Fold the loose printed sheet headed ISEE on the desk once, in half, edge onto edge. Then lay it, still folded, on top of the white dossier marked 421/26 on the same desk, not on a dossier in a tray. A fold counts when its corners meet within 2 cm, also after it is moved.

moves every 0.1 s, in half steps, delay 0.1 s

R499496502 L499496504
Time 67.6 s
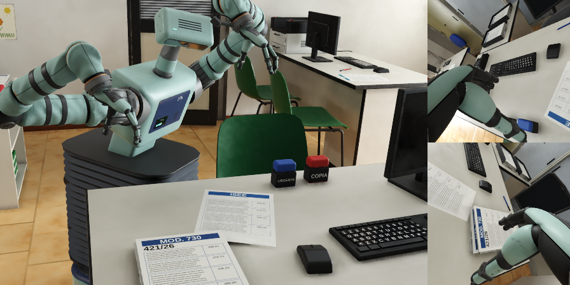C520 R444595511501600500587500450081t513490603i518589604m503590605e363589539 L528564568500600500413500549080t513510603i518411604m503410605e532544646

R497490505e499488502 L497488505e492488502
R495474505499500498500e490462509 L493472506499500498500e478460512
R493454506e485438512 L489454507e470436519
R493444506498500499500e486426508 L492442508498500499500e469432517
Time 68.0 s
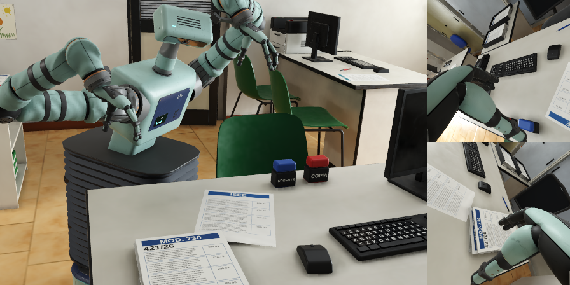C520 R444592512501600501587499450081t513490603i518589604m503590605e362586540 L528560568501600500413501550080t513510603i518411604m503410605e530540648

R497442505e492428500 L497440505e472440510
R502450501e497438495 L502452501e478450504
R504460499e496446493 L506464500e484456502
R504462501e498450492 L506466500e488460501
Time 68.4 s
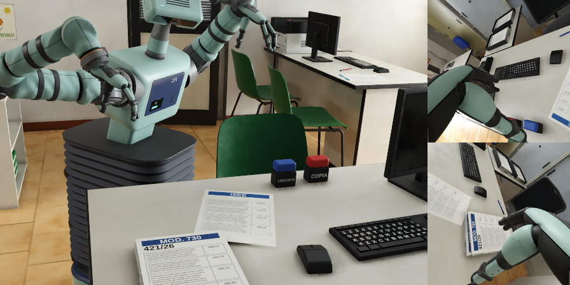C520 R443580512501600500587499450081t513490603i518589604m503590605e360571542 L527548569501600499413501549080t513510603i518411604m503410605e523526651

R502468501500500500500e498454492 L504470501501500502500e489464499
R502484501501500502500e498468492 L504486501e495474497
hold
L502502501
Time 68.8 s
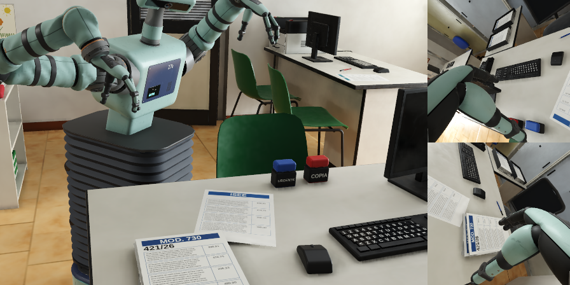C520 R444576512501600500587500450081t513490603i518589604m503590605e359561540 L528544568500600500413500549080t513510603i518411604m503410605e521517652

hold
hold
hold
Lt506497501i500497499m500499500
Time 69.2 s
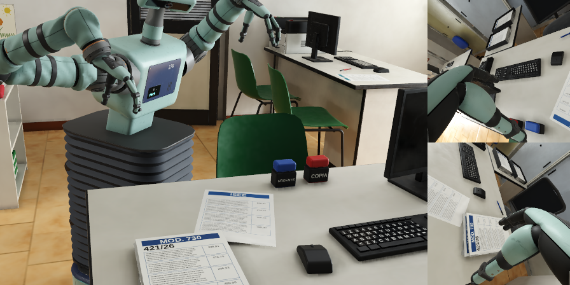C520 R445576511500600500587500450081t513490603i518589604m503590605e359561540 L529545568500600500413500549080t513510603i518411604m503410605e521518652

Lt531478501i501492497m500492499
R501496502 Lt549452489i503479488m500478494
Lt543430472i504473481m500472489
Lt511424460i504477481m500475486
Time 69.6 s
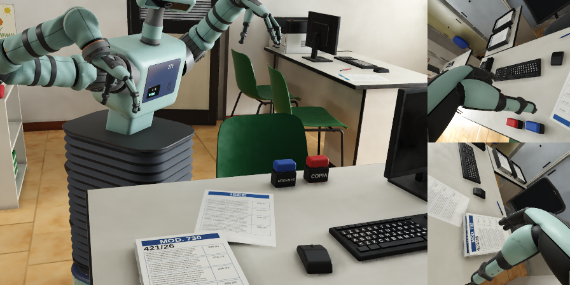C520 R444576511500600500587500450081t513490603i518589604m503590605e359561540 L528544568500600500413500549073t552482601i519398598m503396603e521518652

Lt489445468i502486486m500481486
Lt482470482i501495494
Lt488488492
Lt494495497i500498497m500498498
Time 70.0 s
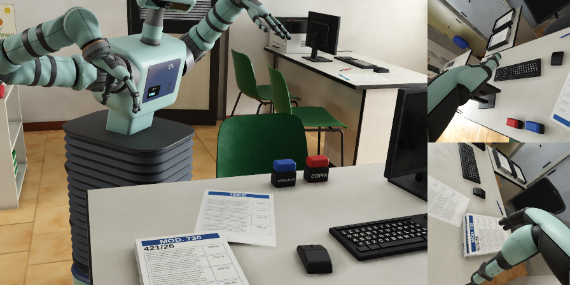C520 R444576511500600500587500450081t513490603i518589604m503590605e359561540 L528544568500600500413500549027t552417565i522382584m503372587e521518652

Rt500499500i500502500 Lt496497498
Rt500493497i500508496m500505498
Rt500487493i500514492m500511494 Lt498499500
Rt499483489i500518487m500516489 Lm500500499
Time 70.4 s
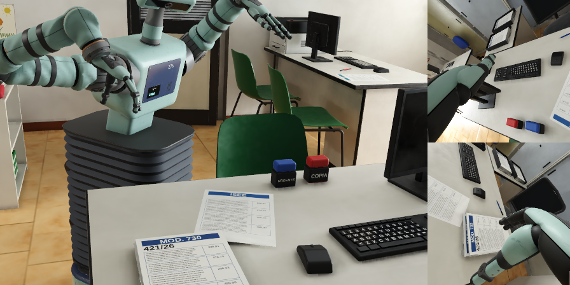C520 R444576511500600500587500450081t512486602i518592603m503592604e359561540 L528544568500600500413500549024t547413562i522382585m503371586e521518652

Rt499485489i500515489m500516488
Ri500510491
Rt500496495m500506495
hold
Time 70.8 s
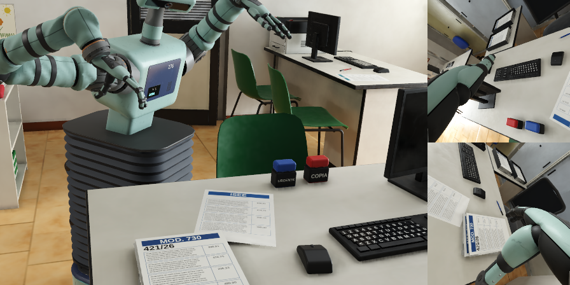C520 R444576511500600500587500450081t512470591i518609591m503609592e359561540 L528544568500600500413500549023t547413562i522382585m503371585e521518652

Lm500500501
Rt501499499 L503502503500502500500
L518524505504508501500
R499496504 L542562511508520500500e543530513
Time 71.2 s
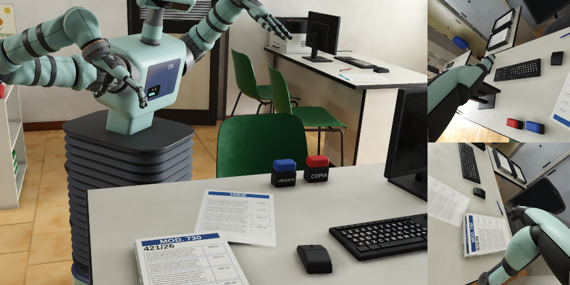C520 R444576511500600500587500450081t512469589i518610590m503611591e359561540 L529545568500600500414500551024t547413562i522382585m503371585e522518652

L564608522513534501500m500500499e568548529
L576650537517548502500e587570545
L571688557519562501500m500500499e596592565
L549718582517576502500e594608580
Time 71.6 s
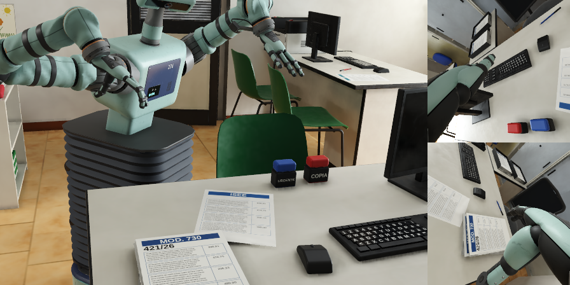C520 R445576511500600500587500450081t513469589i518610590m503611591e359561540 L543573574502599512433493573023t547413562i522382585m503371585e536528659

L513730608512586505500e582618604
L467724629502592508500e563622618
L422700641493594512500e540618624
L387658642483590515500e517602624
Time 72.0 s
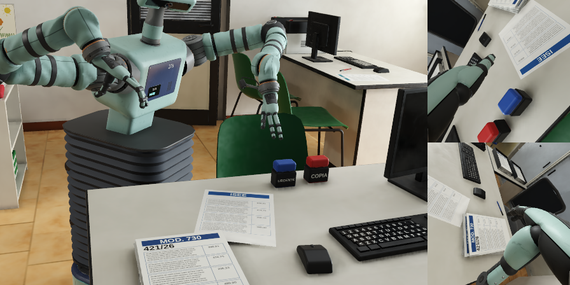C520 R444576512500600500587500450081t513469589i518610590m503611591e359561540 L543623598508599514492487599023t547413562i522382584m503371585e553553681

L366608632473578516500e498580615
L364564611469562517500m500500501
L384528585471546516500
L416508558478530512500
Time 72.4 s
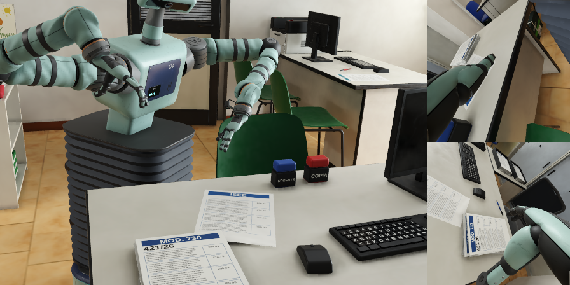C520 R444576512501600500587500450081t513469589i518610590m503611591e359561540 L515643624499600491545508589024t547413562i522382584m503371585e554571707

L454500529488516508500
L484498509
L496498501
hold
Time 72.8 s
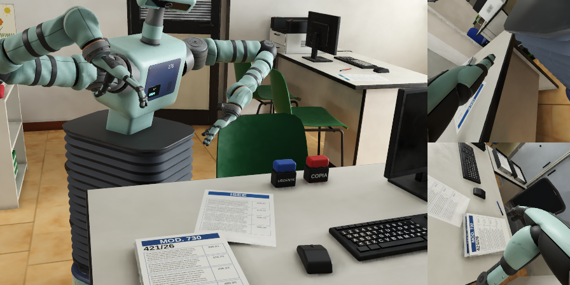C520 R445576512500600500587500450081t513469589i518610590m503611591e359561540 L506644629494598483553518583023t547413562i522382584m503371586e552575715

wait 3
L499496502
hold
L499496502
hold
hold
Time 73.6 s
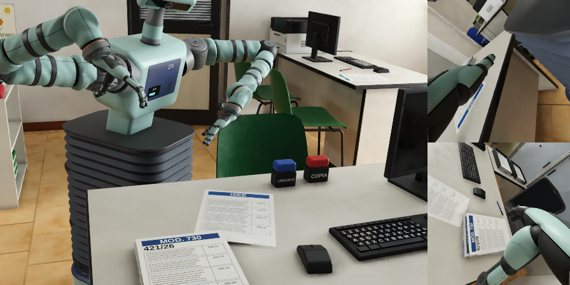C520 R444576512500600500587500450081t513469589i518610590m503611591e359561540 L506644629494598483553517583023t547413562i522382584m503371586e552574714

hold
Re506512490
Re515534477
Re519546472
Re523546471
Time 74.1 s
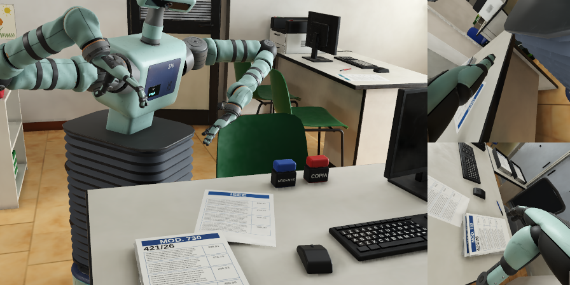C520 R444576512501600500587500450081t513469589i518610590m503611591e360565538 L506644629494598483553517583023t547413562i522382584m503371586e552574714

R498496501e526542472
Re526540474
Re530542473
R507502502e529534476 L497502503
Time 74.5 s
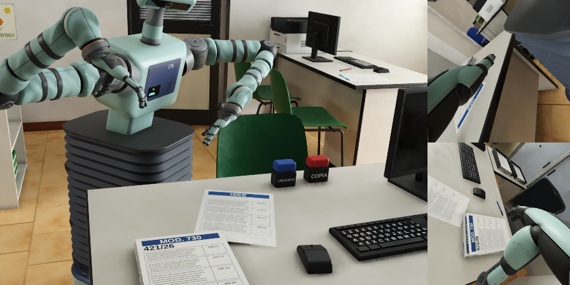C520 R444576511501600500587500450081t513469589i518610590m503611591e365575532 L506644629494598484553517583023t547413562i522382584m503371586e552574714

R536530503498494501500 L489518507502498499500
R563558502496490501500e531522477 L485532512504494501500e502522499
R575566502494488502500 L483538515506492500500e494548508
R577568502494488500500 L481540515506492500500
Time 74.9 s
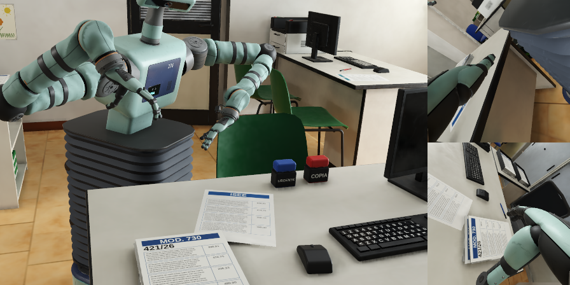C520 R454585511500600499589500454081t513469589i518610590m503611591e371581528 L504649631494599485551516585023t547413562i522382584m503371586e551578714

R575570502496488499500 L479540516504492501500
R575568502496488499500 L481538515504494499500
R575570502496488499500 L481540515506494498500
R575570502496488499500 L481538515504492501500
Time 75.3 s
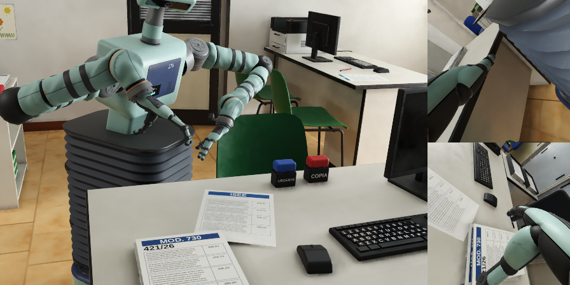C520 R471600511499600496593500463081t513469589i518610590m503611591e379581523 L500658634495599489546512588023t547413562i522382584m503371586e549590717

R577568500496488499500e553480473 L481538513504492501500e491524506
R575568500495488497500e561496473 L483536513504494499500e486536504
R574570499495488497500e568532475 L488520509504496499500e489530507
R574572499496488499500e575574480 Le497514503
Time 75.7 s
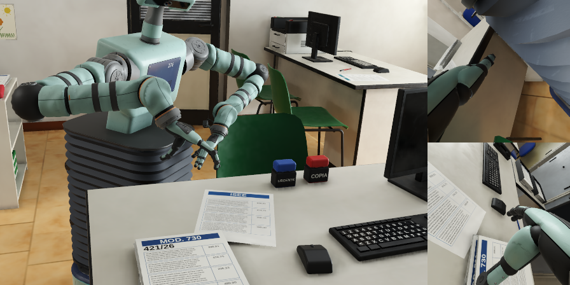C520 R487617511498600492596499471081t513469589i518610590m503611591e390577517 L496667637495600493541509591023t547413562i522382584m503371586e545598719

R577568500496488499500e578590489
R577570502494488500500
R577570502494486500500
R571572503496488499500
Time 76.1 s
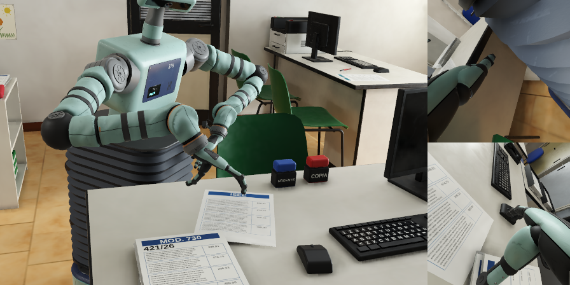C520 R505632510498599489598500480081t513469589i518610590m503611591e407594514 L496667637495600493541508591023t547413562i522382584m503371586e545600719

R552580502496492499500
R534588501498494499500
R515582500
R502566499
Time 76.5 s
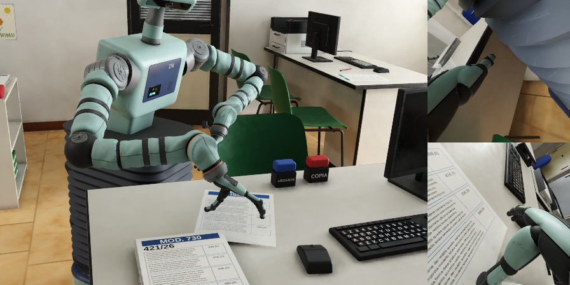C520 R515650511499599487599500486081t513469589i518610590m503611591e418607518 L497667637495600493541508591023t547413562i522382584m503371586e545600720

R496536501 L498498501
hold
hold
hold
hold
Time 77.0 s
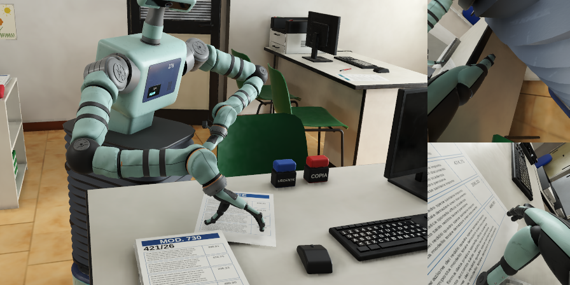C520 R515657511499599487599499486081t513469589i518610590m503611591e419612520 L496667637495600493541508591023t547413562i522382584m503371586e545600719

hold
R499494502
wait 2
R498496501
R498498501
R498504501
R499508502
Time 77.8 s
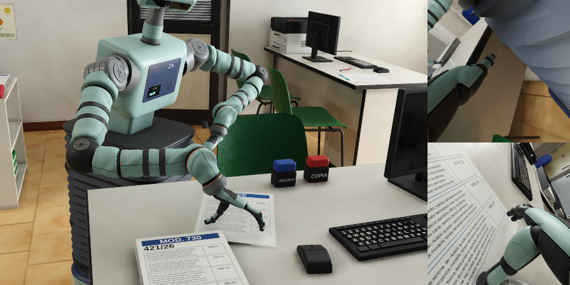C520 R515657511499599487599499486081t513469589i518610590m503611591e418612520 L496667637495600493541508591023t547413562i522382584m503371586e545600719

R499508502
R498508501
R498508501
R498508501
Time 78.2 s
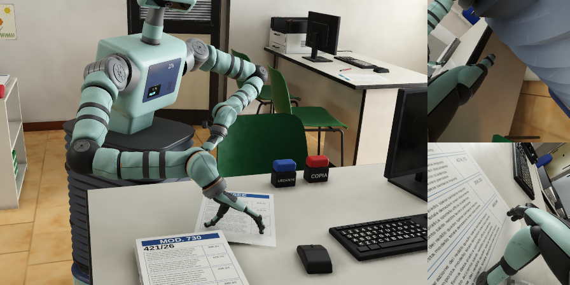C520 R515659511499599487599499486081t513469589i518610590m503611591e419613521 L496667637495600493541508591023t547413562i522382584m503371586e545600719

R499508502
R499508502
R499508502
R498496501t501500500
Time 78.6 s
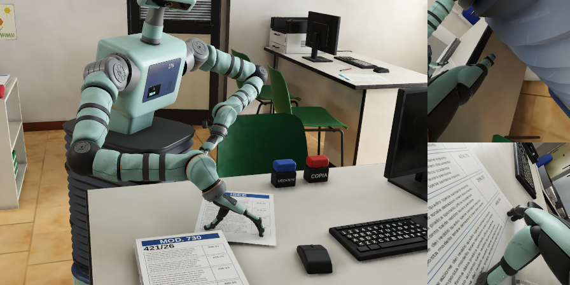C520 R515661511499599487599499486081t512468589i517610590m503611591e419614521 L496667637495600493541508591023t547413562i522382584m503371586e545600719

R498496501
hold
hold
hold
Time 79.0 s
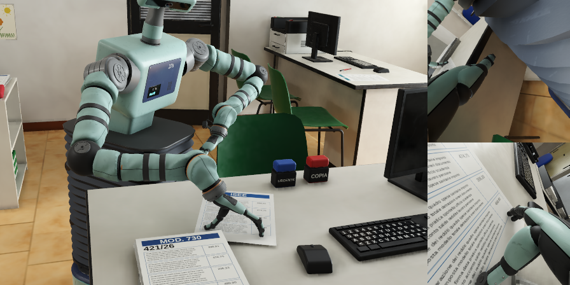C520 R515661511499599487599499486081t513468589i517611590m503611591e419614521 L497667637495600493541508591023t547413562i522382584m503371586e545600719

hold
R497498505
R493500519499494498500
R487500535499488498500t500501500i501499500
R482500555500482500500
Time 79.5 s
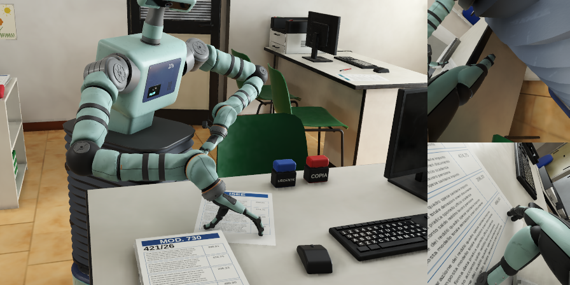C520 R515661512500599487599499488081t512468589i517611590m503611591e418614521 L497667637495600493541508591023t547413562i522382584m503371586e545600719

R478502570500476500500t502501501
R476502581500472500500
R480502586500472500500
R484502587500472500500t503500501i500499501
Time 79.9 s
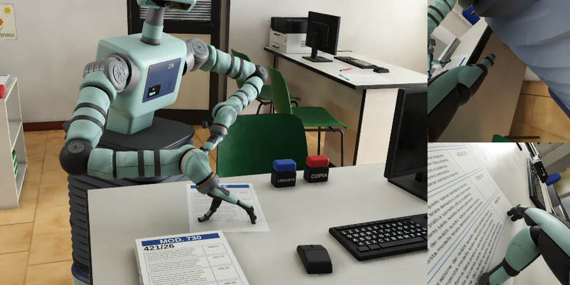C520 R511661526502599486600499505081t511469588i518611589m503611591e413614522 L496667637495600493541508591023t547413562i522382584m503371586e545600719

R487502582502476499500t504500501
R491504575502484499500
R496504561502492499500
R499504534t505500501
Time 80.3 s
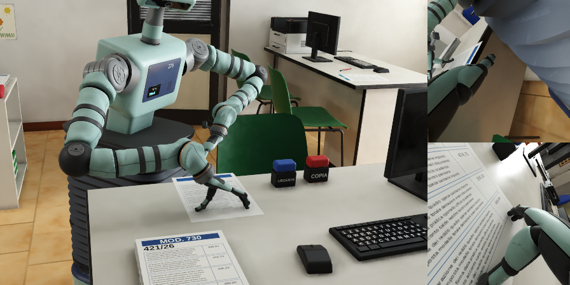C520 R508661543504599486598499521081t511469589i517611589m503611591e413617523 L496667637495600493541508591023t547413562i522382584m503371586e545600719

hold
Rt505501501i501498502
R499504502
R497500503499500498500t505501501 L501504498
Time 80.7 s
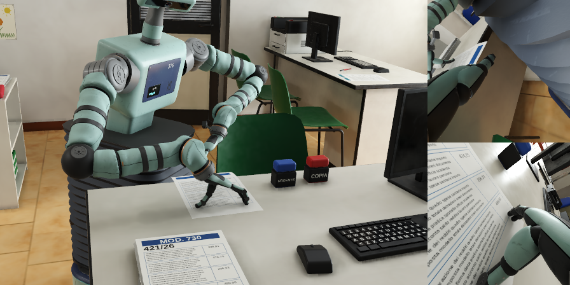C520 R508661547504599487597499523081t512469589i517611589m503611591e414618524 L496667637495600493541508591023t547413562i522382584m503371586e545600719

R497490503t505501501i502498502 L505524486
R501482489499500498500 L507538473
R511484458t499500500i501500500 L509530458
R518492435t497500500i499501499 L514516446
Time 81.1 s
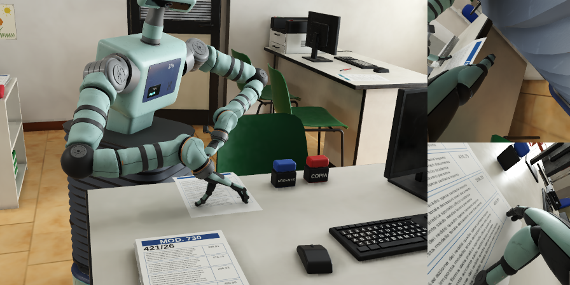C520 R508659547504599487597499523081t517469589i519609591m503611591e414617523 L498672634495600493541508591023t547413562i522382584m503371586e545604716

R515500442t496499499 L516504438
R508506462 L513488442
R502510485499500498500 L508456467
R499510498 L503428487
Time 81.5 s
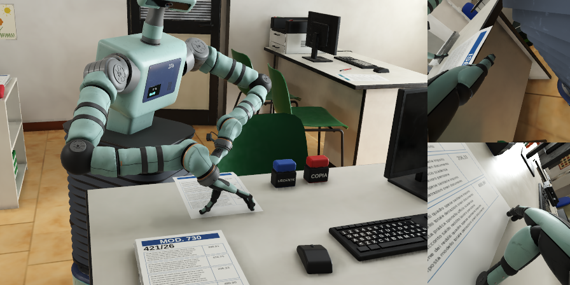C520 R512660535505599487597499523081t513469589i518610590m503611591e415613521 L501674621495600493541508591023t547413562i522382584m503371586e548606704

R499506502 L498422492499496498500
L499430488503494497500
L502436477503494497500
Rt501500500i501500500 L504444468503494497500
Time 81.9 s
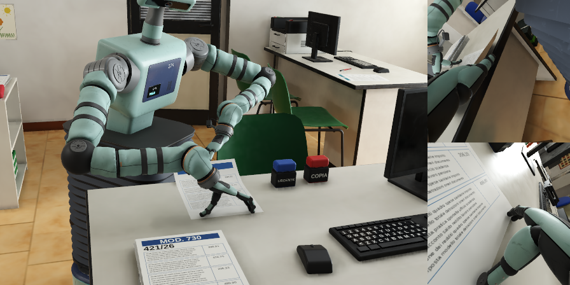C520 R512661535504599486597499523081t512468589i517610590m503611591e415614521 L501658618496600494539507592023t547413562i522382584m503371586e551598701

Rt501501500 L506452459503494497500
L508462452503492497500
Rt501501501 L509472448503492497500
Rt502501501 L510484444503494497500
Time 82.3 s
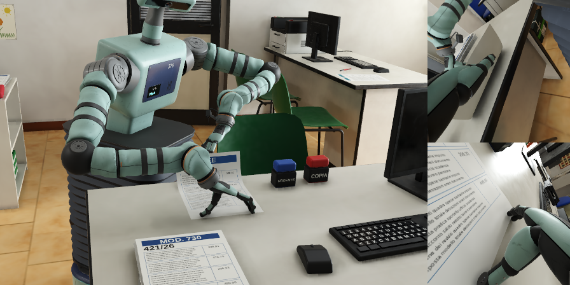C520 R512661535504599487597499523081t512469588i518610589m503611591e415614521 L503648609499600497534504594023t547413562i522382584m503371586e554592691

L510494439503494497500
L513502434503492497500
L513508434503492497500
L511512435503494497500
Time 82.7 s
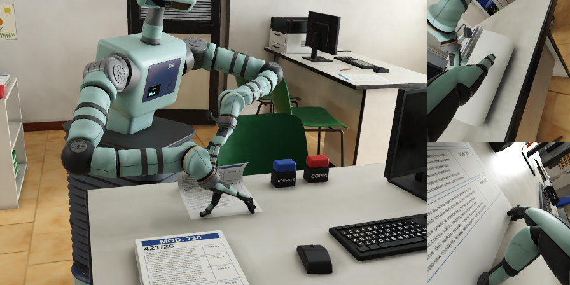C520 R512661534504599487597499523081t512469588i518610589m503611591e415614521 L506647596501600500529500596023t547413562i522382584m503371586e554590678

Rt502501502 L513514434503494497500
L514516436503492497500
L511520441503492497500
Rt502501502 L510524445503494497500
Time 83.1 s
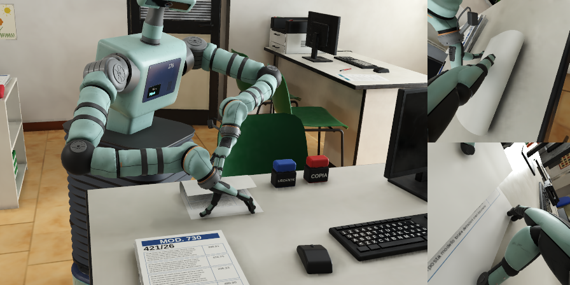C520 R512661534504599487597499523081t513469588i518610589m503611591e415614521 L509651581502600504524496597023t547413562i522382584m503371586e550591665

L509526450501494496500
L507524457501492496500
L505522464503492497500
L503516472503494497500
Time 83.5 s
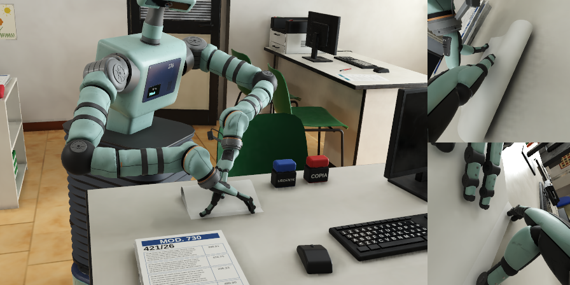C520 R512661534504599486597499523081t513469589i518610589m503611591e415614521 L511656570504600507519492598023t547413562i522382584m503371586e545594654

Ri500499500 L503506487
L501500498
Ri500499501
hold
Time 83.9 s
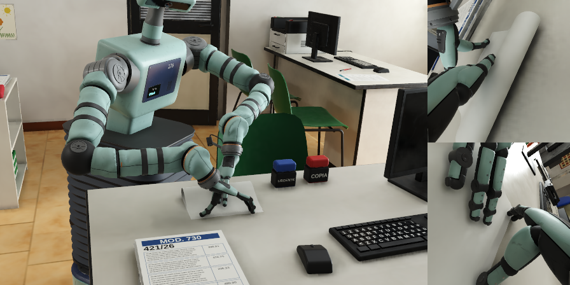C520 R512661534504599486597499523081t513469589i518610589m503611591e415614521 L511659566505599509516490598023t547413562i522382584m503371586e542595651

R499500502
R501492504501498498500
R502486501501496498500
R503488495
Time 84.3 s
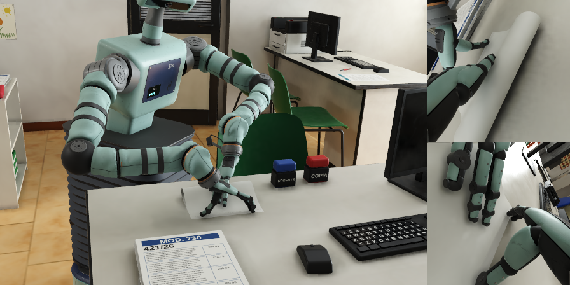C520 R512660534504599487597499524081t514469590i518610590m503611591e415613521 L511659566505599509516491598023t547413562i522382584m503371586e542595651

R502496491t499500499
R501506496i500500499
R500512500t499499499
R499508502
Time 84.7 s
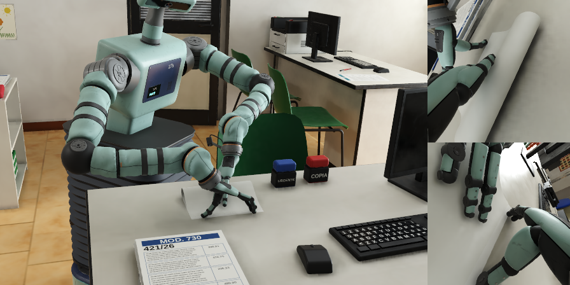C520 R513661533505599487597498525081t513469589i518609590m503611591e416613521 L511659566505599509516491598023t547413562i522382584m503371586e542595651

R499504502t499500500i500501500
hold
hold
L500502500
L500506500
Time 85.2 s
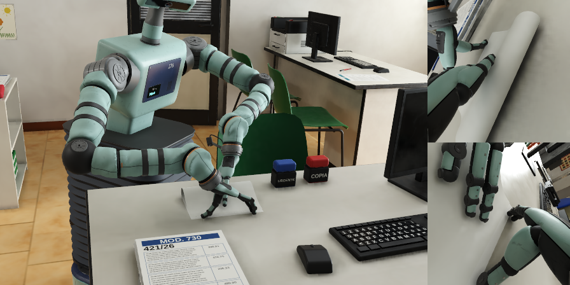C520 R513661533505599487597499525081t513468588i518610589m503611591e416613521 L511659566505599509516491598023t547413562i522382584m503371586e542595651

L501504496e496498493
L502500491
Rt500501501 L502498493
hold
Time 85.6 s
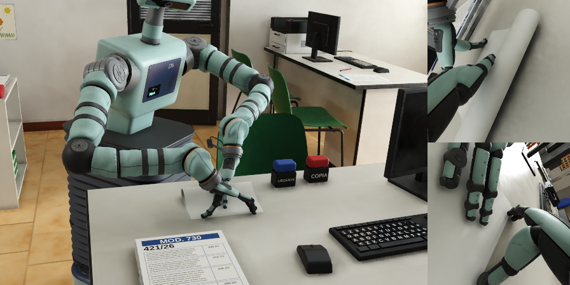C520 R513661533505599487597499525081t513468588i518611589m503611591e416613521 L512660565505599508516491598024t547413562i522382584m503371586e542595649

Ri500499501
Lm501501500
R498500501499500498500
R496488501499502498500
R495476503499506498500
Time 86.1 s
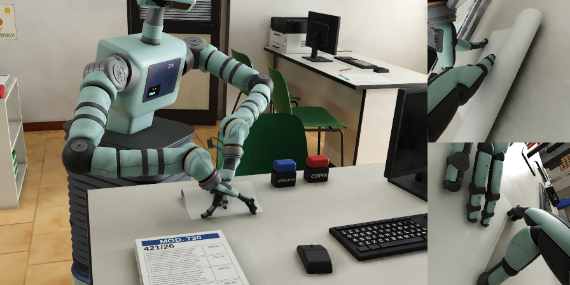C520 R513661533505599487597499525081t513469588i518610590m503611591e416613521 L512660565505600508516491598023t547413562i522382584m504371586e541595649

R491478519
R489488536i500500499 Lm499500500
R492504531
R496514516t500499499
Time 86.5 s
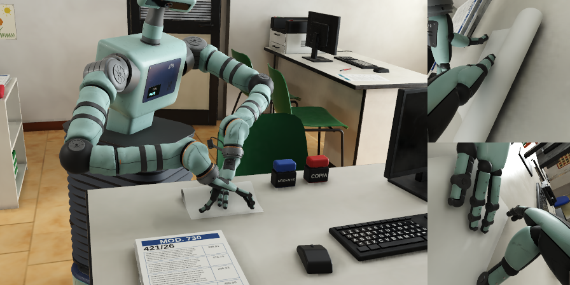C520 R511658536505599486598498522081t513469589i518610590m503611591e414613521 L512660564505599508516491598023t547413562i522382584m504372585e542595649

R499516504t500499500
R499512502
R499506502
hold
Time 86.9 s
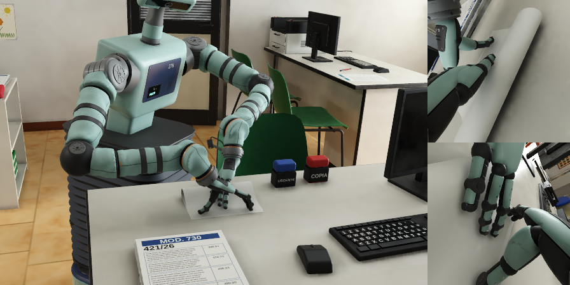C520 R511661538505599486598498522081t512468589i518610589m503611591e414614522 L512660565505599509516491598023t547413562i522382584m503371585e542595649

Rt501501500 L498498501
hold
Ri500500501
L498496507500498500500
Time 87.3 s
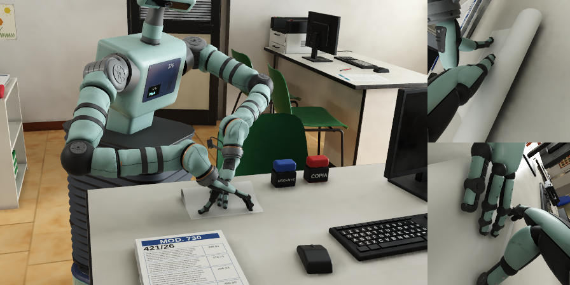C520 R511661538504599486598499522081t512468588i518610589m503611591e415615522 L512660565505599509516491598023t547413562i522382584m503371585e541595649

Rt502501500 L485492535500492500500
Rt502501501 L470490564500486500500
L463494576500482500500
L461498579500480500500
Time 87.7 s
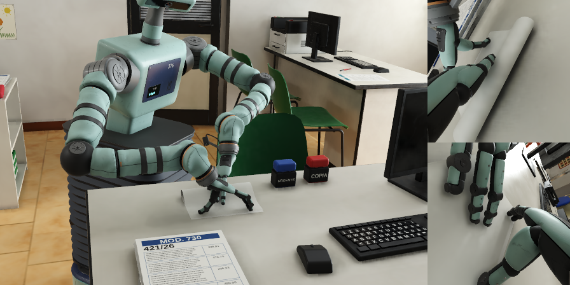C520 R511661538505599486597498522081t512469588i518610590m503611591e414615522 L508659572505600509511491599023t547413562i522382584m503371585e544595653

L463500578500480500500
L466502573501484502500
L477504552502490501500
L487506530
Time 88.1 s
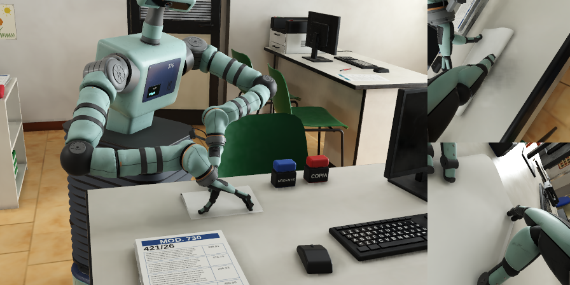C520 R511661538505599486597498522081t512469588i518610590m503611591e414615522 L500659588503600508496492600024t547413562i521380583m503371585e547599663

Rt503501502 Li501500499m501502503
Rt502501502 L495498503m501504506
L481482493m501506508
L464468481i500499499m502507508
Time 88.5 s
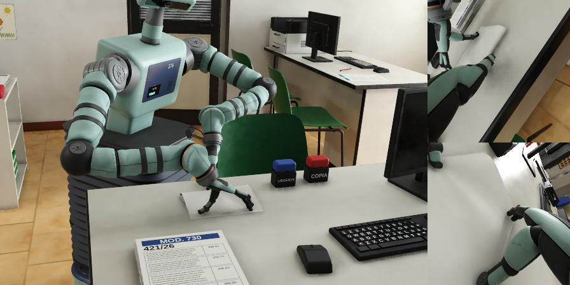C520 R511661538505599486597499522081t513468588i518611590m503611591e415614522 L499660591503600509494491599025t547413562i522383585m503367580e547601664

L441474466i500497496m502505506
Ri499499501 L425488460m501500500
L435508482m500498498
Rt501501502i499498501 L458520507m499498497
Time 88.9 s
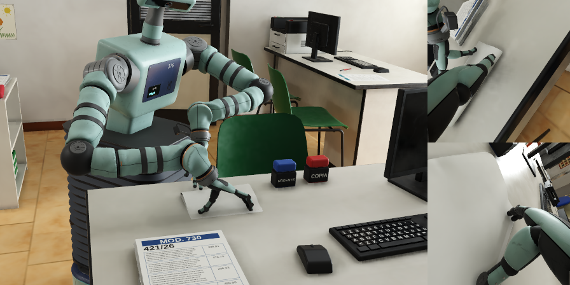C520 R511661538504599486598499522081t513469589i518611589m503611591e415614522 L487656585503599510495490599022t547413562i522382585m504373588e541601652

L479520516
L491514513
L496508507m502502503
L501500504m503504506
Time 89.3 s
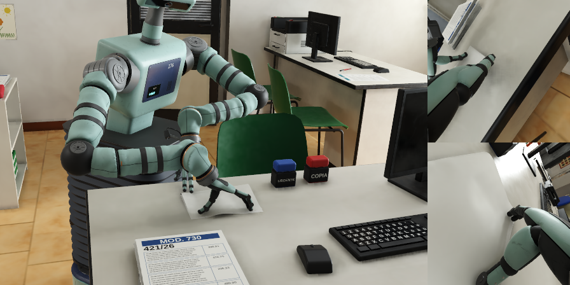C520 R511661538504599486598499522081t513469589i517610590m503611591e415614522 L481660587503600509494491599025t547413562i522382585m501368581e538605650

Ri500499500 L519482501m504505507
L542468501m503506507e529464517
L570470506m501503504e541458537
Ri501499501 L591482508m499500499e542464557
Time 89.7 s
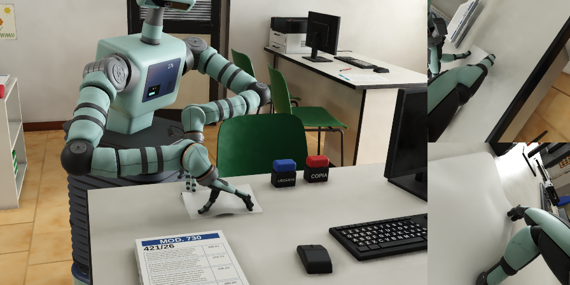C520 R510661538504599486598499522081t513469589i517610589m503611591e415614522 L485657587503600509495491599023t547413562i522382585m505372587e541602652

Rt500501501 L597490513e538472564
L595498520m499498497e532478566
L589506523m500498497e528484565
L580510526e520488559
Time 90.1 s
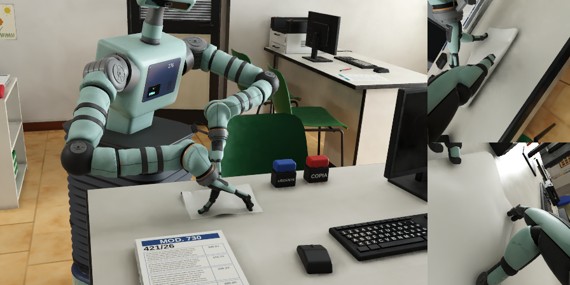C520 R510661538504599486598499522081t513469589i517610589m503611591e415614522 L506655590503600509495491599022t547413562i522382585m504373589e549595666

L548520531m500498497e511502547
L515526531
L501518520
L501502510m498499498
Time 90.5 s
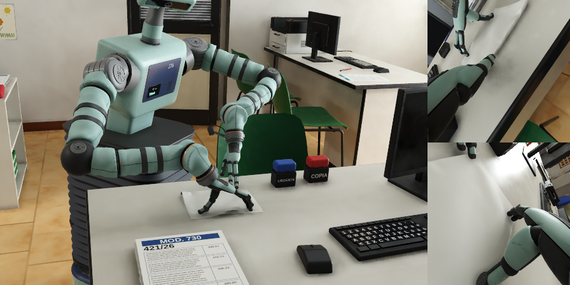C520 R511661538504599486598499522081t513469589i518610589m503611591e415614522 L517659596503600509495491599023t547413562i522382585m505371586e552595676

L508466514500500500500
L516438529498504501500
L527436547498508501500m500499498
L537444560497512503500
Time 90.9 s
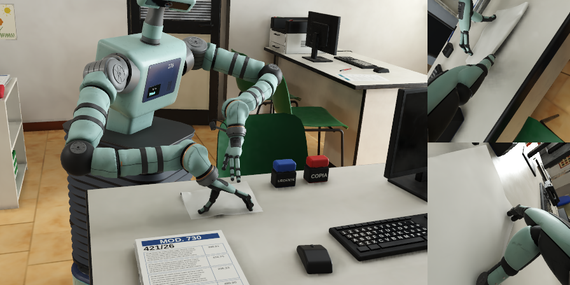C520 R511661538504599486598499522081t513469589i518610589m503611591e415614522 L519653600503600508496492600023t547413562i522382585m503372587e554591681

Ri501499502 L541450566497512503500
L543452567497512503500
L543454567495514503500
L543454567495514503500m500498497
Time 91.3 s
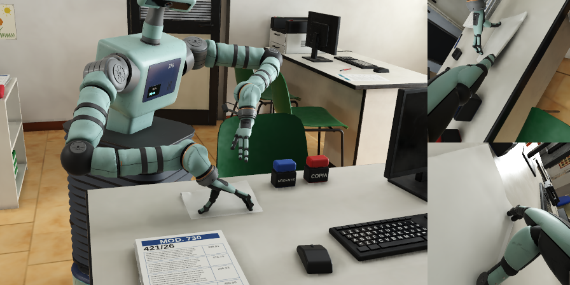C520 R511661538504599486598499522081t513469589i518610590m503611591e415614522 L528642613502600505505495600022t547413562i522382585m504373588e555578700

L543454567497512503500
Rt500502501 L540456562497512503500
Ri500499501 L524472537
L509490512
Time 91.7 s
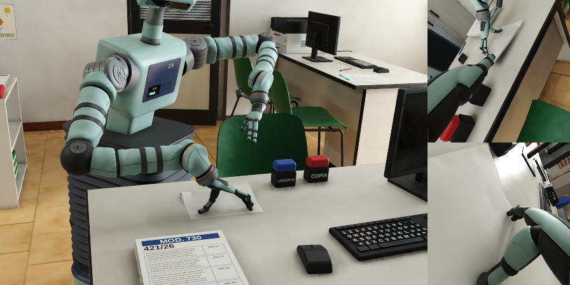C520 R511661538505599486598499522081t513469589i518610590m503611591e414615522 L537633627501600500515500599022t547413562i522382585m504373589e549567719

hold
Ri501499500
Rt501502502
hold
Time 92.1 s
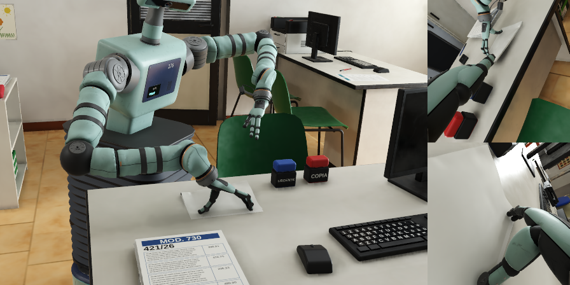C520 R511661538505599487598498522081t512469588i518610590m503611591e414615522 L538632629500600500516500599022t547413562i522382585m504373589e548566721

hold
R496504516t501502503
R494504539
R490504556i501498501
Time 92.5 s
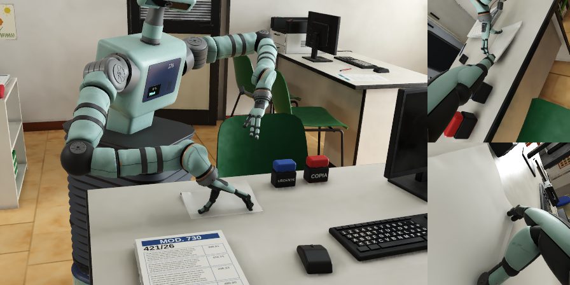C520 R510661539505599486598498522081t511469588i518610589m503611591e414615522 L538632629500600500516500599022t547413562i522382585m504373589e549566721

R489504565
R489504567t506501502
R489502565501498498500
R489504565t507501502
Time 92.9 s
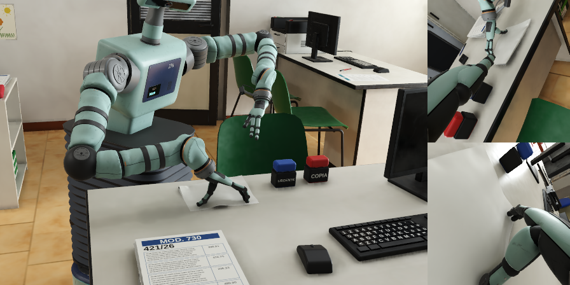C520 R509661552504599486597499522081t509469589i518610589m503611591e416620525 L538632629500600500516500599022t547413562i522382585m504373589e549566721

R491504565t507501502
R489504565t508501502
R489504565i500499501
R491504550t508501501i500500501
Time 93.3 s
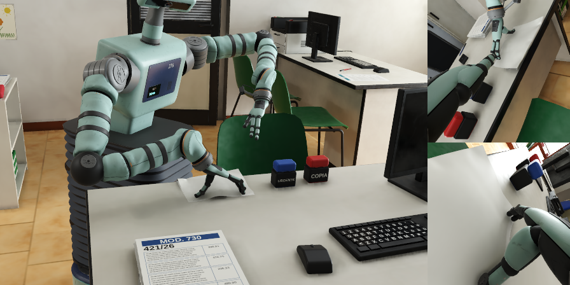C520 R507661565504599486597499523081t511469589i518609590m503611591e418626530 L538632629500600501516499599022t547413562i522382585m504373589e549566721

R494504524
Rt507501501
hold
hold
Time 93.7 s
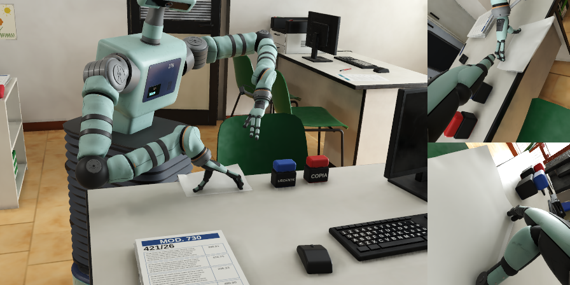C520 R506661572504599486597499523081t514469589i518610590m503611591e420629533 L538632629500600500516500599022t547413562i522382585m504373589e549566721

R498486501
R499472502
R498448507t499500500
R495432512t495499499i500500499
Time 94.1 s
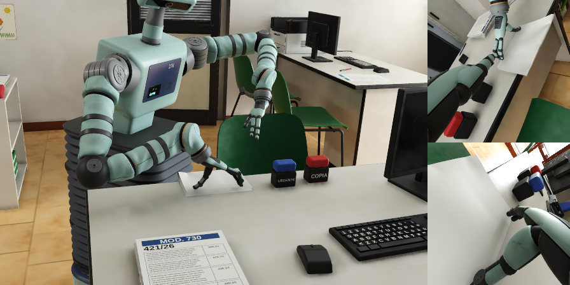C520 R506657572505599487597498523081t518470590i518610590m503611591e420628532 L538632629500600501516499599022t547413562i522382585m504373589e548566721

R496452507
R499482502
hold
R498498501
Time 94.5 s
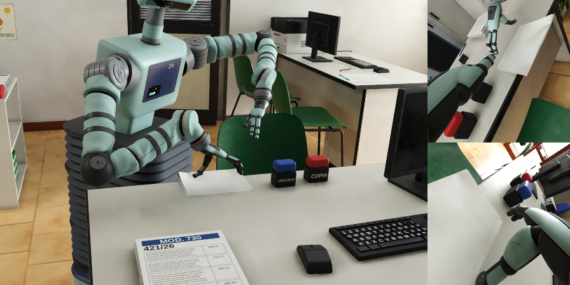C520 R505649573505599487597498523081t513469589i518610590m503611591e424626530 L538632629500600500516499599022t547413562i522382585m504373589e548566721

hold
Rt500502502i499498503m500494503
Rt500507507i497491508m500467507
Rt500514511i496486511m501438492
Rt501517511i496485510m502436472
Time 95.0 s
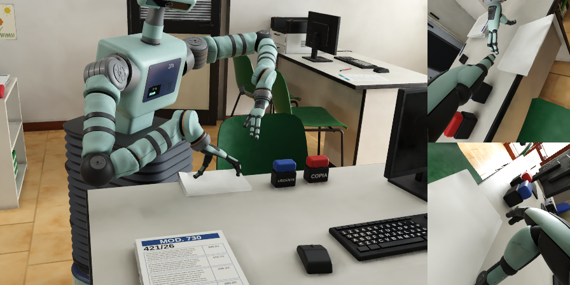C520 R505649573505599487597498523081t513473593i516605594m503591597e424626530 L538632629500600500516500599022t547413562i522382585m504373589e548566721

Rt501514508i497486508m502459466
hold
Rt499504502m501495492
Rm500499497
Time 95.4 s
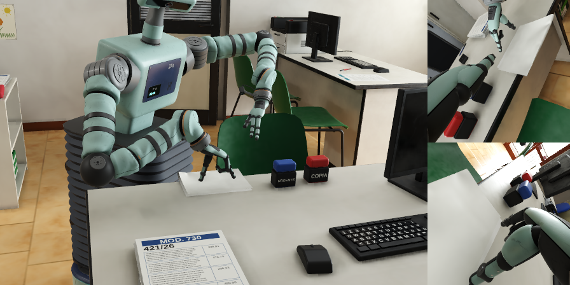C520 R505649573505599487597498523063t514488603i513589604m505537564e424626530 L538632629500600501516499599022t547413562i522382585m504373589e548566721

R499496504499498502500t499504501i500498501
R498488515492490510500t499509502i500493501
R497480526484482519500t500514501i500488501
R496478532481478522500i500488500
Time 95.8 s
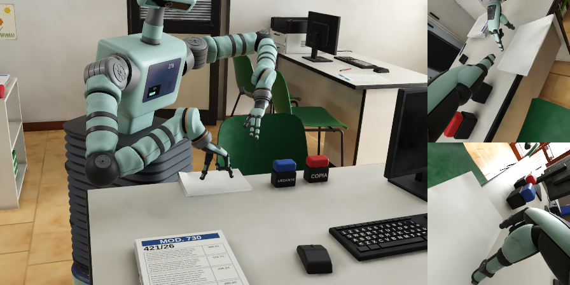C520 R505648575502599484596502526057t513492604i513585605m505537562e427625530 L538632629500600501516499599022t547413562i522382585m504373589e548566721

R495478535480476524500t500509500i500490500
R493478535480476524500i500489500
R492478533482476524500t500503498i500495500
R494480533482478524500t500507499i500496500
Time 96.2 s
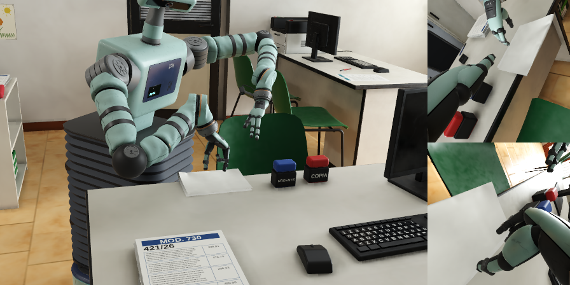C520 R503644582489594467587526542035t513505605i513568606m505537562e445619529 L538632629500600501516499599022t547413562i522382585m504373589e549566721

R493484535482478524500t500501500i500497500
R492490538482478524500t500510499i501487498m500500498
R492494538482476524500t500503500i500498500m500499500
R490496538482476524500t500505500
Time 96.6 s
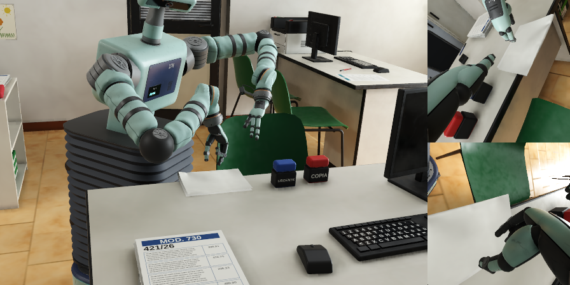C520 R502641589480584450572547550024t513512604i513560605m505537561e462609533 L538632629500600501516499599022t547413562i522382585m504373589e548566721

R490496538482478524500m500500501
R490496538482478524500t500501500e560468546
R490498538482478524500e553474550
R489506534482476524500
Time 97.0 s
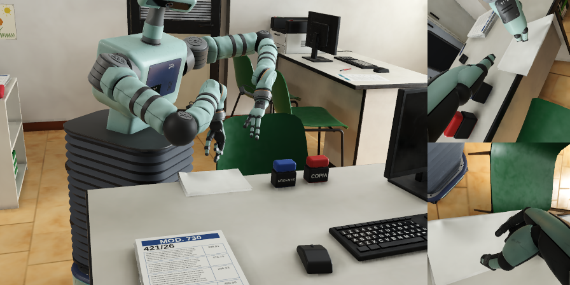C520 R500641596476573436556564553024t513514604i513564606m505536562e477600541 L538632629500600501516499599022t547413562i522382585m504373589e548566721

R489512528482476524500
R492516525481478522500
R492518523481478522500e533484551
R492520523482476524500e529488552
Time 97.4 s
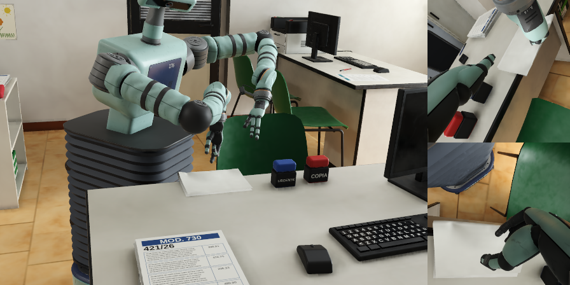C520 R498644602477556420531582548024t513514604i513564606m505537562e487595553 L538632629500600501516499599022t547413562i522382585m504373589e548566721

R490520523483476523500e523496556
R490520523483478521500e522492558
R491520521481478522500e519494561
R491526521481478522500
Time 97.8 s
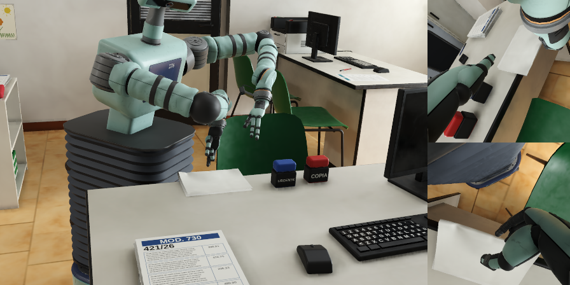C520 R497648607484540410507592539024t513514604i513564606m505537562e493592566 L538632629500600500516500599022t547413562i522382585m504373589e548566721

R492532517485480521500
R498538492491488513500
R507542465
R510528454
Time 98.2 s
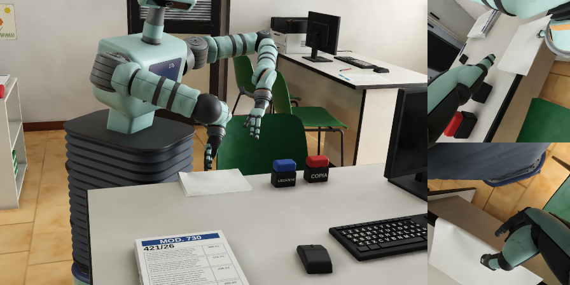C520 R497656608490528405491595529024t513514604i513564606m505537562e494596576 L538632629500600500516500599022t547413562i522382585m504373589e549566721

R509508456
R503498474
R500496492
hold
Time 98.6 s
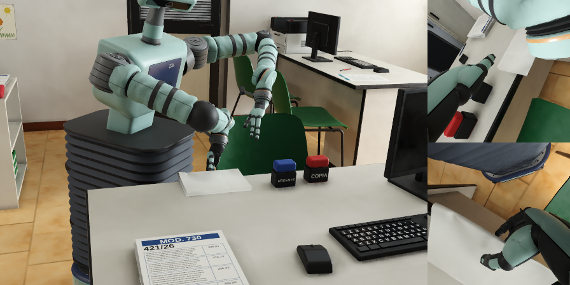C520 R499659600490529405492595530024t513514604i513564606m505537562e491599569 L538632629500600500516500599022t547413562i522382585m504373589e548566721

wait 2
Rt500503500i500497500
Rt500505500i500495500
Ri500494500
Rt500504500i500494500
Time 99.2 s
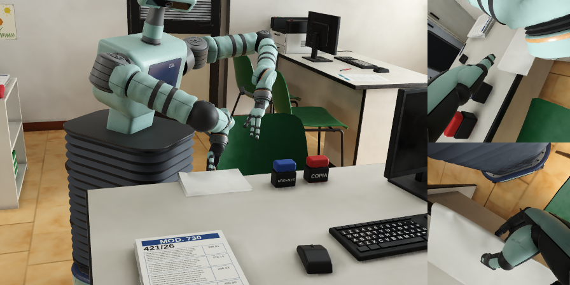C520 R499659600490529405492595530021t513516604i513562606m505537562e491599569 L538632629500600500516500599022t547413562i522382585m504373589e548566721

Rt500504500i500494500
Rt500504500i500494500
Rt500504500i500494500
Rt499504500i500494500
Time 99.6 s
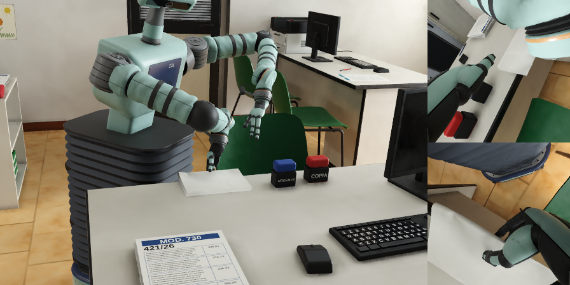C520 R499659600490529405492595530013t513521604i513555606m505537562e491599569 L538632629500600500516500599022t547413562i522382585m504373589e548566721

Rt500504500i501494500
Rt500504500i501493500
Rt500504500i501493500
Rt500505500i501493499
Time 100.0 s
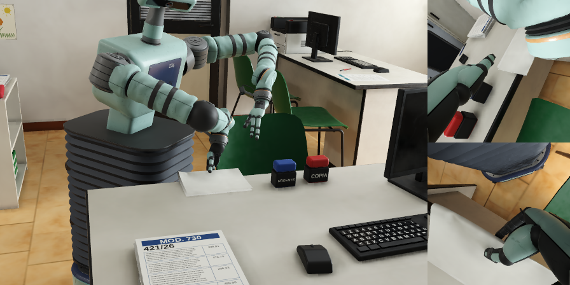C520 R499659600490529405492595530005t513525604i514548606m505537562e491599569 L538632629500600500516500599022t547413562i522382585m504373589e548566721

Rt500505500i501493498
Rt500505500i501494498
Rt500505500
Rt500506500
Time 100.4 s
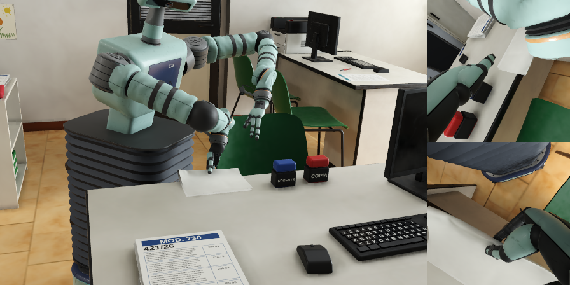C520 R499659600490529405492595530000t513529605i514542605m505537562e491599569 L538632629500600500516500599022t547413562i522382585m504373589e548566721

Rt500507499
Rt500505498i500498499
Rt500507497i500494498m500500498
Rm500500497
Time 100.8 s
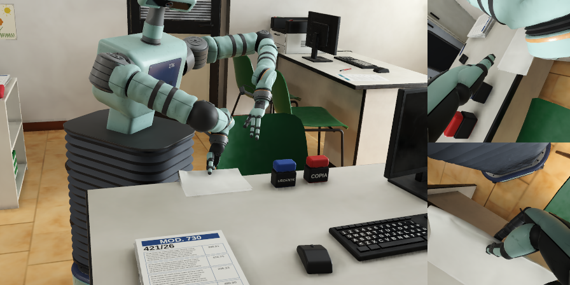C520 R499659600490529405492595530000t513531605i514543605m505537562e491599569 L538632629500600500516500599022t547413562i522382585m504373589e548566721

Ri501494498
Rt501507498m500500497
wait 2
Rm500500499
R498494501
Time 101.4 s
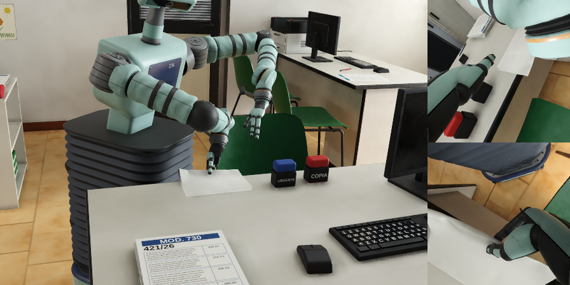C520 R499659600490529405492595530000t512531605i514543605m505537558e491599569 L538632629500600500516500599022t547413562i522382585m504373589e548566721

R498482501
R500466500
R501444496
R502426491
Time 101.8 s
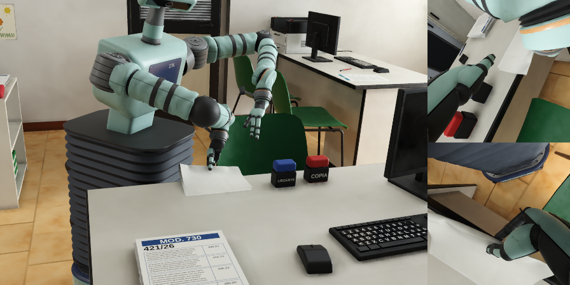C520 R499654600490529405492595530000t512531605i514543605m505537557e492595569 L538632629500600500516500599022t547413562i522382585m504373589e548566721

R503414481
R505416472
R502446479
R500480492
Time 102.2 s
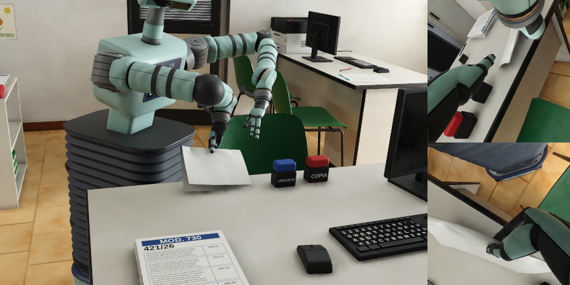C520 R500637596491529405492595530000t512531605i514543605m505537557e495579564 L538632629500600500516500599022t547413562i522382585m504373589e548566721

hold
hold
hold
hold
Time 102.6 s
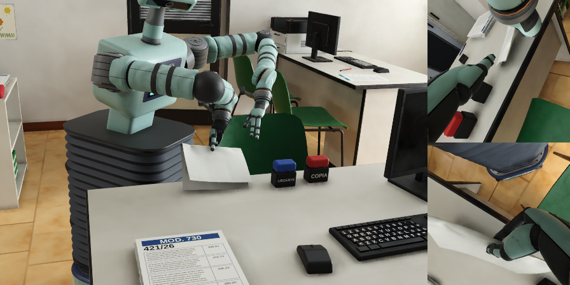C520 R500636596490529405492595530000t512531605i514543605m505537557e495576564 L538632629500600500516500599022t547413562i522382585m504373589e548566721

hold
R496498499
hold
R498498499
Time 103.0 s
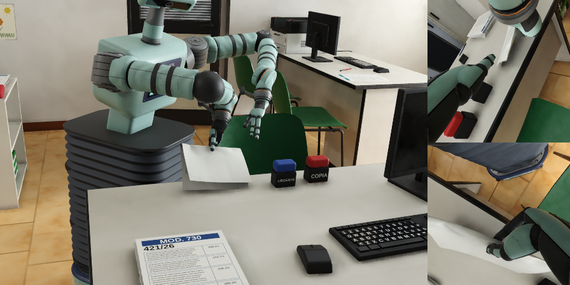C520 R500636596490529405492595530000t512531605i514543605m505537557e495576564 L538632629500600500516500599022t547413562i522382585m504373589e548566721

hold
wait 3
R494466471496500499500e495454483
R490434441491500498500
R489422428489500497500
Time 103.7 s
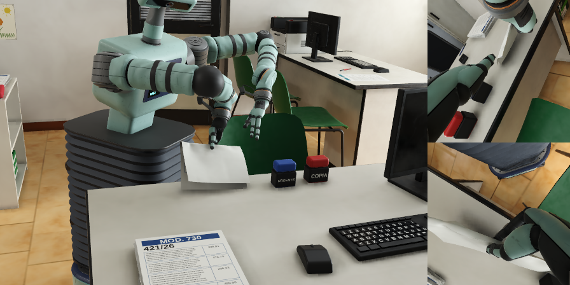C520 R500631591490527404492596527000t512531605i514543605m505537557e494572562 L538632629500600500516500599022t547413562i522382585m504373589e548566721

R488424425489500497500
R488442416491500496500e461434446
R489460408493502498500e454460436
R489478399
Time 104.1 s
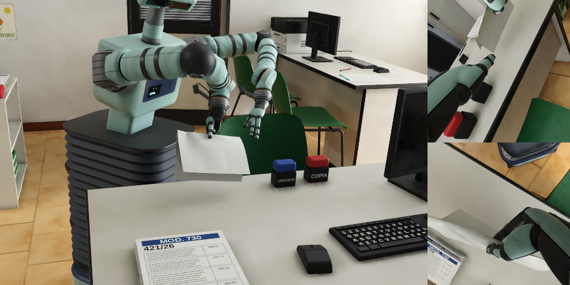C520 R498618574491521403495598521000t512531605i514543605m505537557e487555551 L538632629500600500516500599022t547413562i522382585m504373589e548566721

R488492394
R486496394498500501500
R486496396
R486496396e419530429
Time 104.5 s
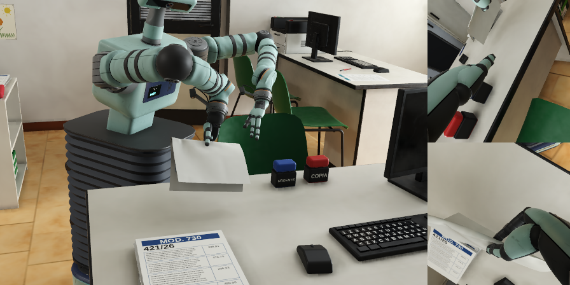C520 R496616551490520403495598521000t512531605i514543605m505537557e474554533 L538632629500600500516500599022t547413562i522382585m504373589e548566721

R488498394e416538436
R488498394e414536444
R488498395498500501500e417536454
R488496395
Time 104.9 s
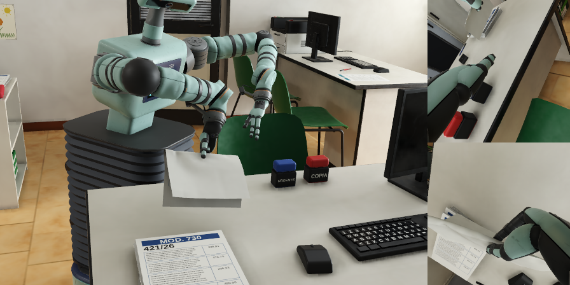C520 R494616531490520403494598521000t512531605i514543605m505537557e455561519 L538632629500600500516500599022t547413562i522382585m504373589e548566721

R486498396
R486498396498500499500
R488496395
R488496395498500501500
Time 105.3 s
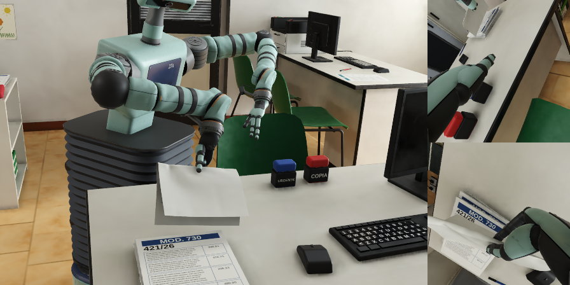C520 R491616505489520403495598520000t512531605i514543605m505537557e438567513 L538632629500600500516500599022t547413562i522382585m504373589e548566721

R488498395e459522493
R488496395e465520495
R489498397500500500500
R490512403502500499500
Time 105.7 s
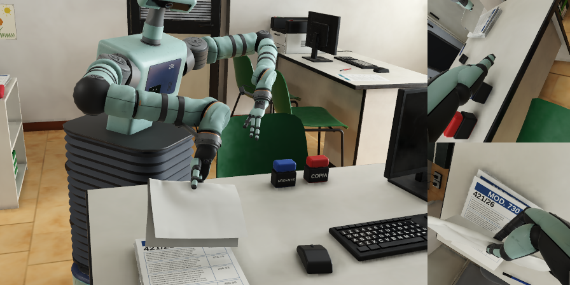C520 R489616482489520403494598520000t512531605i514543605m505537557e428570511 L538632629500600501516499599022t547413562i522382585m504373589e548566721

R491530411506500500500
R492554434516498504500
R493574460522498504500
R493580496528498505500
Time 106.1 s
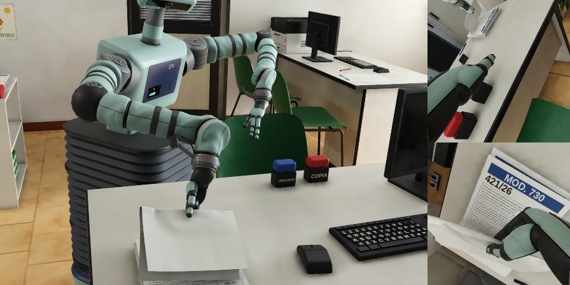C520 R488626465488528405492595529000t512531605i514543605m505537557e427574511 L538632629500600501516499599022t547413562i522382585m504373589e548566721

R488574524531500508500
R489560534529500507500
R493544529522500504500
R496524516513500503500
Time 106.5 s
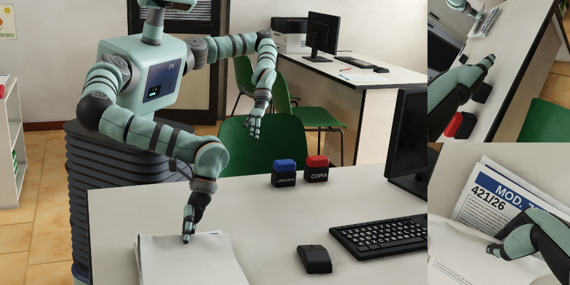C520 R486642469486547413488587548000t512531605i514543605m505537557e429581511 L538632629500600501516499599022t547413562i522382585m504373589e548566721

R497506505
hold
R499496502
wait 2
R499494502
R499494504
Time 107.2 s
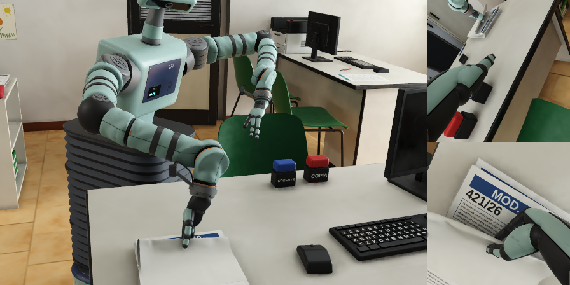C520 R486645471486550415487585552000t512531605i514543605m505537557e430582511 L538632629500600501516499599022t547413562i522382585m504373589e548566721

hold
hold
hold
R501492502511500503500t501504499i501497499
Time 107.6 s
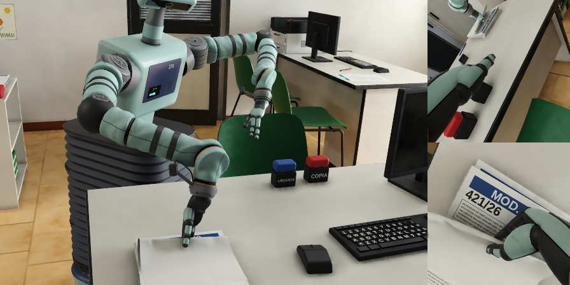C520 R486644471486550414487585552000t512531605i514543605m505537557e430582511 L538632629500600501516499599022t547413562i522382585m504373589e548566721

R500490500521500507500t500495500i499507501m500500502
R500490500524500506500t500485500i498519501m500500504
R500492500526500505500t500481500i498521500m500500505
R500494500525500508500i499517499m500500503
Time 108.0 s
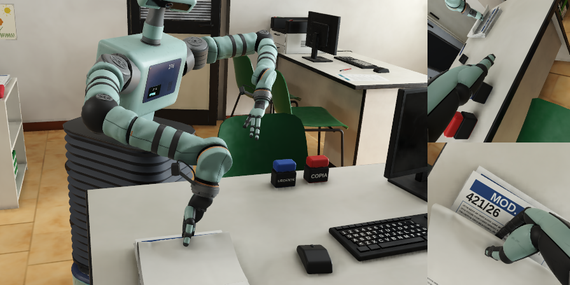C520 R486644471483562423484575564009t512524605i513553607m505537560e432582512 L538632629500600501516499599022t547413562i522382585m504373589e548566721

R500496500525500508500i500509499
R498498501525500508500
R498498501524500506500
R499494502524500506500i500501500
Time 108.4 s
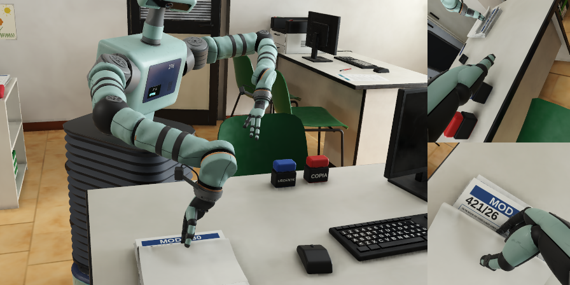C520 R486644471479574436480560577026t512512605i513566605m505537562e438583513 L538632629500600501516499599022t547413562i522382585m504373589e548566721

R497490505524500506500
R495474514518500505500
R492456523514500505500
R489432534
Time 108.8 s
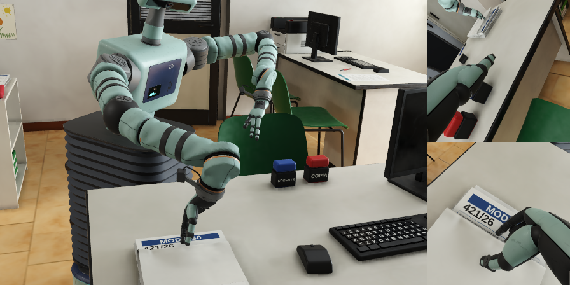C520 R485641473476583449478546586027t512512605i513567605m505537562e444583514 L538632629500600501516499599022t547413562i522382585m504373589e548566721

R486418547
R482414557
R480418565
R479426574
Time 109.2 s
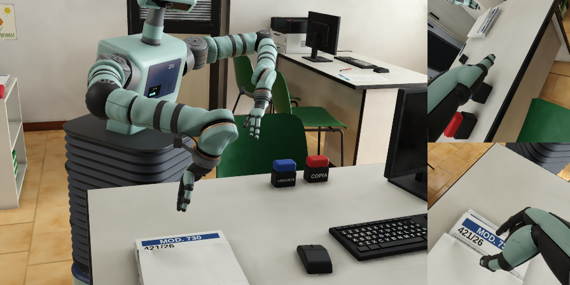C520 R482624483476583450477545586027t512512605i513567605m505537562e435573512 L538632629500600501516499599022t547413562i522382585m504373589e548566721

R477440577
R484464550
R493486519
hold
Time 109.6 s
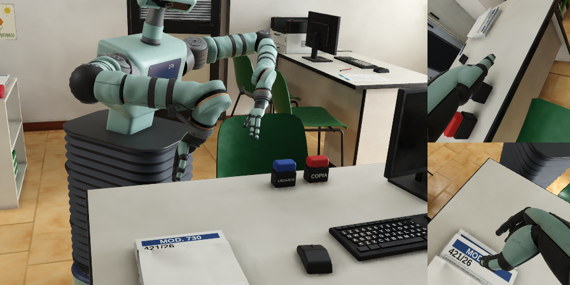C520 R479614496476583450477545586027t512512605i513567605m505537562e427564512 L538632629500600500516500599022t547413562i522382585m504373589e549566721

hold
hold
hold
hold
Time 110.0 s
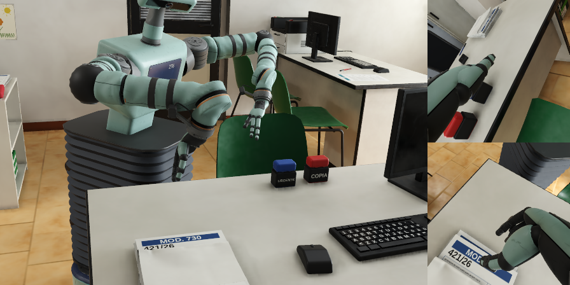C520 R479614496476584451477544587027t512512605i513567605m505537562e427563512 L538632629500600501516499599022t547413562i522382585m504373589e549566721

hold
hold
hold
hold
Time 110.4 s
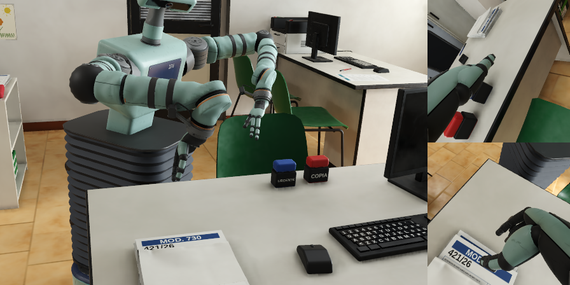C520 R479614496476584451477544587027t512512605i513567605m505537562e427563512 L538632629500600501516499599022t547413562i522382585m504373589e548566721

hold
hold
hold
hold
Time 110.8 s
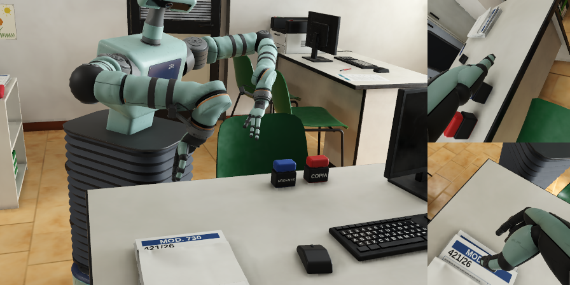C520 R479614496476584451477544587027t512512605i513567605m505537562e427563512 L538632629500600501516499599022t547413562i522382585m504373589e548566721

done
